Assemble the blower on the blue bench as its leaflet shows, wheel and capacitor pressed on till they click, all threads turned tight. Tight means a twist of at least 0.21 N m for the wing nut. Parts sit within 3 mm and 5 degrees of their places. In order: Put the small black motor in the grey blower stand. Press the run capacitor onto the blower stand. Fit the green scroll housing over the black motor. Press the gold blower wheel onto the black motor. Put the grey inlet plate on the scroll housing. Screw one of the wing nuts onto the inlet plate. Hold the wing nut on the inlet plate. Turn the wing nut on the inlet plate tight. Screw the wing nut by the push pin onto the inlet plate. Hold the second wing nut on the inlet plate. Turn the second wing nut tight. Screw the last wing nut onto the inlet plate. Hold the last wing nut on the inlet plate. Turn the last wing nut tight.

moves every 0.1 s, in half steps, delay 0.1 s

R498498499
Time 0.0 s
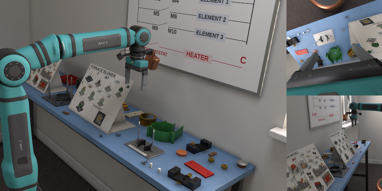C518 R498608601500600500438500578110

B500502500
B500507500
B499514500
B499522500
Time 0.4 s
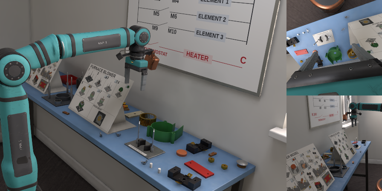C518 R496608604500600500438500578110

B498529500
B498536499
B498542499
B498548499
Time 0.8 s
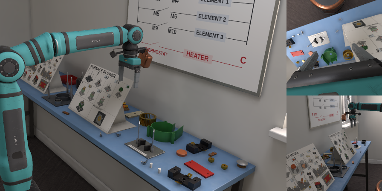C518 R487607614500600500438500578110

B498554500
B497559500
B497563499
B497566499
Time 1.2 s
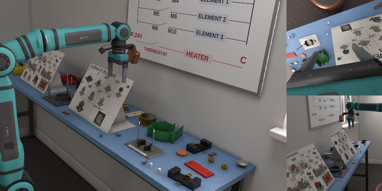C518 R471607633500600500438500578110

B497569499
B496571499
B496573499
B496574500
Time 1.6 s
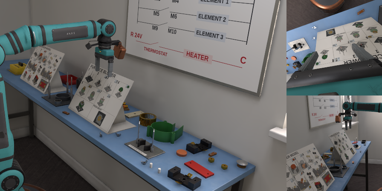C518 R451607655500600500438500579110

B497574500
B497572499
B497570499
B496568499
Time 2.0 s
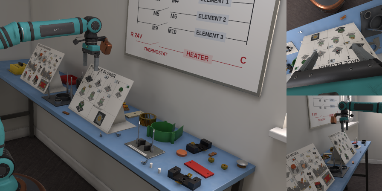C518 R431608678500600500438500579110

B497566499
B497562499
B497557499
B497552500
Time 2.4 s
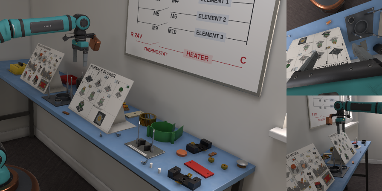C518 R413608698500600500439500579110

B498547500
B498541500
B499534499
B499527499
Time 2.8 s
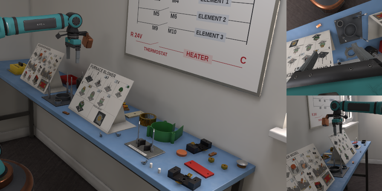C518 R401607713500600500439500579110

B499520500
B499513500
hold
hold
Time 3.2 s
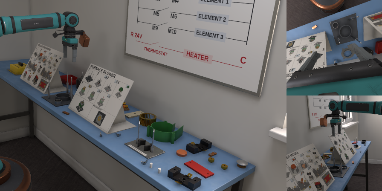C518 R398607717500600500439500579110

hold
R498502516500506500500
R498508539500512500460
R499516574500524500460
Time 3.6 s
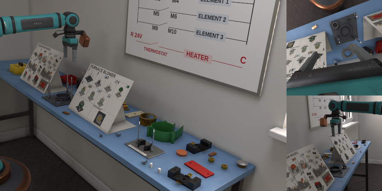C518 R398608718500600500441500580098

R501526607500538500460
R502534638500556500476
R503538656500570500500
R504540668501580498500
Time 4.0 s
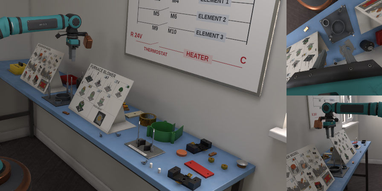C518 R399613740500600499468501595052

R503542673501586498500
R500544674502590499500
R502548674502592500500
R505550672502590500500
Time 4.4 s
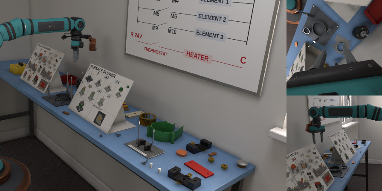C518 R400621768500600500516500599052

R509556670502588500500
R509566660502580500500
R511576645502572499500
R508586614500558500500
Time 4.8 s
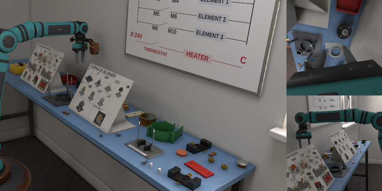C518 R401631792500600499556500583052

R507588580500542500500
R503578545502526499500
R502560522
R500536506
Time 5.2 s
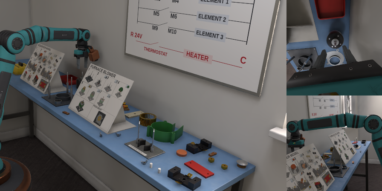C518 R402643801501600500568500574052

hold
R500504497501500501500
hold
R500498497
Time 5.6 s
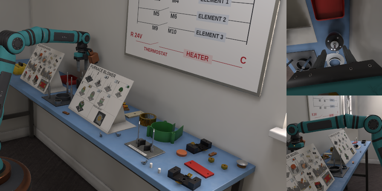C518 R402645801500600500568500574052

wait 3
R500496497
R499494496
hold
hold
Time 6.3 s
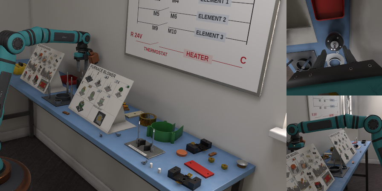C518 R402645801500600500568500574052

hold
hold
R502508496
R502520496
R503538494
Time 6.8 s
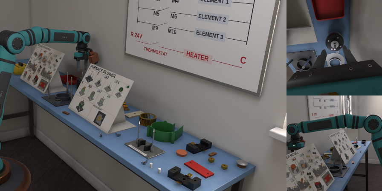C518 R402645801500600500568500574052

R502552496
R500556497
R500554497
R500542497
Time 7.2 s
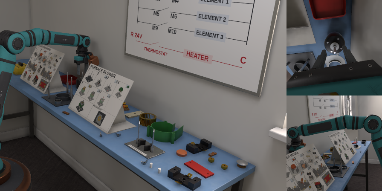C518 R402654800500600500568500574052

R500532497
R500518497
hold
hold
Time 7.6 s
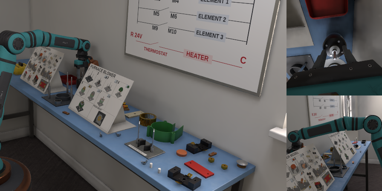C518 R402659800500600500568500574052

hold
R500498497500500500460
R500498497500500500460
R499498499500500500460
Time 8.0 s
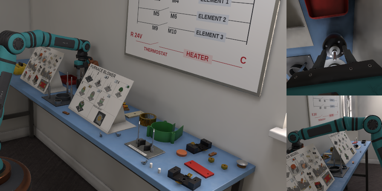C518 R402659800500600500568500574040

R497498497500500500467
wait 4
R499478496
R500456492
R498416483
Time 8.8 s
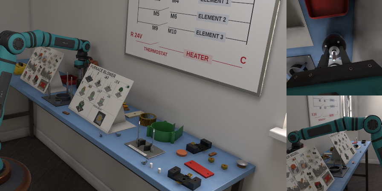C518 R402658800500600500568500574033

R494378470501498499500
R484348447501482499500
R477344424501462499500
R471356406502436499500
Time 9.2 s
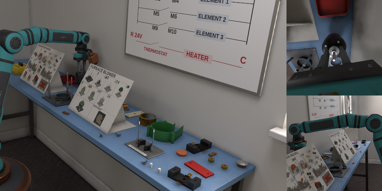C518 R400636792501600500559500581033

R468376398500416500500
R469392401500402500500
R469404406500394500500
R472412410500392500500
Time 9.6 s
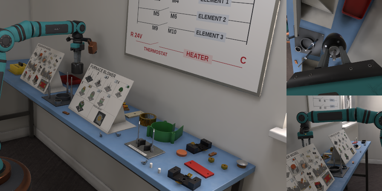C518 R395621777501600500510500599032

R474420411502392500500
R474430409500392500500
R473442406500392500500
R473456401499392502500
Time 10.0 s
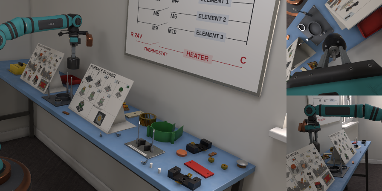C518 R392612765501600500460500592032

R473470398502392501500
R471492399502392501500
R471510401502394501500
R474534409500394500500
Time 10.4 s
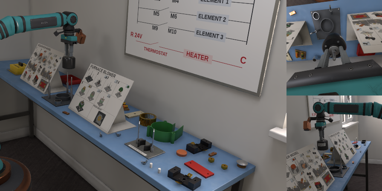C518 R387612748500600501412500548032

R476554418500392500500
R480574430498392501500
R481588441498392501500
R486604455498394500500
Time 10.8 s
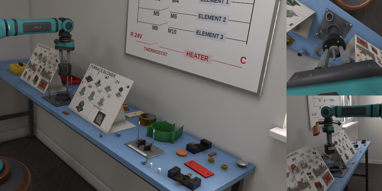C518 R384623738500600500400500498032

R489612466500400500500
R492612476500414502500
R494602486499432502500
R495582491499456502500
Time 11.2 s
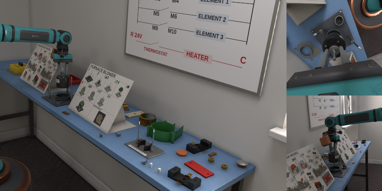C518 R383641734500600500413500451032

R498558496500476500500
R498532496
hold
hold
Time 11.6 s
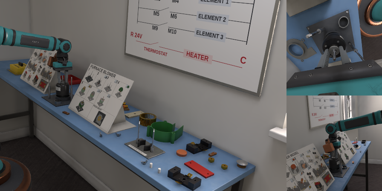C518 R383650733500600500419500442032

R498492499
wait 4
R500494500500504500500
R502496501500506500500
R502500501500506500500
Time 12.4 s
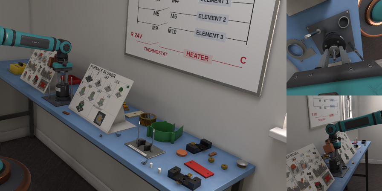C518 R383650734500600500418500443032

R502502501
R500504500
R498504499
R498504499
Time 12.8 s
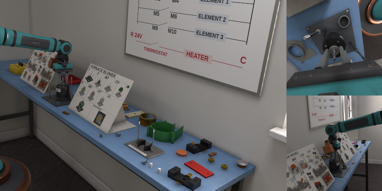C518 R384652734500600500417500444032

R498504499
R498504499
R498504499
R498504499
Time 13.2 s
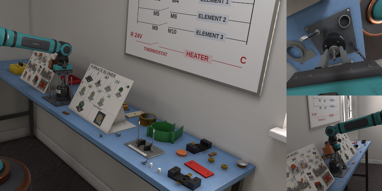C518 R384654734500600500417500444032

R498504499
R498504499
R498504499
R498504499
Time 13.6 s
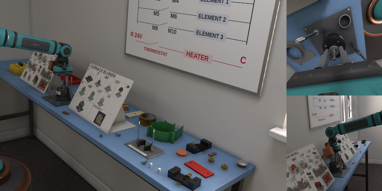C518 R384656734500600500417500444032

R498504499
R498502499
R498490499
hold
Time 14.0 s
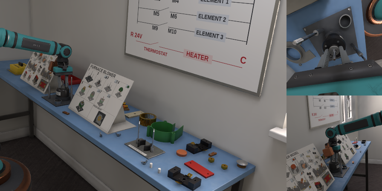C518 R384657734500600500417500444032

hold
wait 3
R497498501500500500520
hold
hold
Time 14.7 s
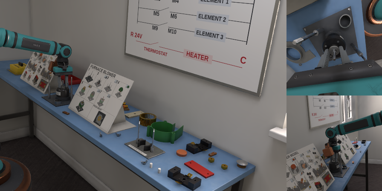C518 R383657734500600500417500444052

R498500499
R498496499
R498482499
R498460499
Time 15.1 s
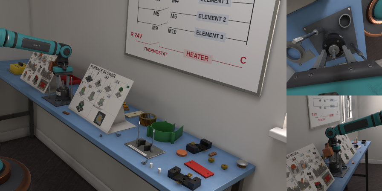C518 R383656734500600500417500444052

R498424499500504500500
R503390499502514501500
R512368501502540504500
R526362500503568507500
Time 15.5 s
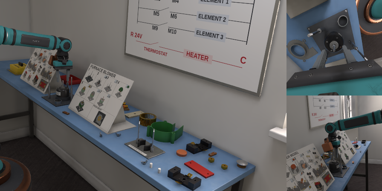C518 R384640734499600501411499454052

R543372502505590507500
R556388504507602508500
R568406505508606507500
R576420507509608506500
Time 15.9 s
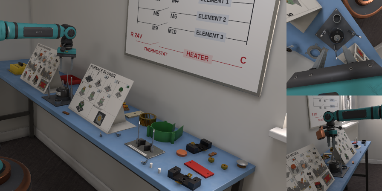C518 R393622735496600506400496505052

R584436509510608504500
R590448511510608503500
R594464511510608499500
R597478514510606498500
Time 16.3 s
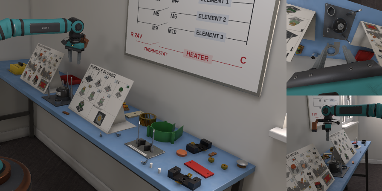C518 R407615737500599513420492560052

R599492514511606496500
R600502513511606494500
R599514514510606493500
R598524514509606491500
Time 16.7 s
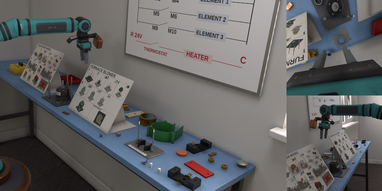C518 R422615739510598515465489593052

R597536512507608490500
R595544513506608489500
R593552515505606487500
R593562518503606486500
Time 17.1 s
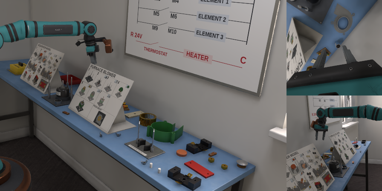C518 R436621741521597510515487598052

R594574521501606486500
R597586522499604488500
R595604527498584490500
R589616527498562492500
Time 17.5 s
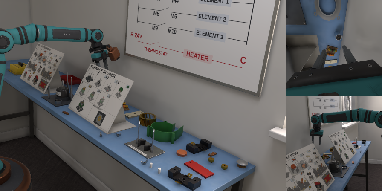C518 R451634745529596496563484576052

R570616524498536494500
R549608517
R528586510
R513564505
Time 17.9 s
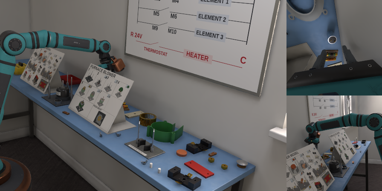C518 R460651748530595491574483565052

R504536502
R500518500
hold
hold
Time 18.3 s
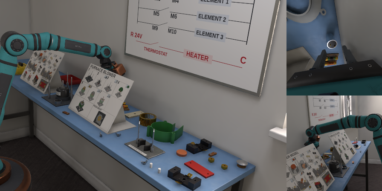C518 R461656748530595491574483565052

hold
hold
R499512499
R499528499
R499546499
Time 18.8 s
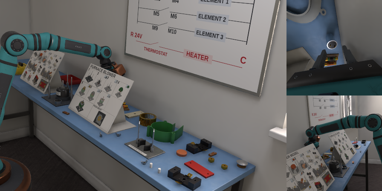C518 R461659748530595491574483565052

R499554499
R497550500
R496540498
R497524500
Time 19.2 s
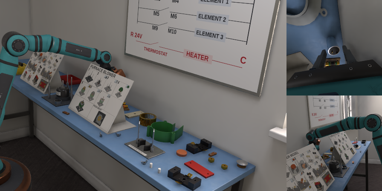C518 R461667748530595491574483565052

hold
R499502499
hold
R499496499500500500460
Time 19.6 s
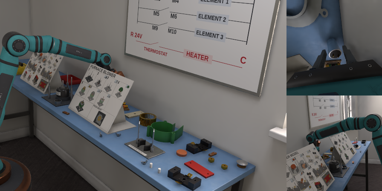C518 R461668748530595491574483565052

R499496499500500500460
R499498499500500500460
R499500499500500500490
R500500500501500499490
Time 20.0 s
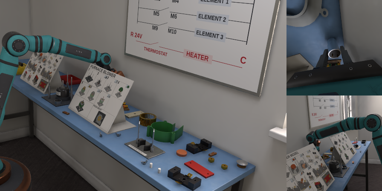C518 R461667748530595491574483565038

R500500500501500499490
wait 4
R499482499500500500500
R497456497500502500500
R493416496499508501500
R483382491499514501490
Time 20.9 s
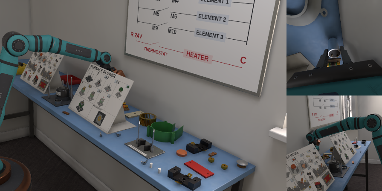C518 R461660748529595490575483564037

R465356484497522503490
R445346473497528503490
R417350460496532504500
R392364447498536506500
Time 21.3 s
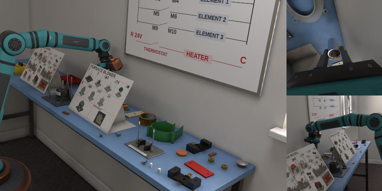C518 R452638744526595485584485552037

R369384436497538507500
R354404428497540508500
R346422422496542509500
R340436417497544510500
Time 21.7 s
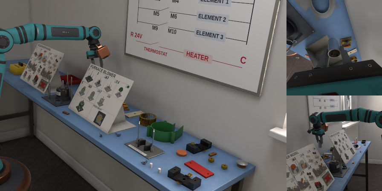C518 R430623733519596479594489533037

R338456412497544510500
R336476410496544509500
R335508414497542509500
R338538420497542510500
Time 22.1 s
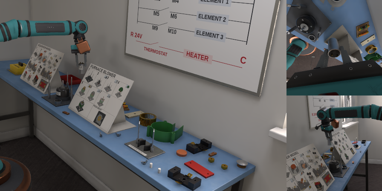C518 R405620720509596475599493511037

R352576431500540510500
R370610441501540508500
R400636458499536508500
R428650471500532508500
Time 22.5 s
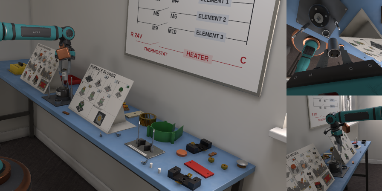C518 R386637711500596474599497490037

R454644481500526506500
R472628489500520504500
R484598493
R492570497500508502500
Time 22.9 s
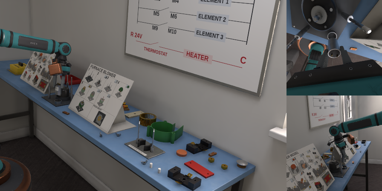C518 R382655710495596474598499480037

R496540496
hold
R498506498
hold
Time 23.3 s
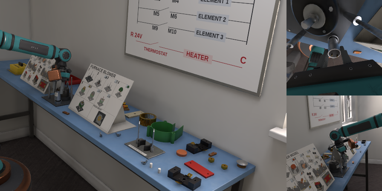C518 R381660710494596474598500478037

hold
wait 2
R500500500501496494500
R500502502501494490500
R500506502
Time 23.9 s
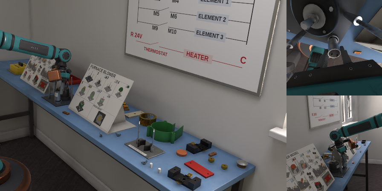C518 R381661710495596474598499479037

R500508500499496494500
R500512500
R500512498
R500514498
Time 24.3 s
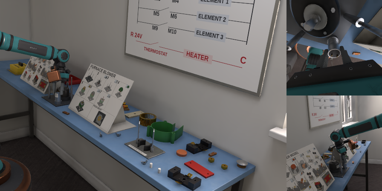C518 R382662710499596474598496481037

R498512498
R498512498
R498512498
R498512500
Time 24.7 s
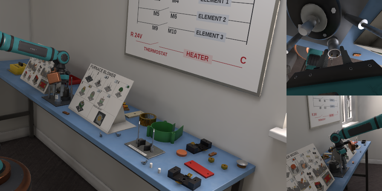C518 R382665710499596474598496481037

R500512500
R500512500
R500516500
R500520498
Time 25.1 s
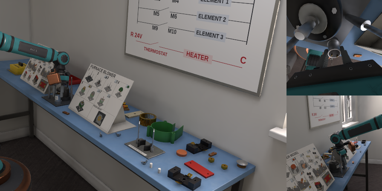C518 R382666710499596473598496481036

R500524498
R498498500500500500500
hold
hold
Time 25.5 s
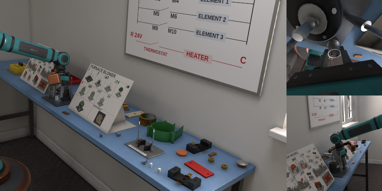C518 R382666710498596473598497481036

hold
hold
hold
R498494500502500496500
R498492500
hold
hold
R498498498500500500500
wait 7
R498498498500500500516
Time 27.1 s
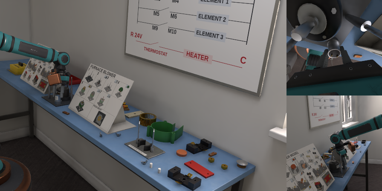C518 R382666710498596474598497481036

R498496498
R498492500500500498500
R500492500
hold
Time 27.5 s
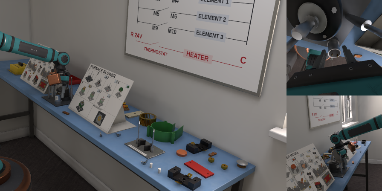C518 R382665710499596474598496481052

R500486498
R498472498
R498444498
R498416498500500502500
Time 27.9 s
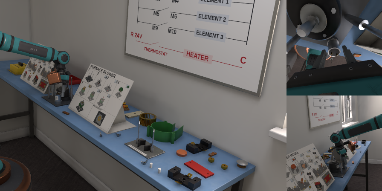C518 R382663710499596474598496481052

R500394498
R500388498
R500398498
R498420500
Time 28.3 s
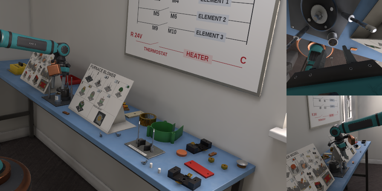C518 R382646710498597474598497481052

R498446500
R498470498
hold
hold
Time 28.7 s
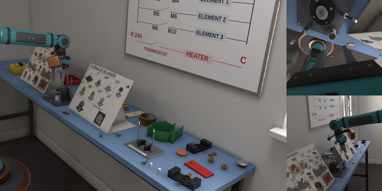C518 R382639710498596474598497481052

hold
hold
B500498500
B500493500
B501485500
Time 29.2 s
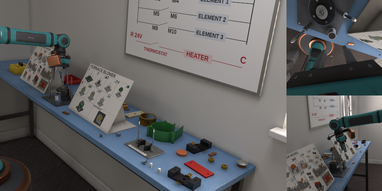C518 R382639709498596474598497481052

B502477500
B502469500
B502463500
B502457500
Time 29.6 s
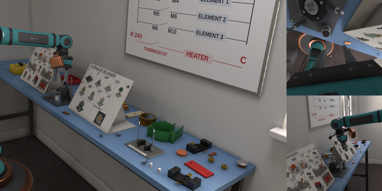C518 R389639701498596474598497481052

B503450500
R500498498 B503444500
B503440499
B503436499
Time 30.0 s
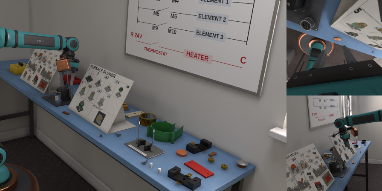C518 R406639682498596474598497481052

B504433500
B504430500
B504428500
B504427500
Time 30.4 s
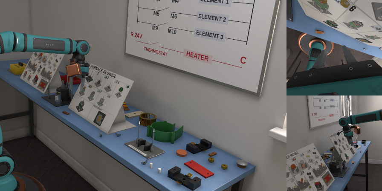C518 R423639663498596474598497481052

B504427499
B504428499
B504429500
B504431500
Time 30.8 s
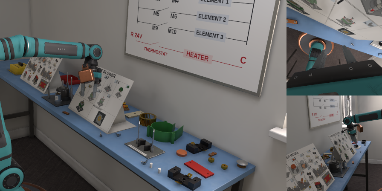C518 R443639639498596474598497481052

B504434500
B504439500
B503443500
B502448499
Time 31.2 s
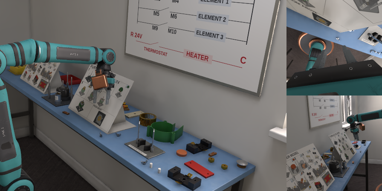C518 R461639618498596474598497481052

B502454499
B502461500
B502468500
B502474500
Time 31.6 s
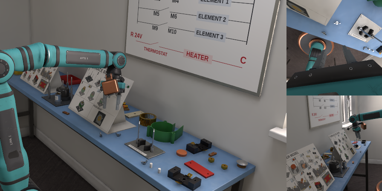C518 R473639604498596474598497481052

B501482500
B501490500
hold
hold
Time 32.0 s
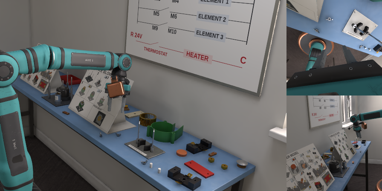C518 R478639599498596474598497481052

hold
hold
R502480500502496500500
R510462501504492500468
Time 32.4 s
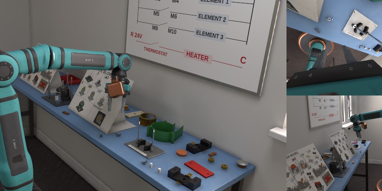C518 R478639599498596474598497481052

R541444506506482499500
R575440514510470499500
R618460524514456501500
R647490534518444501500
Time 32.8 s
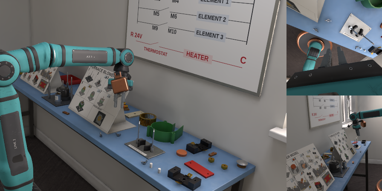C518 R485631600500597477600498492020

R659530542522436504500
R658564547522432504500
R644592549521432506500
R626608549521436507500
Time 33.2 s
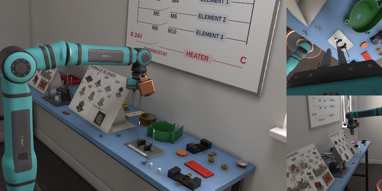C518 R509636607503599489597500525020

R596612540517446506500
R568610530513458506500
R538590518510472503500
R517568510506482501500
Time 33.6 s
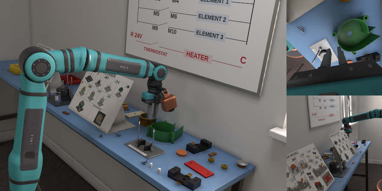C518 R525655614500600498585501553020

R505542503
hold
hold
hold
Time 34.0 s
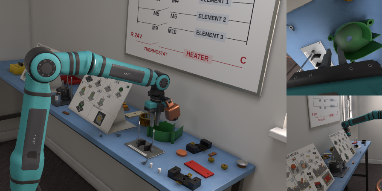C518 R526660614500600500583500556020

hold
hold
R498510499
R498524499
R498540499
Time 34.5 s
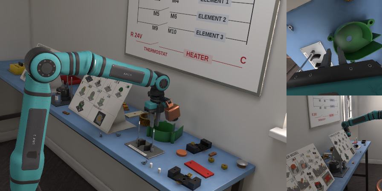C518 R526662614500600500583500556020

R497546501
R496542499
R497534501
R497522498
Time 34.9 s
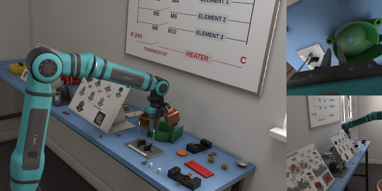C518 R526668614500600500583500556020

hold
R498502499
hold
R498498499500500500480
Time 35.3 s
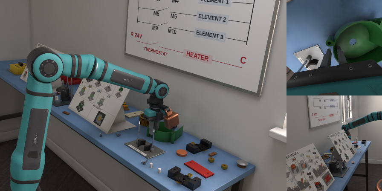C518 R526670614500600500583500556020

hold
hold
hold
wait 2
R498480499
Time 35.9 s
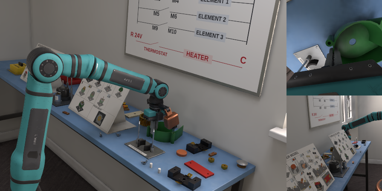C518 R526671614500600500583500556003

R497456501
R499416502
R496380502
R495348504
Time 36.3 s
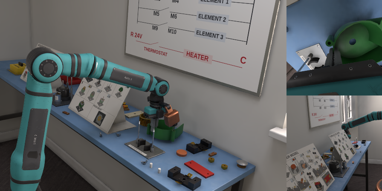C518 R526661614500600499583501556003

R491328506
R487320513
R480318518
R471318524501492498500
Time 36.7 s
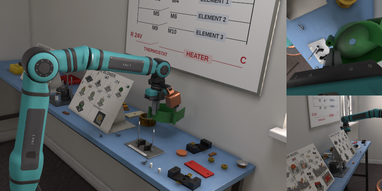C518 R524634616500600499583500556003

R463320533501482498500
R447328546500464500500
R432342562502446501500
R412368578502428501500
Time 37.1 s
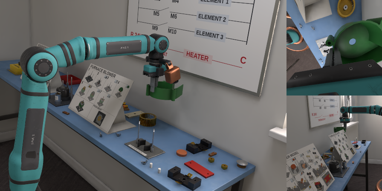C518 R517608622500600499573500568003

R394396595501416501500
R376434608502408499500
R366464616502402499500
R362488616503396501500
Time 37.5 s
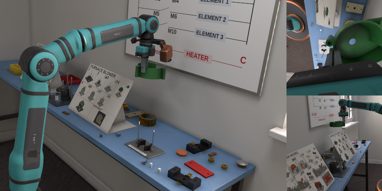C518 R503595636500600499540501592003

R359502611503392501500
R358508608502392502500
R359508603502390502500
R362506599502390502500
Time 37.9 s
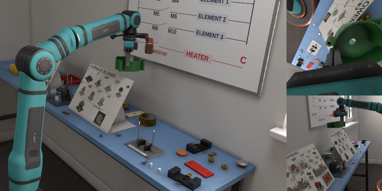C518 R481595653501600499483501599003

R365504596501390502500
R369504595504390502500
R372504596503392502500
R376504600503390503500
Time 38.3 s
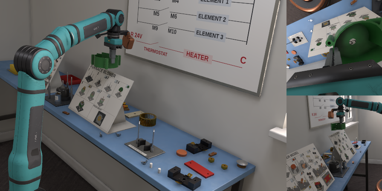C518 R461596668501600499431501572003

R378506601501390501500
R382508604501390502500
R384508606502390504500
R384510609501390504500
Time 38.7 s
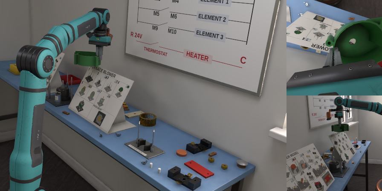C518 R440597686501600499401501513003

R386512610501390504500
R384514614500390502500
R384514615502390502500
R382518620501390503500
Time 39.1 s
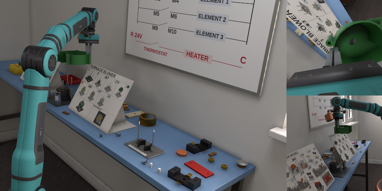C518 R424599702501600500407501462003

R380520621501390503500
R377524624499392502500
R376528627499394501500
R374534628500396503500
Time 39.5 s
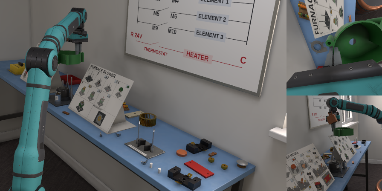C518 R403603724501600500451500413003

R376544626499400503500
R383560617499408503500
R395576603500418502500
R420590577500430502500
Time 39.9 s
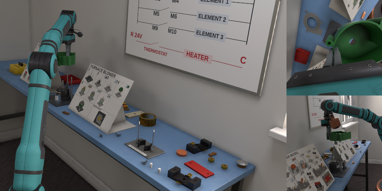C518 R385611743500600500501500400003

R444592550500444500500
R469580525500462500500
R484560509
R493536503
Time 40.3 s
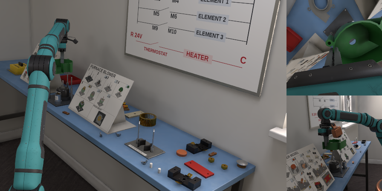C518 R378624750500600501525501403003

R498518499
R499504498498498499500
hold
hold
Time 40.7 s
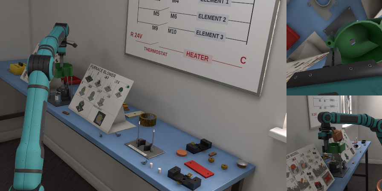C518 R378628750500600500527500404003

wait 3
R501494496
R504494495
hold
hold
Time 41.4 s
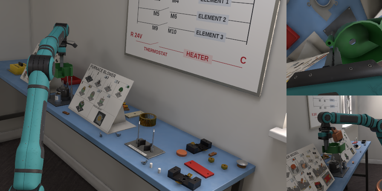C518 R378628750500600500527500404003

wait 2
R499498496
R499500496
R499504496
R499506496
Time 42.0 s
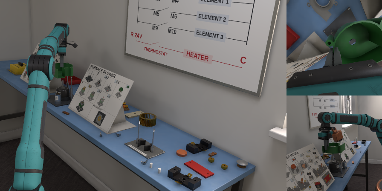C518 R378628750500600500527500404003

R499508496
R499510496
R501508496
hold
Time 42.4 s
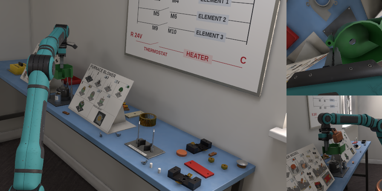C518 R378630750500600500527500404003

hold
hold
hold
R499512498
R499528498
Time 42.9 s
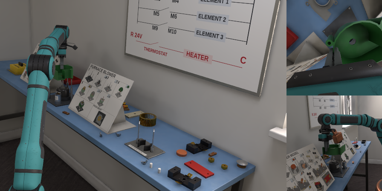C518 R378631750500600500527500404003

R499550498
R499560496
R499562496
R499558498
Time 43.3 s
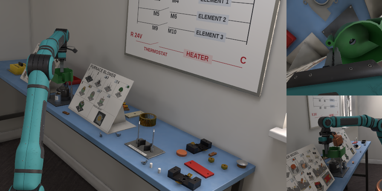C518 R378639750500600500527500404003

R499546498
R499534498
R499518496
R499508496
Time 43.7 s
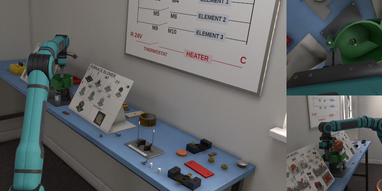C518 R378647750500600500527500404003

hold
R499498498498500499500
hold
hold
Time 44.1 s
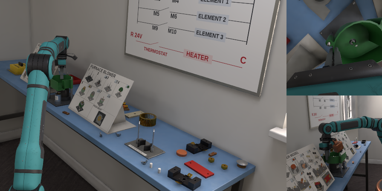C518 R378647750500600500527500404003

R499496498
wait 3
R499496498500500500517
R499498498
hold
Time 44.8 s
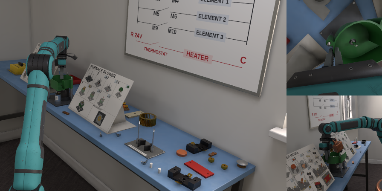C518 R378647750500600500527500404020

R501500496
R501498496
R501486496
R501468498
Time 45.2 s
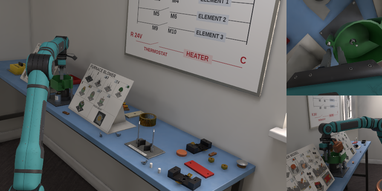C518 R378648750500600500527499404020

R501440498
R499416498
R499400496
R499398496
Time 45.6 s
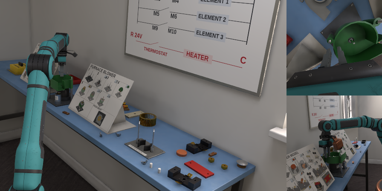C518 R378637750500600500527500404020

R499410498
R501430498
R501454498
hold
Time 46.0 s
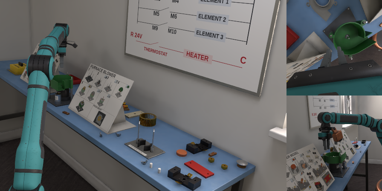C518 R378626750500600500527500404020

R499488496
hold
hold
hold
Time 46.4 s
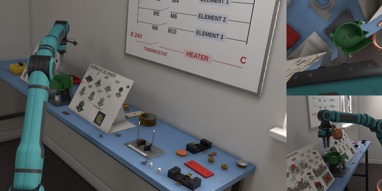C518 R378624749500600500527499404020

hold
B500497500
B501491500
B501482500
B502474500
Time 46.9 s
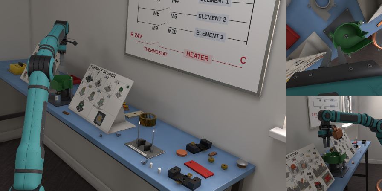C518 R380624748500600499527499404020

B502466500
B503459500
B503452500
B503446500
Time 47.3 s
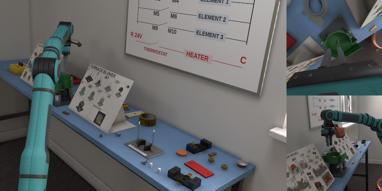C518 R390624736500600500527499404020

B504441499
B504437499
B504433500
B504430500
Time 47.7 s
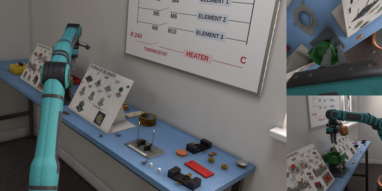C518 R410624714500600499527499404020

B505428499
B505428499
B505428500
B505429500
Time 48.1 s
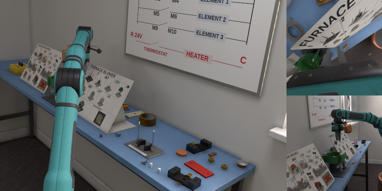C518 R428624694500600500527499404020

B504431500
B504434500
B504438499
B504443499
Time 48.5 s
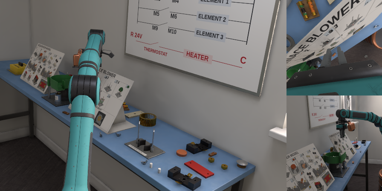C518 R449624669500600500527500404020

B503449500
B503455500
B503461500
B502469500
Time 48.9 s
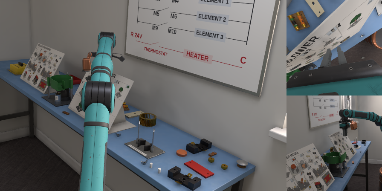C518 R462624654500600500527500404020

B501477500
B501485500
B501493500
hold
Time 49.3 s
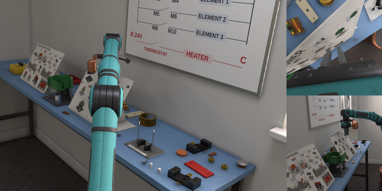C518 R467624649500600500527500404020

hold
hold
hold
R501478496500504500500
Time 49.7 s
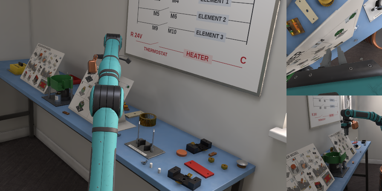C518 R467624649500600500527499404020

R508458494500508500514
R529428483500520500500
R559408472500532500500
R596404457500544500500
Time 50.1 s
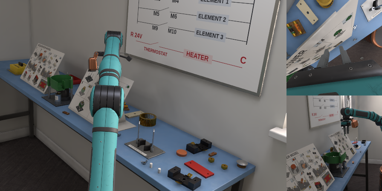C518 R469618648500600499521499402034

R627416451500554500500
R653450455500564500500
R666484468502568500500
R666526490502572500500
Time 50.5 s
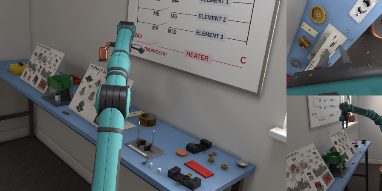C518 R492606641500600500487499401034

R659560511500574498500
R636592536500576498500
R608618556499574498500
R572636570501572497500
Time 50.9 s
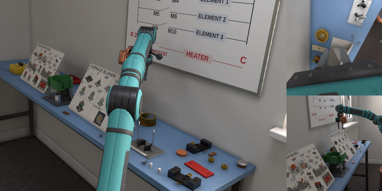C518 R515618646499600499449499414034

R543650577502568499500
R519656573502562499500
R505658565501554499500
R497646547501540499500
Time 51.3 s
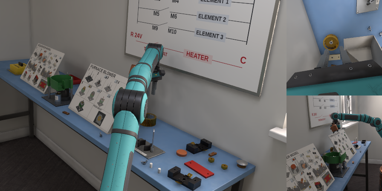C518 R520642657500600499422499437034

R495628532501526498500
R496598517503514500500
R497570508
R497540501
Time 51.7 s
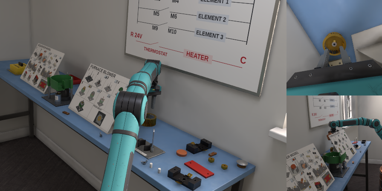C518 R520660662500600500415500447034

R498518499
hold
hold
hold
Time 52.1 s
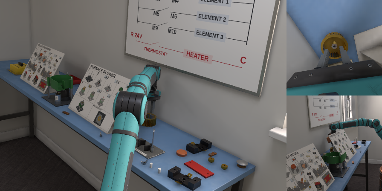C518 R520663662500600500415500447034

R499508497
R499520497
R499538497
R499550497
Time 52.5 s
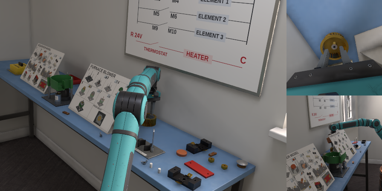C518 R520666662500600500415500447034

R499554497
R499550497
R499540497
R499530497
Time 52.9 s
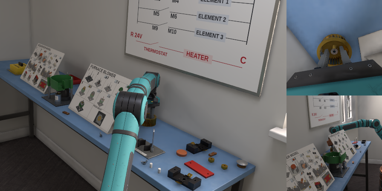C518 R520674662500600500415500447034

hold
hold
hold
hold
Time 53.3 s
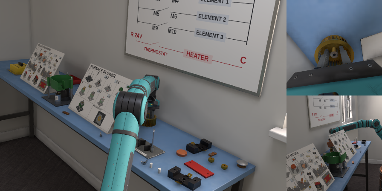C518 R520677662500600500415500447034

R498498499500500500466
hold
hold
R499496497
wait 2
R499484497
R499466497
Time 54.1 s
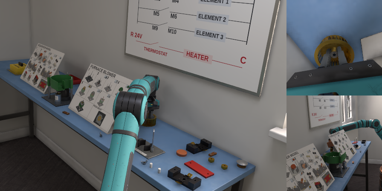C518 R519677662500600500415500447021

R499438497
R499414497
R499390497
R499376497
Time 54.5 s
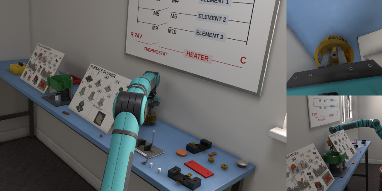C518 R519666662500600500415500447021

R499378497
R499390497
R499416497
R499438497
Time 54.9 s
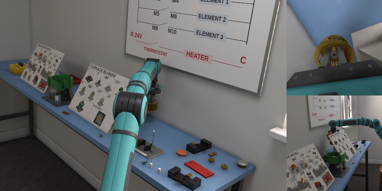C518 R519650662500600500415500447021

R500460496
hold
hold
hold
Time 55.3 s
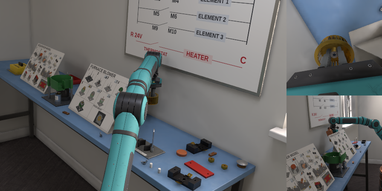C518 R520645662500600500415500447021

hold
hold
B500501500
B500505500
B499511500
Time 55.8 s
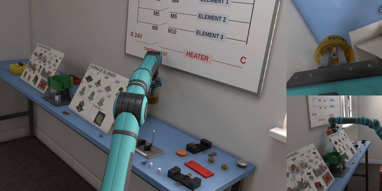C518 R519644662500600500415500447021

B498518500
B498524500
B498529500
B497534500
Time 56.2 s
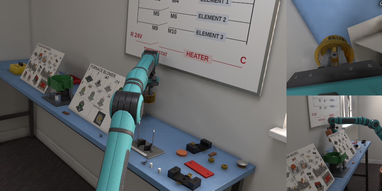C518 R514644668500600500415500447021

B497540500
B496545500
B496550500
R499496497 B495554500
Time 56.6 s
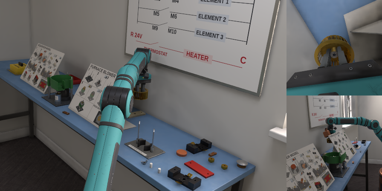C518 R502644681500600500415500447021

B495558501
B495562501
B495565500
B494568500
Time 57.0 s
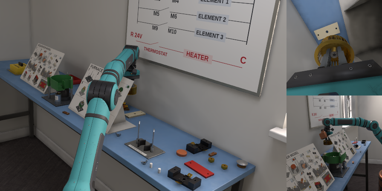C518 R482644703500600500415500447021

B494570500
B494572501
B494574501
B494575500
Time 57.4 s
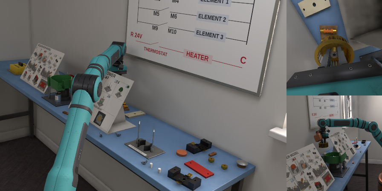C518 R464644723500600500415500447021

B494575500
B494575500
B494574501
B494573501
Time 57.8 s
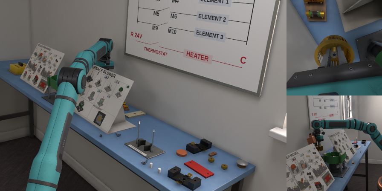C518 R442644747500600500415500447021

B494572500
B494570500
B494567500
B495564500
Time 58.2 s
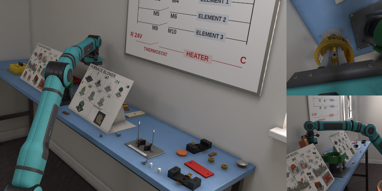C518 R419644772500600500416500446021

B495561500
B495557501
B495553501
B496549500
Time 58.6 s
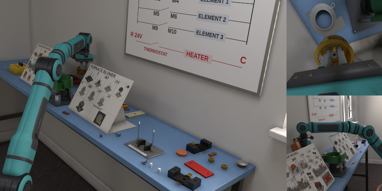C518 R402644790500600500416500446021

B497544500
B497539500
B497533500
B498527500
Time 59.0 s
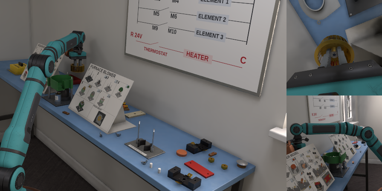C518 R391644803500600500416500446021

B498522500
B499516500
B499510500
hold
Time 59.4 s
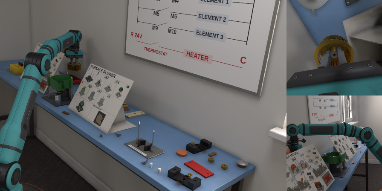C518 R386644809500600500416500446021

hold
hold
hold
hold
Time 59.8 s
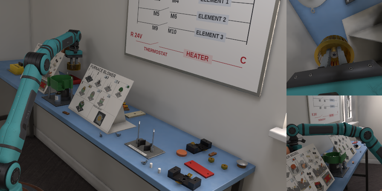C518 R386644808500600500416500446021

R499478497
R500456496
R502420489
R506390480500502500500
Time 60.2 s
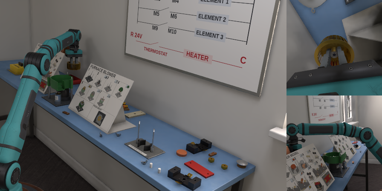C518 R386641808500600500416500446021

R511364460
R514354438500504500500
R515358408500504500500
R511370384500506500500
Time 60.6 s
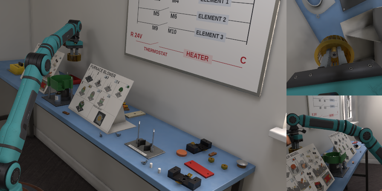C518 R388619801500600500415500448021

R502396363500506500500
R493424349500506500500
R488460335
R487490328500506500500
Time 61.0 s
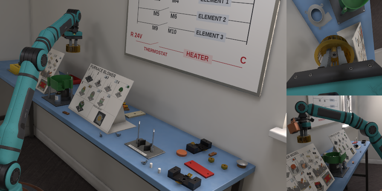C518 R388605779500600501413500450021

R488520325
R487542327500506500500
R487564337
R485584348500504500500
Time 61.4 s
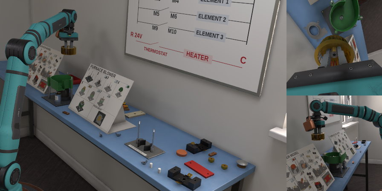C518 R386609756500600501412500453021

R486608374500504500500
R488626403500504500500
R492626437500504500500
R494616463
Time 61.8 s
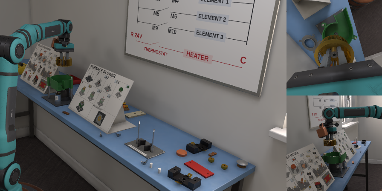C518 R384627737500600501411500454021

R497590480
R498566490
R500540496
hold
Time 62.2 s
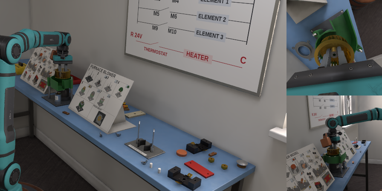C518 R384641734500600500411500455021

R499506497500500500500
hold
hold
hold
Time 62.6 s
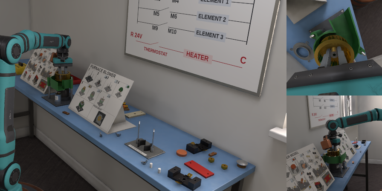C518 R383643734500600500411500455021

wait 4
R499498497
R499500497
R499504497
R499508497
R499510497
R499512497
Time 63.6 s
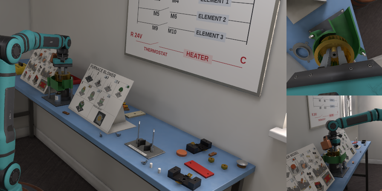C518 R383645734500600500411500455021

R501512498
R501518498
R501522498
R501526498
R499532497
R501498498
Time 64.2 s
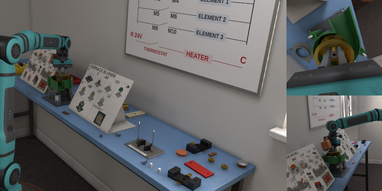C518 R383645734500600501411501455021

hold
hold
hold
hold
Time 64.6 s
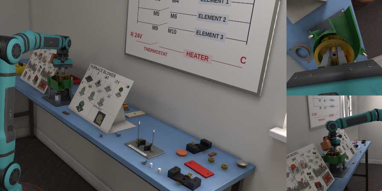C518 R384645734500600500411500455021

hold
R500494496
R500492496
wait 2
R499494497
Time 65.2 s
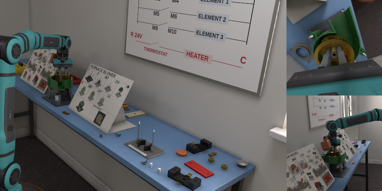C518 R384644734500600500411500455021

hold
hold
R499492497
R499488497
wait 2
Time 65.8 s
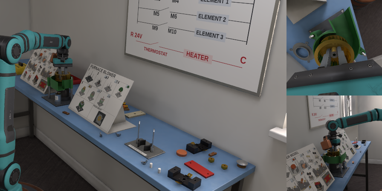C518 R384643734500600500411500455021

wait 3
R502498496
R502500496
R502504496
R499508497
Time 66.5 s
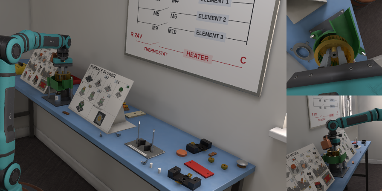C518 R384643734500600500411500455021

R499510497
R499512497
R499512497
R499512497
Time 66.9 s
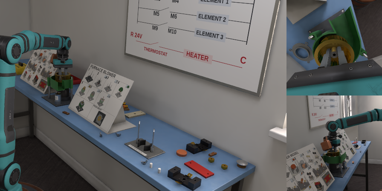C518 R384646734500600500411500455021

R499512497
R499512497
R499512497
R499512497
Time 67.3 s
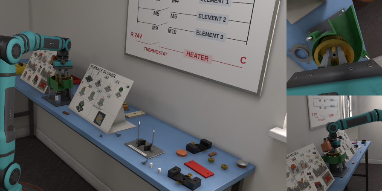C518 R384648734500600500411500455021

R499512497
R499512497
R499512497
R499512497
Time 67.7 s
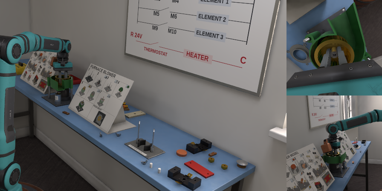C518 R384651734500600500411500455021

R499512497
R499512497
R499512497
R499514497
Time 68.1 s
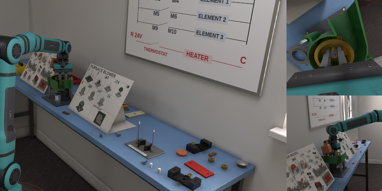C518 R384652734500600500411500455021

R499518497
R499522497
R499526497
R499530497
R499498497
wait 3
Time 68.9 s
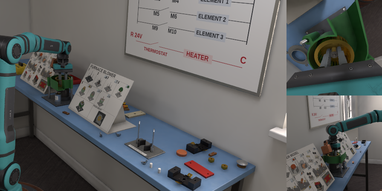C518 R384652734500600500411500455021

hold
hold
R498494499
R498492499
hold
hold
R499496497
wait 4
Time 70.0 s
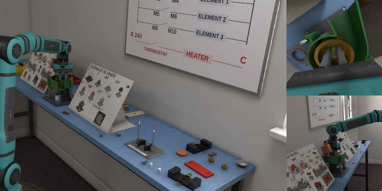C518 R384652734500600500411500455021

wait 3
R499496497500500500513
hold
R499494497
R499492497
hold
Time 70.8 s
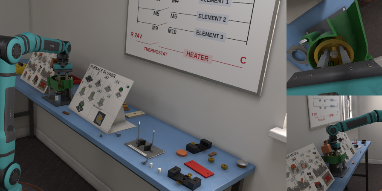C518 R384652734500600500411500455034

R499484497
R499472497
R501442498
R501410498500500500540
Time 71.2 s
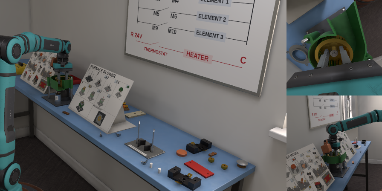C518 R384650734500600500411500455034

R513388504500500500540
R530380515500500500540
R563394531500500500540
R594416549500498500528
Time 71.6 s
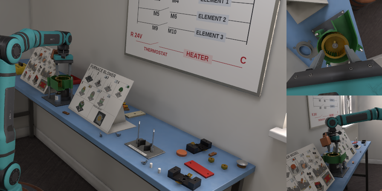C518 R386633735500600500411500455084

R618452564
R632490576
R629532581500498500500
R618568581
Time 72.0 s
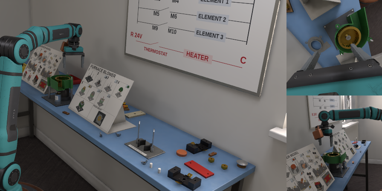C518 R404626745500600500411500455102

R602598577
R586618574501498498500
R570630565501498498500
R555636558
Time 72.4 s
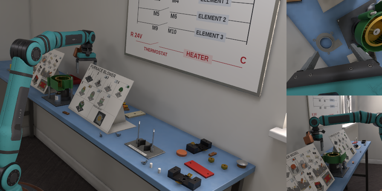C518 R420641758499600500411499454102

R542630545
R529616531
R516592517
R507568508
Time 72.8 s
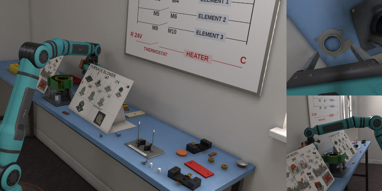C518 R426662765500600500412500453102

R502542501500498500500
R500524500
hold
hold
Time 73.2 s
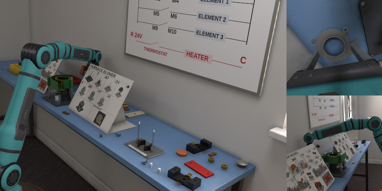C518 R427669766500600500412500453102

hold
hold
R499504497
R501512498
R501522498
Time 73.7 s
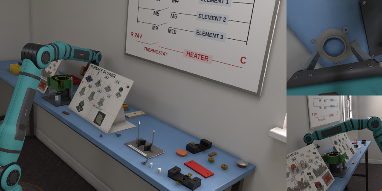C518 R427671766500600500412500453102

R501528498
R499526497
R499522497
R499512497
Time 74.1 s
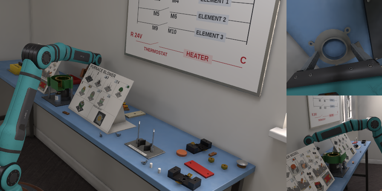C518 R427675766500600500412499453102

hold
hold
hold
R499498497502500501460
R499498497502500501460
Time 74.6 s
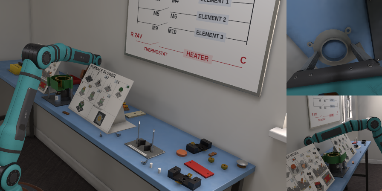C518 R427676766500600500412500453102

R499496497501500498460
R499496497501500498460
R499496497500500500490
R499498497500500500490
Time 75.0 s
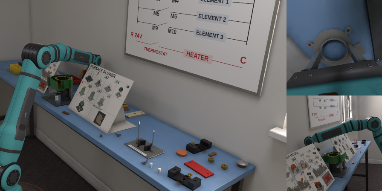C518 R427676766500600500412500453083

R499498497500500500490
hold
hold
R501496498
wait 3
R499476497500498500500
R499452497500494500500
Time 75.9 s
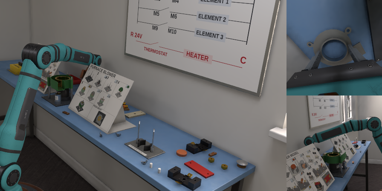C518 R427675766500600500412500452083

R496410495500482500500
R493376492500468500500
R485348482500450500500
R477332473500436500500
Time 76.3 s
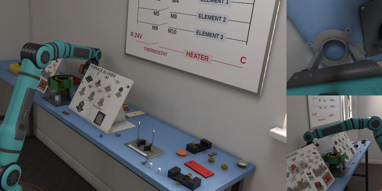C518 R426656765500600500423500437083

R463326460500424500500
R448328447500418500500
R423346435500412500500
R401368423500410500500
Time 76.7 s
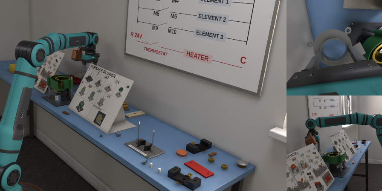C518 R417631758500600500458500409083

R379396411500410500500
R367424402499414503500
R362460397499420502500
R368496401498428502500
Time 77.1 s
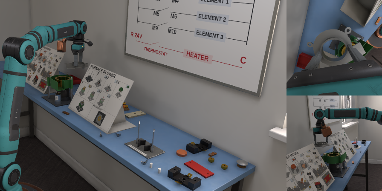C518 R397620743500600500503500400083

R390536419500440502500
R420564440500452502500
R453570464500468502500
R478562481
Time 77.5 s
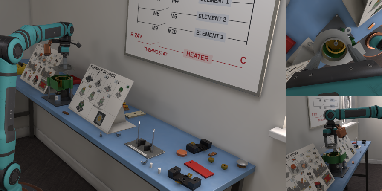C518 R385628735500600500527500404083

R490538491500492500500
hold
hold
hold
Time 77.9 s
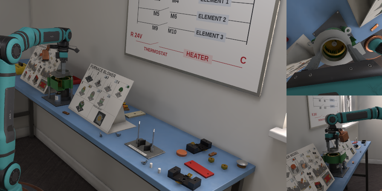C518 R384633734500600500530500405083

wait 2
R499498496
R499500496
R499502496
R501506496
R501508496
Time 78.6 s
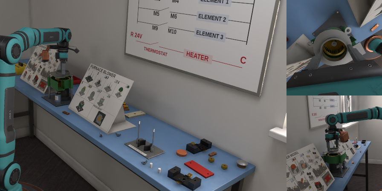C518 R384633734500600500530500405083

R501510496
R499512497
R499512497
R499510497
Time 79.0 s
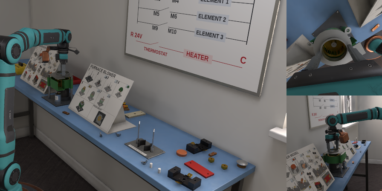C518 R384635734500600500530500405083

R499510497
R499510497
R499510497
R501512496
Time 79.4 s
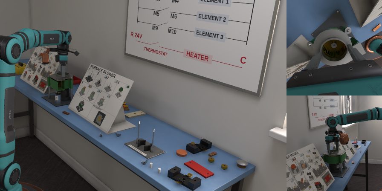C518 R384638734500600500530500405083

R501510496
hold
R499502497
hold
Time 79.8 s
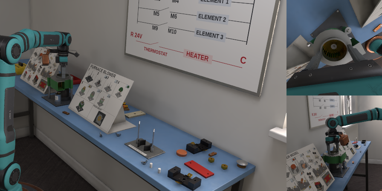C518 R384639734500600500530500405083

hold
R499496497
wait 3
R501498498500500500519
R501500498
R501502498
hold
hold
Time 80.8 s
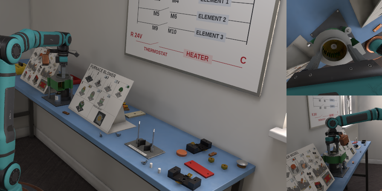C518 R384639734500600500530500405098

hold
R499488496
R499468496
R504444489500502500500
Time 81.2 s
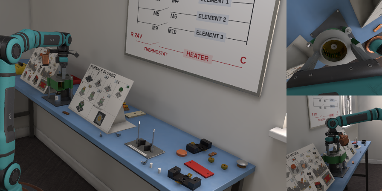C518 R384637734500600500530500405102

R512420475500508500500
R529414448500514500460
R550424411500522500460
R570446376500528500460
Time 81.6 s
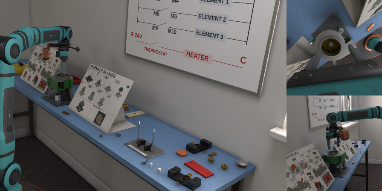C518 R388627727499600500524500403066

R582472354500532500462
R588492345500536500500
R591510341500540500500
R593522340500542498500
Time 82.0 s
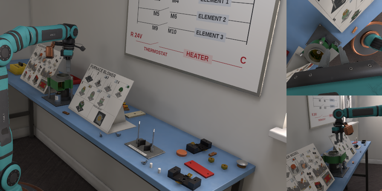C518 R401624705499600500506500400028

R594532342500544498500
R595540345498546498500
R596548347498548498500
R595552348498548498500
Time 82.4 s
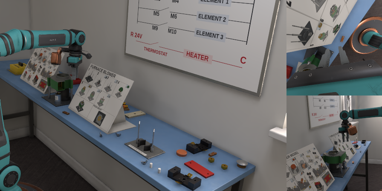C518 R418631678499600501478500402028

R596552348498548498500
R596552346498548499500
R594550346497550499500
R594550345499548498500
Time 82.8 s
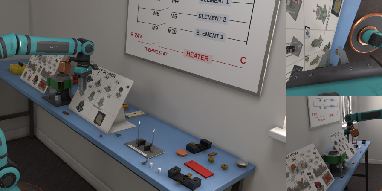C518 R431638658499600501457500410028

R593550346499546498500
R593552346499544498500
R591556345497544499500
R589562350496542498500
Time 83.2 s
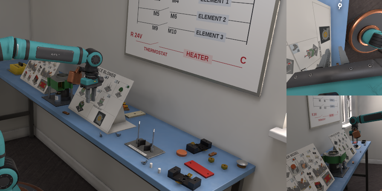C518 R445646634499600502436500423028

R585572357497538497500
R575582372497534497500
R559590398499528499500
R541588427499520499500
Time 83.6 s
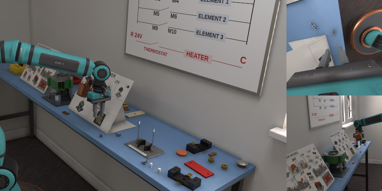C518 R459660613499600501422500438028

R523576457498514499500
R512556479
R504532491
R500516497498502499500
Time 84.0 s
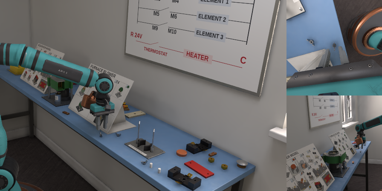C518 R461668609499600501419500441028

hold
R498500499
hold
hold
R498506499
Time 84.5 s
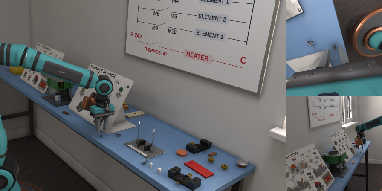C518 R461669609500600500419500442028

R497516500
R497528500500502500500
R497536500
R497534500
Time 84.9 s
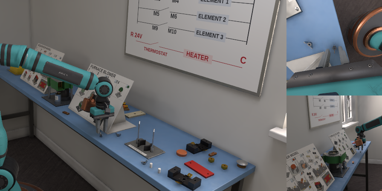C518 R461674609500600500418500442028

R498528499
R498516499
R498508499
hold
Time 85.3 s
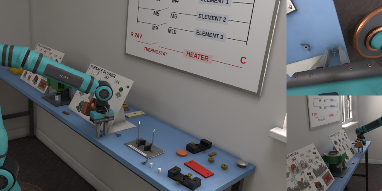C518 R461677609500600500418500442028

hold
R497498500500500500472
hold
hold
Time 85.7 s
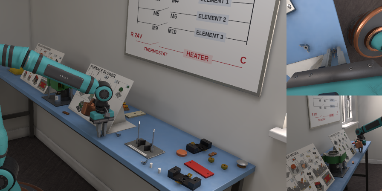C518 R461677609500600500418500442013

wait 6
R499500502
hold
hold
hold
R497480500
R496458502
R485424514
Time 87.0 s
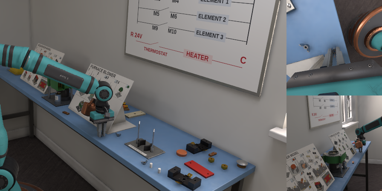C518 R461676609500600500418500442013

R471400531
R448390559
R427392586500498500500
R409406607
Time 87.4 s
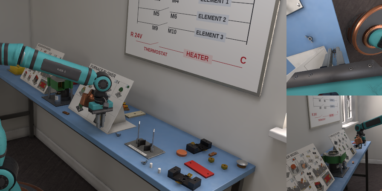C518 R456661614500600500418500442013

R399420619
R393434627502498501500
R389442629
R386448632502498501500
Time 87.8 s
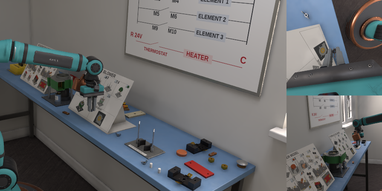C518 R439648635500600499419500442013

R386450632
R386450632502496501500
R385446632
R386444630
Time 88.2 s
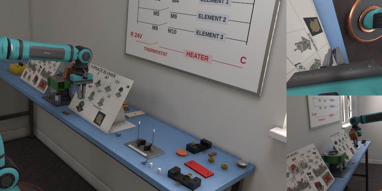C518 R422640656501600499420500441013

R387442630503498502500
R388444631
R388444634503498502500
R388450636
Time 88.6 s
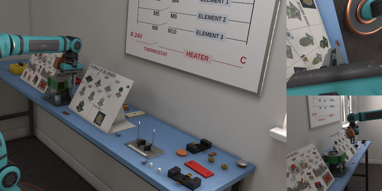C518 R407633674501600500420500440013

R388454636502498501500
R388458639502496501500
R388464638
R388472641
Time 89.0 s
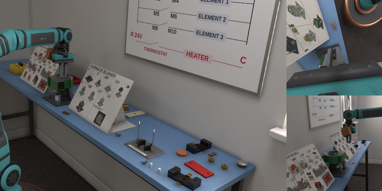C518 R388625698501600500421501439013

R387480640
R389496637
R395512629500498503500
R415538606
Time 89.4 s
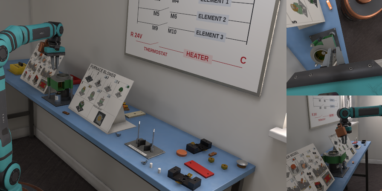C518 R371623719500600500421500438013

R437556578
R461562546
R480554522
R491536508
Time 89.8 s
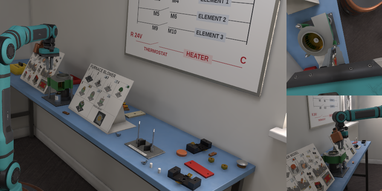C518 R363631729500600500422500438013

hold
hold
hold
hold
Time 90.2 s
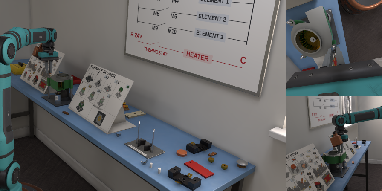C518 R363634730499600500422500438013

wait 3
R501498496
R502498494
hold
R501496496
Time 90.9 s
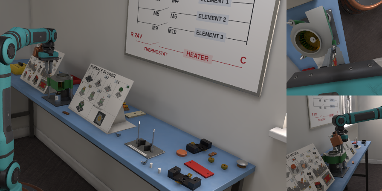C518 R363634729499600500422500438013

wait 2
R500498497
R501502496
R501504496
R501508496
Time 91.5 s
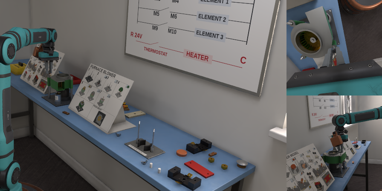C518 R363635729499600500422500438013

R501508496
R501510496
R501510498
R500510497
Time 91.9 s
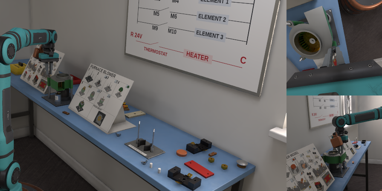C518 R363637729499600500422500438013

R500510497
R500510497
R500508497
hold
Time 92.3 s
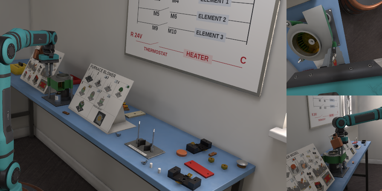C518 R363638729499600500422500438013

R500504497
R500498497
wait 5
R500498497500508500500
R500498497500544500500
R498498496500588500500
R498498496500622500500
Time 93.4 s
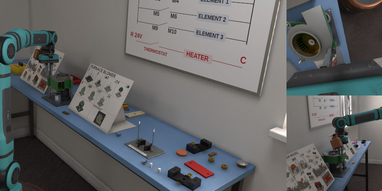C518 R363638729499600500412500453013

R497498496500638500511
R499498497500616500500
R498498498500574498500
R500498498500536498500
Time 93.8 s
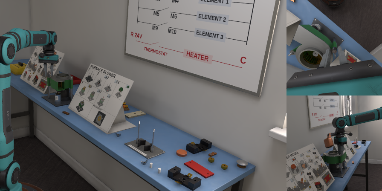C518 R363638729499600500401499515024

R500498498500514498504
R500492498500504500500
R500484500500500500508
R495482495
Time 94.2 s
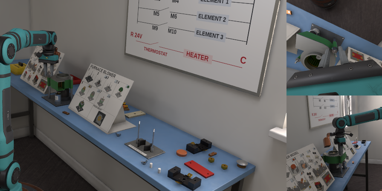C518 R363638729500600500402500521036

R489486486
R479490476500498500500
R471494467500494500500
R458496474500490500500
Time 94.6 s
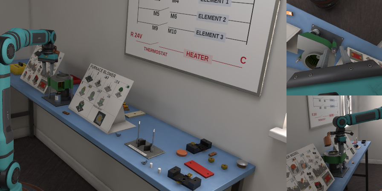C518 R361636727500600500402500520036

R445496491500486500500
R451496519500486500500
R467498548500486500500
R492498558500486500500
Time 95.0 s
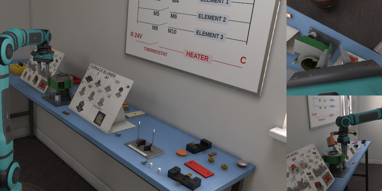C518 R354636727500600500401500513036

R513498555500486502500
R532498535502486502500
R551498509502486500500
R552496476502486500500
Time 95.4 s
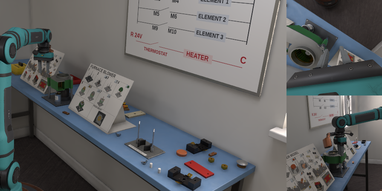C518 R356636735500600500400500506035

R537496446502486500500
R516496431500486500500
R493496432500486500500
R470496452500486498500
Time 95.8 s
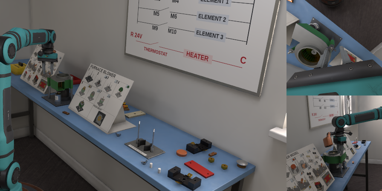C518 R361636728500600501400500498036

R451498475500486498500
R448498508500486500500
R457498537500486500500
R477498554500486502500
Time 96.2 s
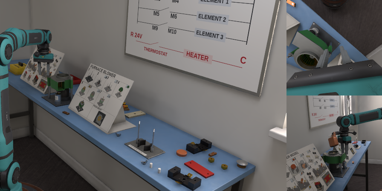C518 R354636726500600501401501490036

R498498556500486500500
R523498541500486500500
R548498521500486500500
R555496489500486500500
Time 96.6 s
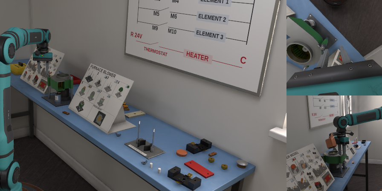C518 R355636733500600500401500483035

R549496456502486500500
R529496436502486500500
R509496432500486500500
R482496446500486500500
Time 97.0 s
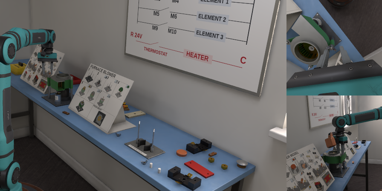C518 R362636726500600501403500475036

R457498466500486500500
R445498495500486500500
R448498526500486500500
R466498548500486500500
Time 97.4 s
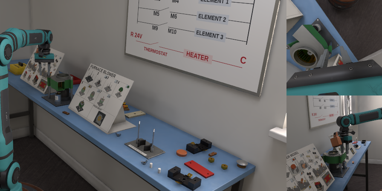C518 R356636723500600501405500468036

R486500554500486500500
R513498545500486500500
R540498529500486500500
R556496501500486500500
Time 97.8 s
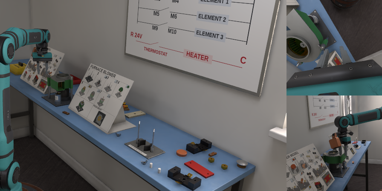C518 R355636731500600500408500460035

R557496470500486500500
R542496446500486500500
R524496436500486500500
R496496442501486498500
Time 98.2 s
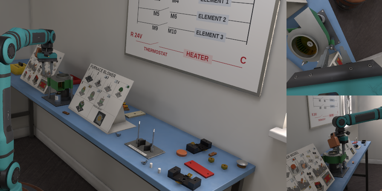C518 R362636727500600500411500454036

R465498455500486500500
R448498483500486500500
R443498516500486500500
R456498539500486500500
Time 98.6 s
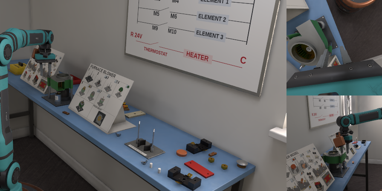C518 R358636722500600500415500448036

R474498550500486500500
R501498546502486501500
R532498538502486501500
R550498516502486501500
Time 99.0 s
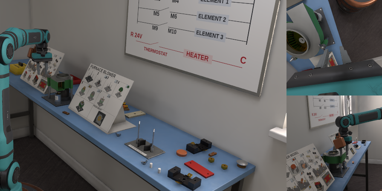C518 R354636729500600500419500441035

R555498489500486500493
R545496477
R530496485500494500500
R515496497
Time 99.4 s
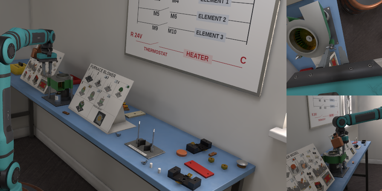C518 R362636729500600500423500436028

hold
hold
hold
R500500497501494498500
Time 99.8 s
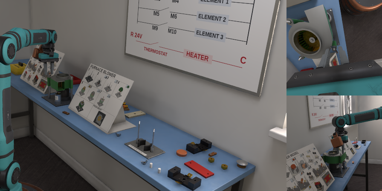C518 R363636729500600500423500436028

R500510497501468498500
R500520497500444500494
R500520497500446500500
R500512497500464500500
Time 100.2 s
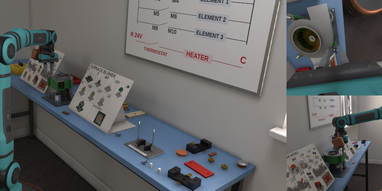C518 R363638729500600500436500423022

R500504497
R500500497500494500478
hold
hold
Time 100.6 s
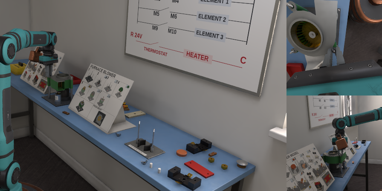C518 R363640729500600500445500417013

hold
R499498498500508500500
R499498498500542500500
R499498498500582500500
R499498498502614499500
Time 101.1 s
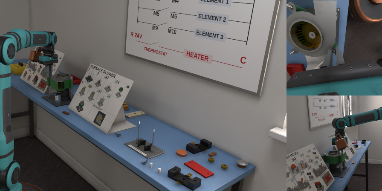C518 R363640729500600500431500428012

R500498497501630499500
R500498497501636498500
R499498497503638499500
R501498498502638499500
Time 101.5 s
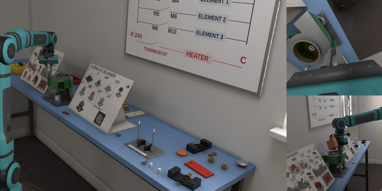C518 R363640729500600500402500481012

R500498498500636500500
R500498498500624500500
R501498498500606500500
R501498497499572498500
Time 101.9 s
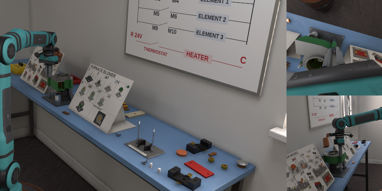C518 R363640729500600500413500549012

hold
hold
hold
R500498497500506500500
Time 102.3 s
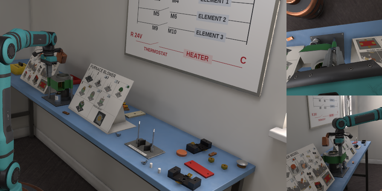C518 R363640729500600500426500568012

hold
hold
R500498497501504499516
hold
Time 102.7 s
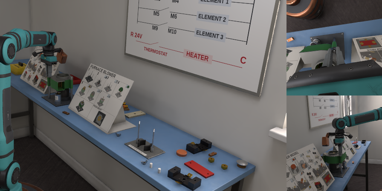C518 R363640729500600500427500568012

hold
R500496497
R500494497500500500500
R500478497500498500500
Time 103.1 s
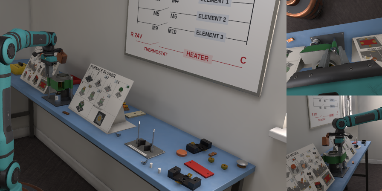C518 R363640729500600500428500569028

R503460494499496501500
R513432479499498501500
R531416457500502500500
R558418421500506500500
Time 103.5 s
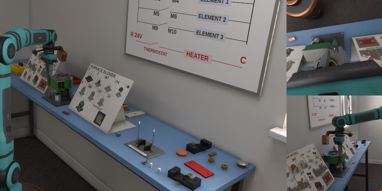C518 R364633728500600500427500568028

R581434390500508500500
R596454369500510500500
R604472358500510500500
R608488354500512497500
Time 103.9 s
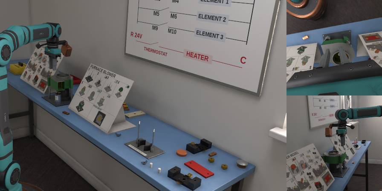C518 R379623710499600500431499572028

R609498352500512497500
R611504352500512497500
R610508351499512499500
R610512352498512499500
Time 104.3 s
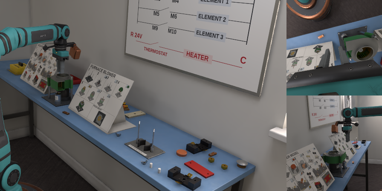C518 R394623690500600501435499576028

R610516352498512499500
R610520352498512499500
R609524352498512499500
R610526352498514499500
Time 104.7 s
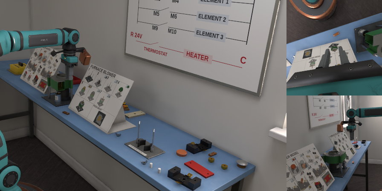C518 R411626667499600501440499580028

R609528352500514497500
R609532352498514496500
R610534355498514496500
R611534355497514498500
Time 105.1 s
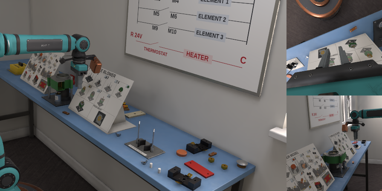C518 R430631642500600501447499585028

R612534355498514499500
R614534356498512499500
R614532356498512499500
R616532358496512498500
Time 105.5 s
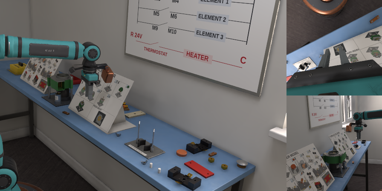C518 R446636623499600501453498588028

R619532359496514498500
R621534362496514498500
R621536363496512498500
R623536365499512497500
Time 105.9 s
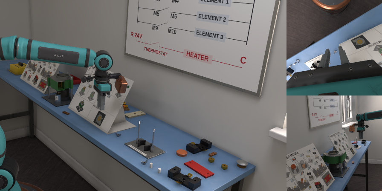C518 R464641602499600501459499591028

R624536366498512499500
R625538366498512499500
R625540369498512499500
R626544370498510499500
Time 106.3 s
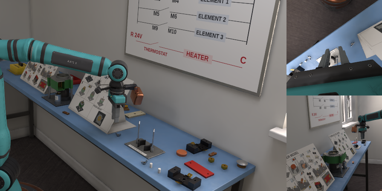C518 R486647579499600501466499594028

R624550372499510497500
R620560378496508499500
R611568387496508499500
R595574406498508499500
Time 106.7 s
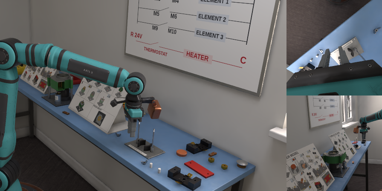C518 R502654562500600501470499596028

R572578428
R547570453499504498500
R524558473
R509536488
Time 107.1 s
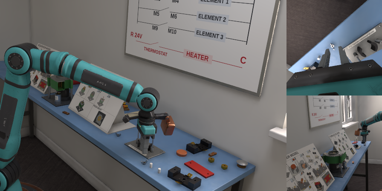C518 R514666551500600501473499596028

R503518497
hold
hold
hold
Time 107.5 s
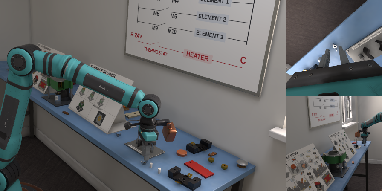C518 R515670550500600500474500596028

hold
hold
hold
R496496501
R495496503
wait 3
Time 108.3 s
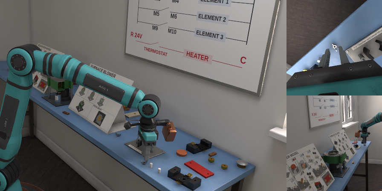C518 R514670550500600500474500596028

hold
R498506501
R498516501
R498528501
R498534501
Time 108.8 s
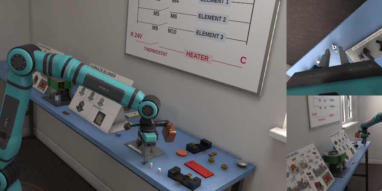C518 R514672550500600500474500596028

R498532501
R496526501
R496516501
hold
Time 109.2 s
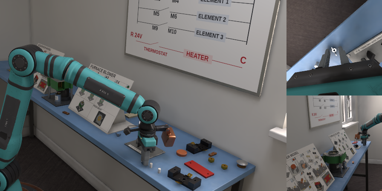C518 R514677551500600500474500596028

hold
R498498499
R498496499500500500472
hold
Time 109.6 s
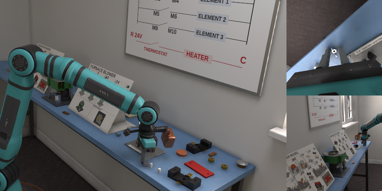C518 R514677551500600500474500596013

hold
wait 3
R498480501
R497458503500496500500
R488422515500488500500
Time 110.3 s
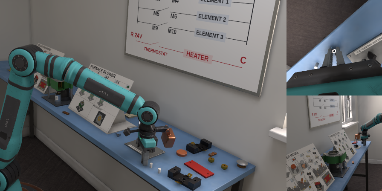C518 R514675551500600500473500596012

R477394531500478500500
R456376556500470500500
R438372579500462500500
R421380601500458500500
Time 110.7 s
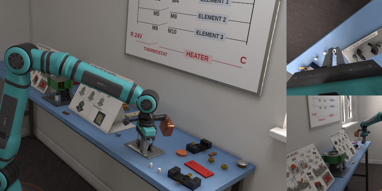C518 R511661556500600500463500593012

R411390614500452500500
R404402622502450501500
R400410626502446501500
R397418628502444501500
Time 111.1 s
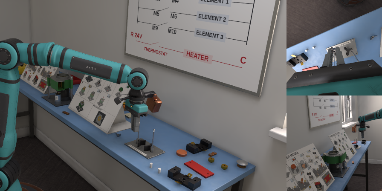C518 R498644573501600499440501580012

R395422631502442501500
R392428632501440501500
R392432634501438501500
R390436635501436502500
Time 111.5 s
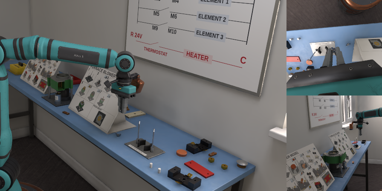C518 R480631596501600499416501554012

R388440636501436502500
R390448639503434501500
R390456642503434501500
R393464646503434501500
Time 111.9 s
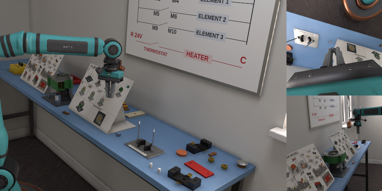C518 R465623615501600499403501526012

R396472650502434502500
R401478654502432502500
R404482656502432502500
R406486658502434502500
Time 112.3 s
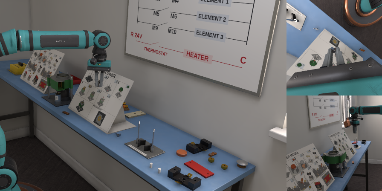C518 R448619641501600500401501486012

R407488658502434502500
R407492661501436502500
R409496661501436503500
R409498661501438503500
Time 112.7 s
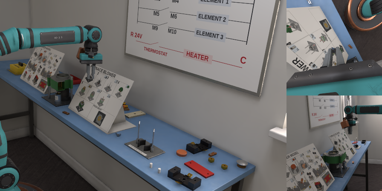C518 R435617663501600500410500456012

R407500661502440501500
R407504661502442501500
R406508660502444501500
R407512659501446501500
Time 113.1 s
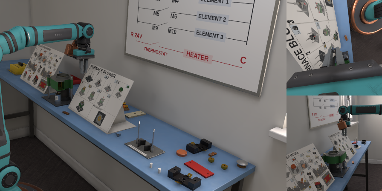C518 R420617690501600500431500427012

R407520657501450501500
R410532652501454502500
R414546642501458502500
R428562615501466502500
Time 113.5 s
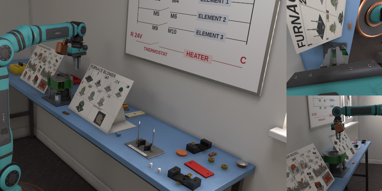C518 R406622714501600499452500412012

R447572586501474502500
R467568552501484502500
R485558524
R493538509503496501500
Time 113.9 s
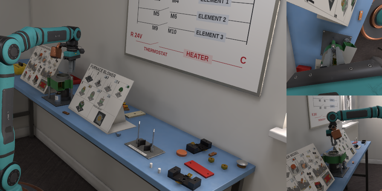C518 R399631725500600499462500407012

hold
hold
hold
hold
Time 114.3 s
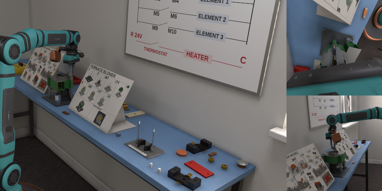C518 R399635726500600500463500407012

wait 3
R502498495
hold
hold
R500498496
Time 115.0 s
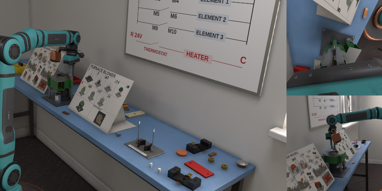C518 R399635726500600500463500407012

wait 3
R499502496
R499504496
R499508496
R501510497
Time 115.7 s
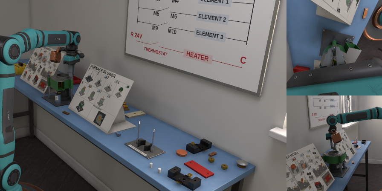C518 R399636725500600500463500407012

R501510497
R501510497
R499510498
R499510498
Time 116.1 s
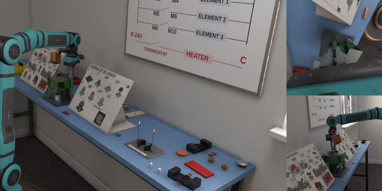C518 R399638725500600500463500407012

R499510498
R499508498
hold
R499498498
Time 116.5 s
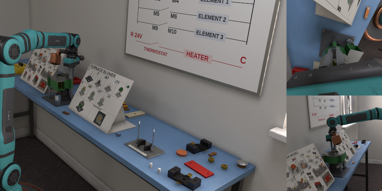C518 R399639725500600500463500407012

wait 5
R499498498500506500500
R499498498500544500500
R499498498500588500500
R499498498500624500500
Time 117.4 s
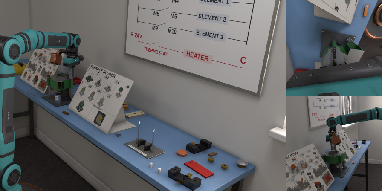C518 R399639725500600500447500415012

R501498497500640500512
R500498497501616499500
R500498497501574498500
hold
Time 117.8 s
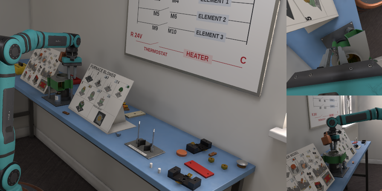C518 R399639726500600500407500464024

R499496497500512500504
R501490498
R501480496502502501508
R503478503
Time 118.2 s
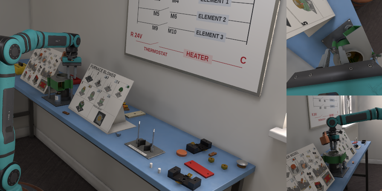C518 R399638726500600500405500469036

R504482514502500501500
R505490529500494500500
R509496539500488500500
R523498537500484500500
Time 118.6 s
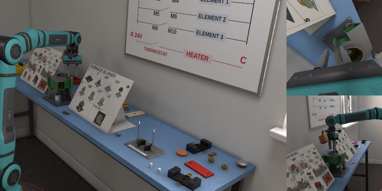C518 R400636729500600500406500467037

R543498530500482500500
R552498503500480500500
R552496472500480500500
R538496449501478498500
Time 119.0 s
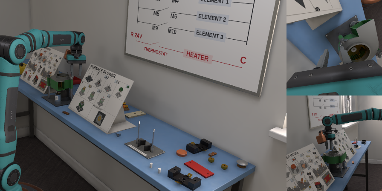C518 R408636731499600500410499456037

R517496444501478498500
R489496450501478498500
R461498463500480500500
R443498490500480500500
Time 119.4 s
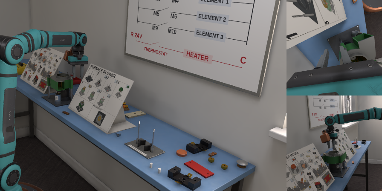C518 R407636724500600501415500447036

R438498520499480502500
R450496544499478502500
R468498553499478502500
R498498550500480500500
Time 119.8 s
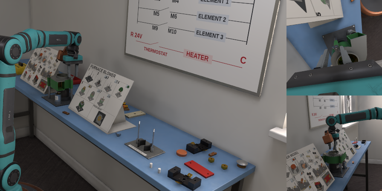C518 R399636729500600500422500438036

R527498544502480501500
R547498521502480501500
R557498489501480501500
R548496466501480499500
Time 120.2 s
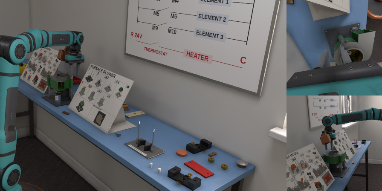C518 R404637734499600500429499430037

R534496452501480499500
R505496451501478499500
R475496452500478500500
R451496471500478500500
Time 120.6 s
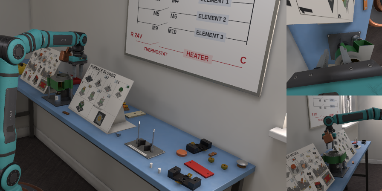C518 R407636727500600501437500422036

R436496497499480498500
R438498524500480500500
R450498540498480501500
R476498547499480503500
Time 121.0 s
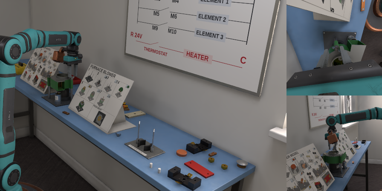C518 R398636728500600501446501416036

R509498551498478501500
R537498534500478500500
R556498510500480500500
R557496484502480499500
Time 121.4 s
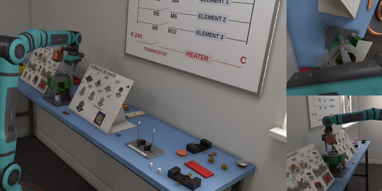C518 R401636735500600500457499410037

R546496467502480499500
R521496455502478499500
R493498447500478500500
R462498457500480500500
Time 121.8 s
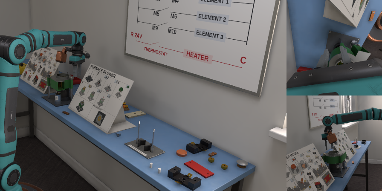C518 R406636728500600500468500405036

R439496477500480500500
R432496503500480500500
R439496520500478500500
R462498537498478501500
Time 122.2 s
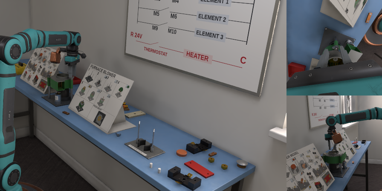C518 R397636728500600501478501403036

R491498549500480500500
R521498547500480502500
R547498528500480502500
R559498504500480502500
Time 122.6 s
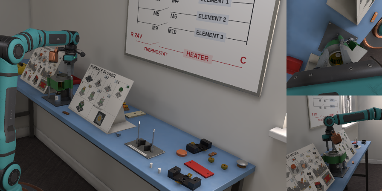C518 R399636735499600500490500400037

R555496484500478500500
R535498465502478498500
R509496445502478498500
R481496446500480498500
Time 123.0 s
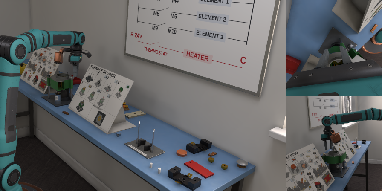C518 R404636730499600501502501400036

R458496458500480500493
R459496473500484500500
R475498482
R491498485
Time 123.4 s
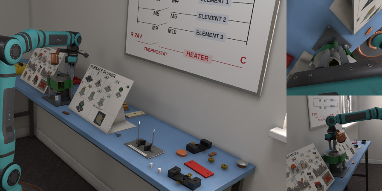C518 R399636726500600501510501400029

hold
hold
hold
R500508498500454500500
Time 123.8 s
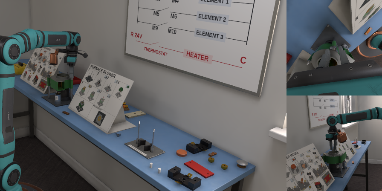C518 R399636725500600500510500401029

R500520498500412500494
R500520498500410500500
R501512498500440500478
hold
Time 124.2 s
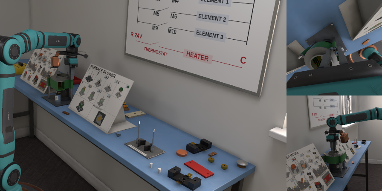C518 R399639725499600500548501412013

hold
hold
R499502497498506499500
R499502497498542499500
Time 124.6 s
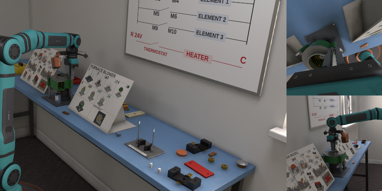C518 R399639725499600500552501414012

R499502497498586499500
R499502497500624500500
R499502497500642500500
R500502498500650500500
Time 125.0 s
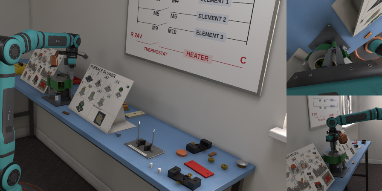C518 R399639725500600500491500400012

R500502498500652500500
R500502498500654500500
R499502498502652499500
R499502498502640499500
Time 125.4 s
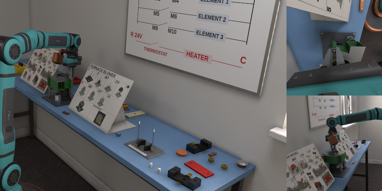C518 R399639725499600500429499430012

R500502497501622499500
R499502497501586498500
hold
hold
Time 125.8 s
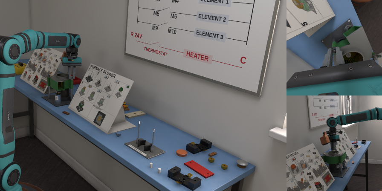C518 R399639725500600500403500475013

hold
R500502498500508500500
hold
R499498498500500500500
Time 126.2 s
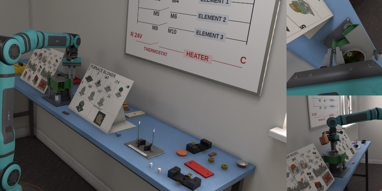C518 R399639725500600500403500477013

hold
hold
hold
R499498498500500500500
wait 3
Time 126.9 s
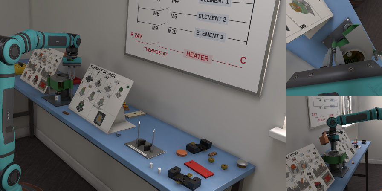C518 R399639725500600500403500476012

hold
R500498498500504500516
R500500498500506500500
R500500498500508500500
hold
R499486496500502500500
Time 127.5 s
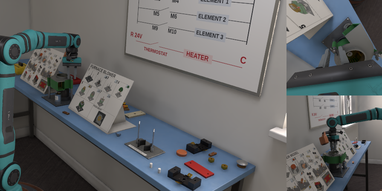C518 R399639725500600500402500479028

R499468496500498500500
R504440489502500500500
R515410477502508500500
R536400449500520502497
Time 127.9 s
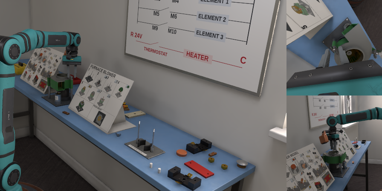C518 R400634725500600500402500478028

R562408413500532502500
R583428381499540504500
R596450360499548504500
R601470350500552504500
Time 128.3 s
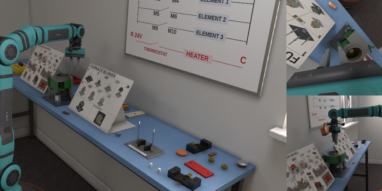C518 R409621712498600501400498495025

R603486346500554504500
R604494344500556504500
R605496345501558504500
R607498345499558504500
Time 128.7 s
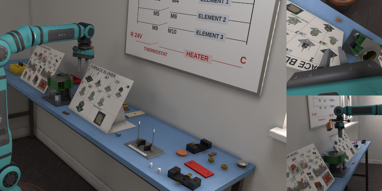C518 R425619689495600502403495524025

R608498348499560504500
R609498348500562504500
R610498348501562502500
R611498349501562502500
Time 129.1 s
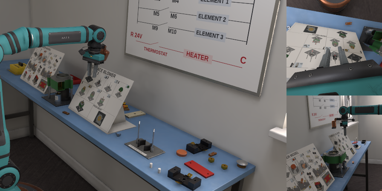C518 R442618665493600505416491554025

R612502350501562502500
R613508351503562503500
R612518352503560503500
R609536356502558501500
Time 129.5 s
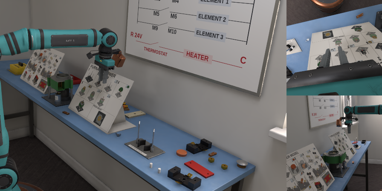C518 R460619643493599509439488578025

R601562363502556501500
R588596381502554501500
R572628402503552499500
R551652428503548499500
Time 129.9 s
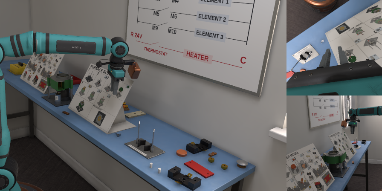C518 R477632621495599514469485594025

R535664451503544499500
R521662468502536501500
R512646482500526500500
R503620490500516498500
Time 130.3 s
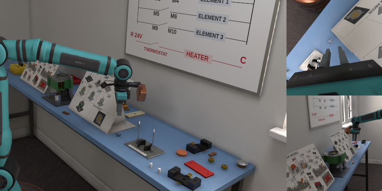C518 R482654614497599516487484598025

R500588496500510498500
R498558498
hold
R498514500
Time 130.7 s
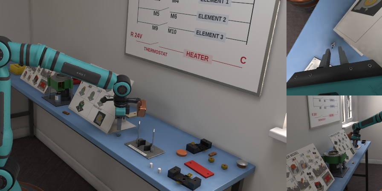C518 R482668613499599516493484598025

hold
hold
R498498500
hold
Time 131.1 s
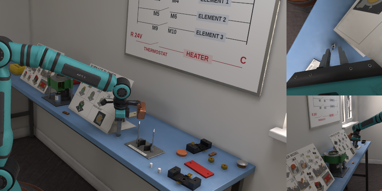C518 R482669613499599516493484598025

hold
hold
R496496502
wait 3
R498498502
hold
hold
R498506500
R498516500
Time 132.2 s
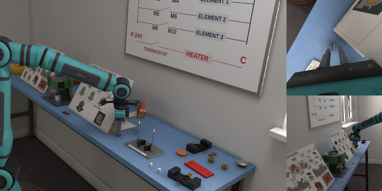C518 R482669614499599516493484598025

R498528500
R498534500
R496534500
R496528500
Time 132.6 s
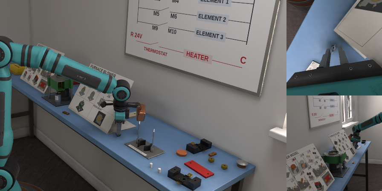C518 R482674614499599516493484598025

hold
hold
hold
R498498500498500500491
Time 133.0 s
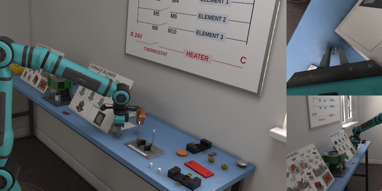C518 R482676614499599516493484598025

R498500500
hold
hold
hold
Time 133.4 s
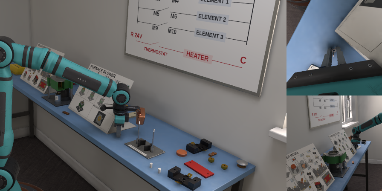C518 R482677614499599515493485599016

hold
R498498500500500498484
hold
hold
hold
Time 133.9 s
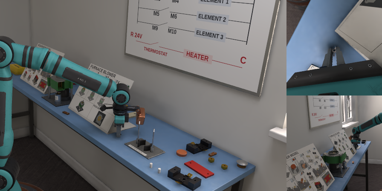C518 R482677614499599515493485599013

hold
hold
R498480500
R498460502
R496422504
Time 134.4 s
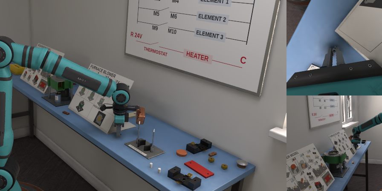C518 R482674614500599515493485599012

R494390506500498500500
R487360513498494500500
R480342521498492500500
R469334536498488500500
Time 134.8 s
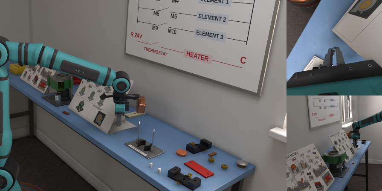C518 R481656615500599515491485599012

R457336548498486500500
R443348564498484500500
R431360580496484501500
R417378597496484499500
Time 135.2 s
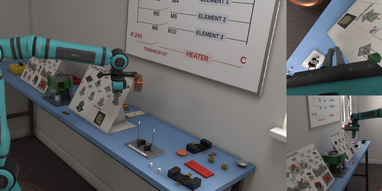C518 R473632624499599513483487598012

R408398610496482501500
R399420619498482500500
R394438626498480500500
R393454632498480500500
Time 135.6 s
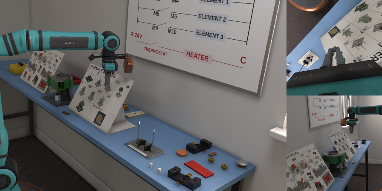C518 R457617644498600510472490596012

R391466638498480501500
R392480641498480501500
R395490644498480499500
R398498646498478499500
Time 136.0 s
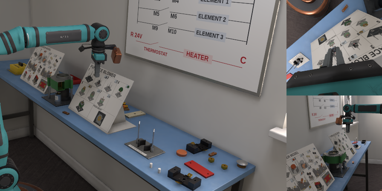C518 R443614663498600508464492593012

R400502650498478499500
R402502652498478499500
R406502655498480499500
R406500654498480499500
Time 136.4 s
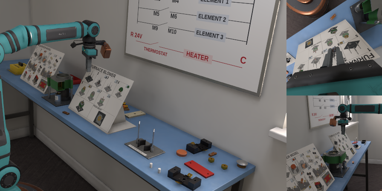C518 R428614687498600505453495588012

R407500652498480499500
R408502652497480501500
R406504654497480501500
R405510653498482499500
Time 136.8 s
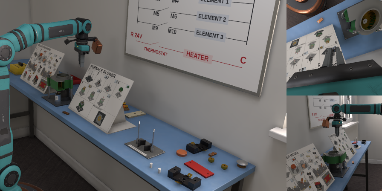C518 R412614713499600503443497582012

R403514652498482499500
R405522648498482499500
R404530646498484499500
R409546640498484499500
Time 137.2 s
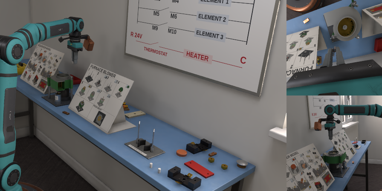C518 R400616734500600501436499577012

R415560627500486500500
R433574598500488500500
R452580570500492500500
R472572539
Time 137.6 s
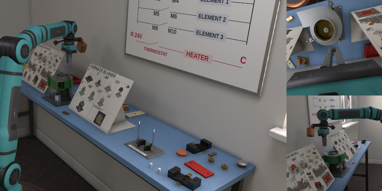C518 R388627751500600500431500572012

R485558519
R494536506501498501500
hold
hold
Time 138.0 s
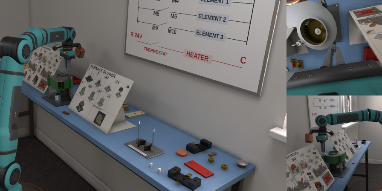C518 R387634753500600500430500571012

hold
R499500499
hold
hold
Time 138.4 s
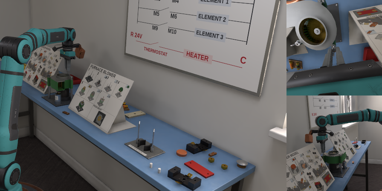C518 R387635754500600501430500571012

hold
R501496496
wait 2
R500498494
hold
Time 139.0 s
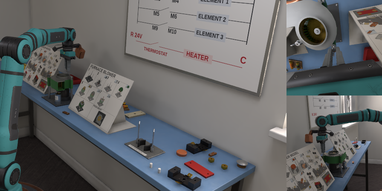C518 R387635753500600501430500571012

hold
R500496497
hold
R500498497504500504500
R501502499510500513500
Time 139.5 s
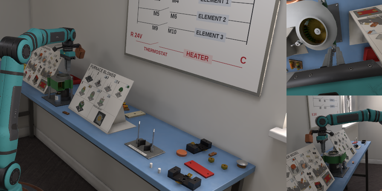C518 R387635753500600501430499571012

R501504499514500517500
R501506499511500514500
R501508499
R500510497
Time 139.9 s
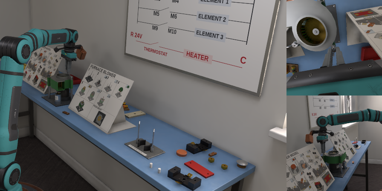C518 R387636753492599506430490571012

R499510499
R499510499
R499508499
R500508497
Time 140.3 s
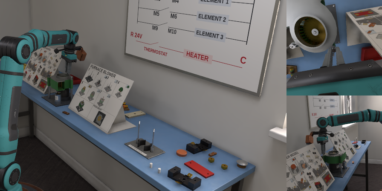C518 R387638753492599507430490571012

R499508499
R499496499
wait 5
R500498497500544500500
R500498497500588500500
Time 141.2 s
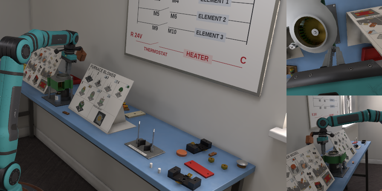C518 R387638753492599507433490574012

R500498497500626500500
R501498496500640500512
R502498496500618500500
R501498496500576500508
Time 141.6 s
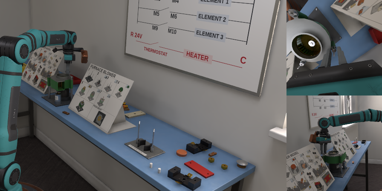C518 R387638753498599510494490599024

R500494496496536500500
R498488498488514499500
R498486498484504499500
R498486498484500498508
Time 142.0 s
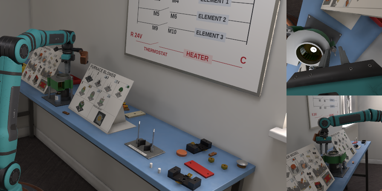C518 R387637753500600506510494599028

R503488494488500499500
R513490487
R524496479496498500500
R531496473498494500500
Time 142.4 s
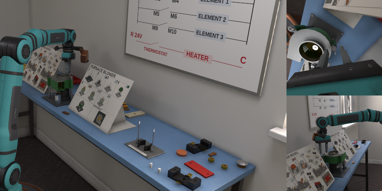C518 R389636752500600500510500600036

R526498459500492500500
R509496443500490500500
R481496445500490500500
R451496461500490500500
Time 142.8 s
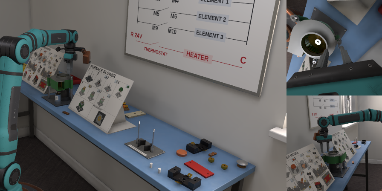C518 R390636744500600500505500600037

R439496485500490500500
R440496507500488500500
R459498527500488500500
R483498548500488500500
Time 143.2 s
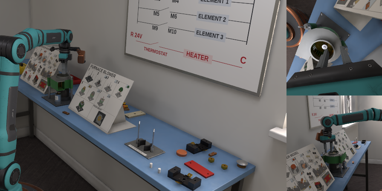C518 R383636745500600500500500600036

R516498550500490500500
R547498539500490502500
R564498514500490502500
R564496493502490500500
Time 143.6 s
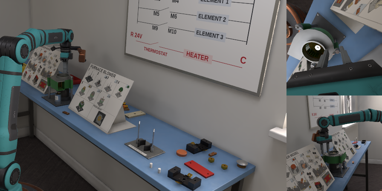C518 R387636752500600500494500600036

R546496471502490500500
R524496448502490498500
R491496443500490498500
R461496452500490498500
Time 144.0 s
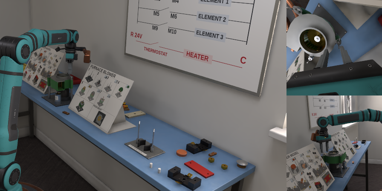C518 R391636745500600500488500599037

R443496473500490500500
R440496496500490500500
R454498522500488500500
R475498545500488500500
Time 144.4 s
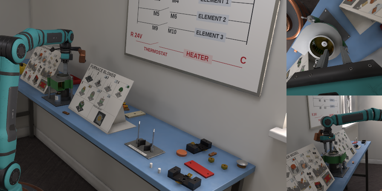C518 R383636745501600500482500598036

R507500552500488500500
R538498546500490502500
R560498527500490502500
R564496506500490500500
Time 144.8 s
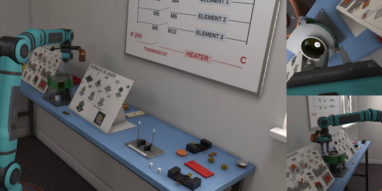C518 R387636752500600500477500597036

R550498479502490500500
R530496452502490499500
R501496442500490500500
R467496445501490498500
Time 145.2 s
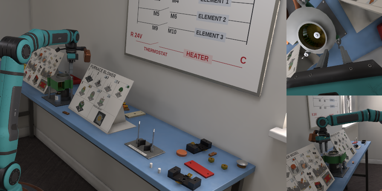C518 R393637747500600500472500596037

R448496464500490500500
R442496484500490500500
R452496512500488500500
R468498540500488500500
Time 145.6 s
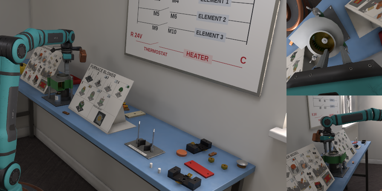C518 R385636744500600500466500594036

R498498554500490500500
R529498554500490500500
R552498537500490500500
R560498516502490501500
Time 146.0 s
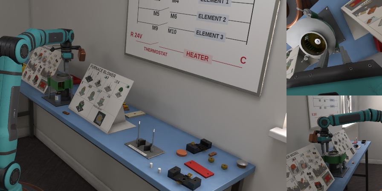C518 R387636752500600500461500592036

R554498486502490501500
R538496458502490501500
R510496443500488500500
R476496442500490500500
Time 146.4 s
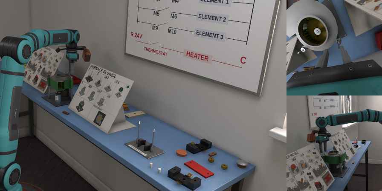C518 R394637748500600501456499590037

R455496456500490500500
R445496476500490500500
R449496503500488500500
R460498533500488500500
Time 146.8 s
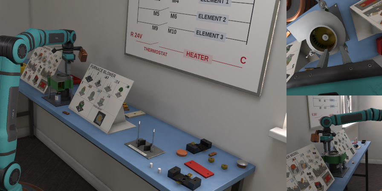C518 R386636744500600501450499587036

R486498549500488500500
R515498553500490500493
R524498542500492500500
R515498526
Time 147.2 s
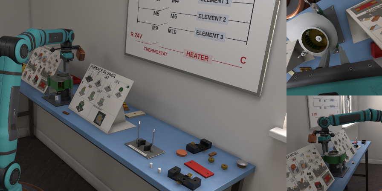C518 R387636752500600500446500584028

R501498510
hold
hold
R498496499
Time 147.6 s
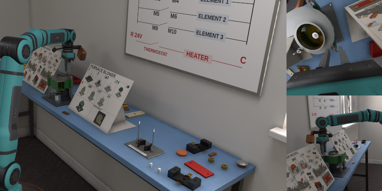C518 R387636753500600500445500584028

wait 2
R499498497500492500500
R499510497500454500500
R499520497500418500494
R500518497500422500500
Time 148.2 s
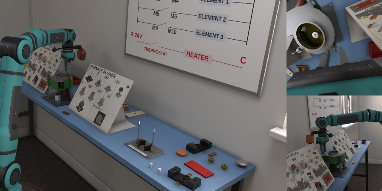C518 R387637753500600500436500577028

R498510496501448501500
R499502496
R499500496500492500478
R501498497500498500500
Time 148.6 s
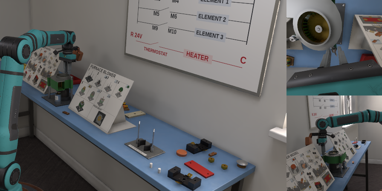C518 R387639753500600500417500555013

R499498498
hold
R499498498500508500500
R499498498500544500500
R499498498500588500500
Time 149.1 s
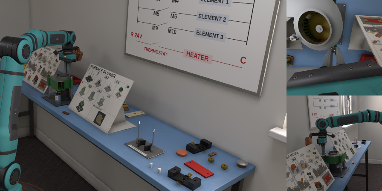C518 R387639753500600500420500560012

R499498498500622500500
R499498499500640500500
R500498497500646500500
R501498498501650498500
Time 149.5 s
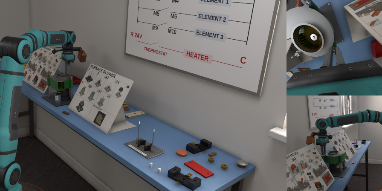C518 R387639753500600500466500594012

R500498498500650498500
R500498498500648500500
R500498498500634500500
R499498498500614500500
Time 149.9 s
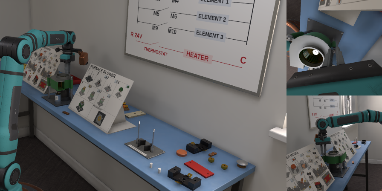C518 R387639753500600500551500586012

R499498498500578500500
hold
hold
hold
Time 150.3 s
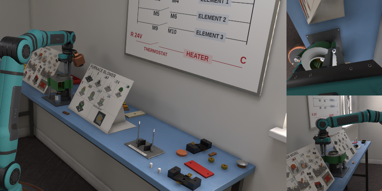C518 R387639753500600500575500566012

hold
R500498497500504500500
hold
R500498497500504500516
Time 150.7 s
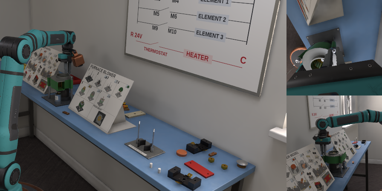C518 R387639753500600500577500564012

hold
hold
R500496497
R500492497
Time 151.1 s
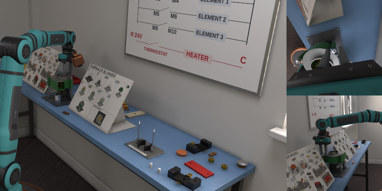C518 R387640753500600500577500563028

R500478497500498500500
R499458494500498500532
R499426489
R495398478
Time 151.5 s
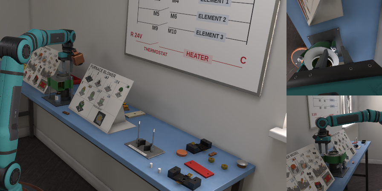C518 R387635753500600500577500564061

R488390451
R481398422
R477420403
R476442397
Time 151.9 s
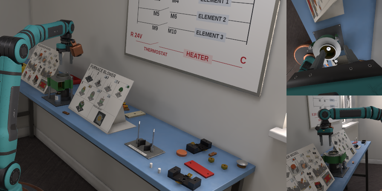C518 R384618741500600500577500564060

R481462414
R485478433
R490486458
hold
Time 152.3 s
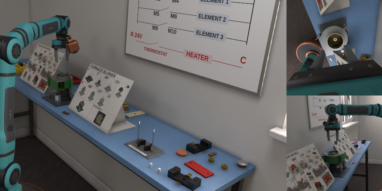C518 R382614732500600500577500564060

hold
hold
hold
hold
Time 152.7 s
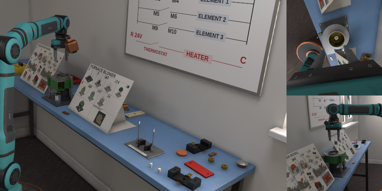C518 R382614731500600500577500564060

hold
hold
hold
hold
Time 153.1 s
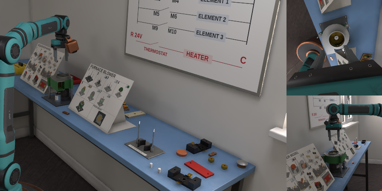C518 R382614731500600500577500564060

hold
hold
hold
hold
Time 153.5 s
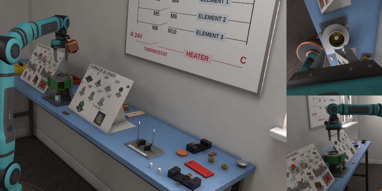C518 R382614731500600500577500564060

done
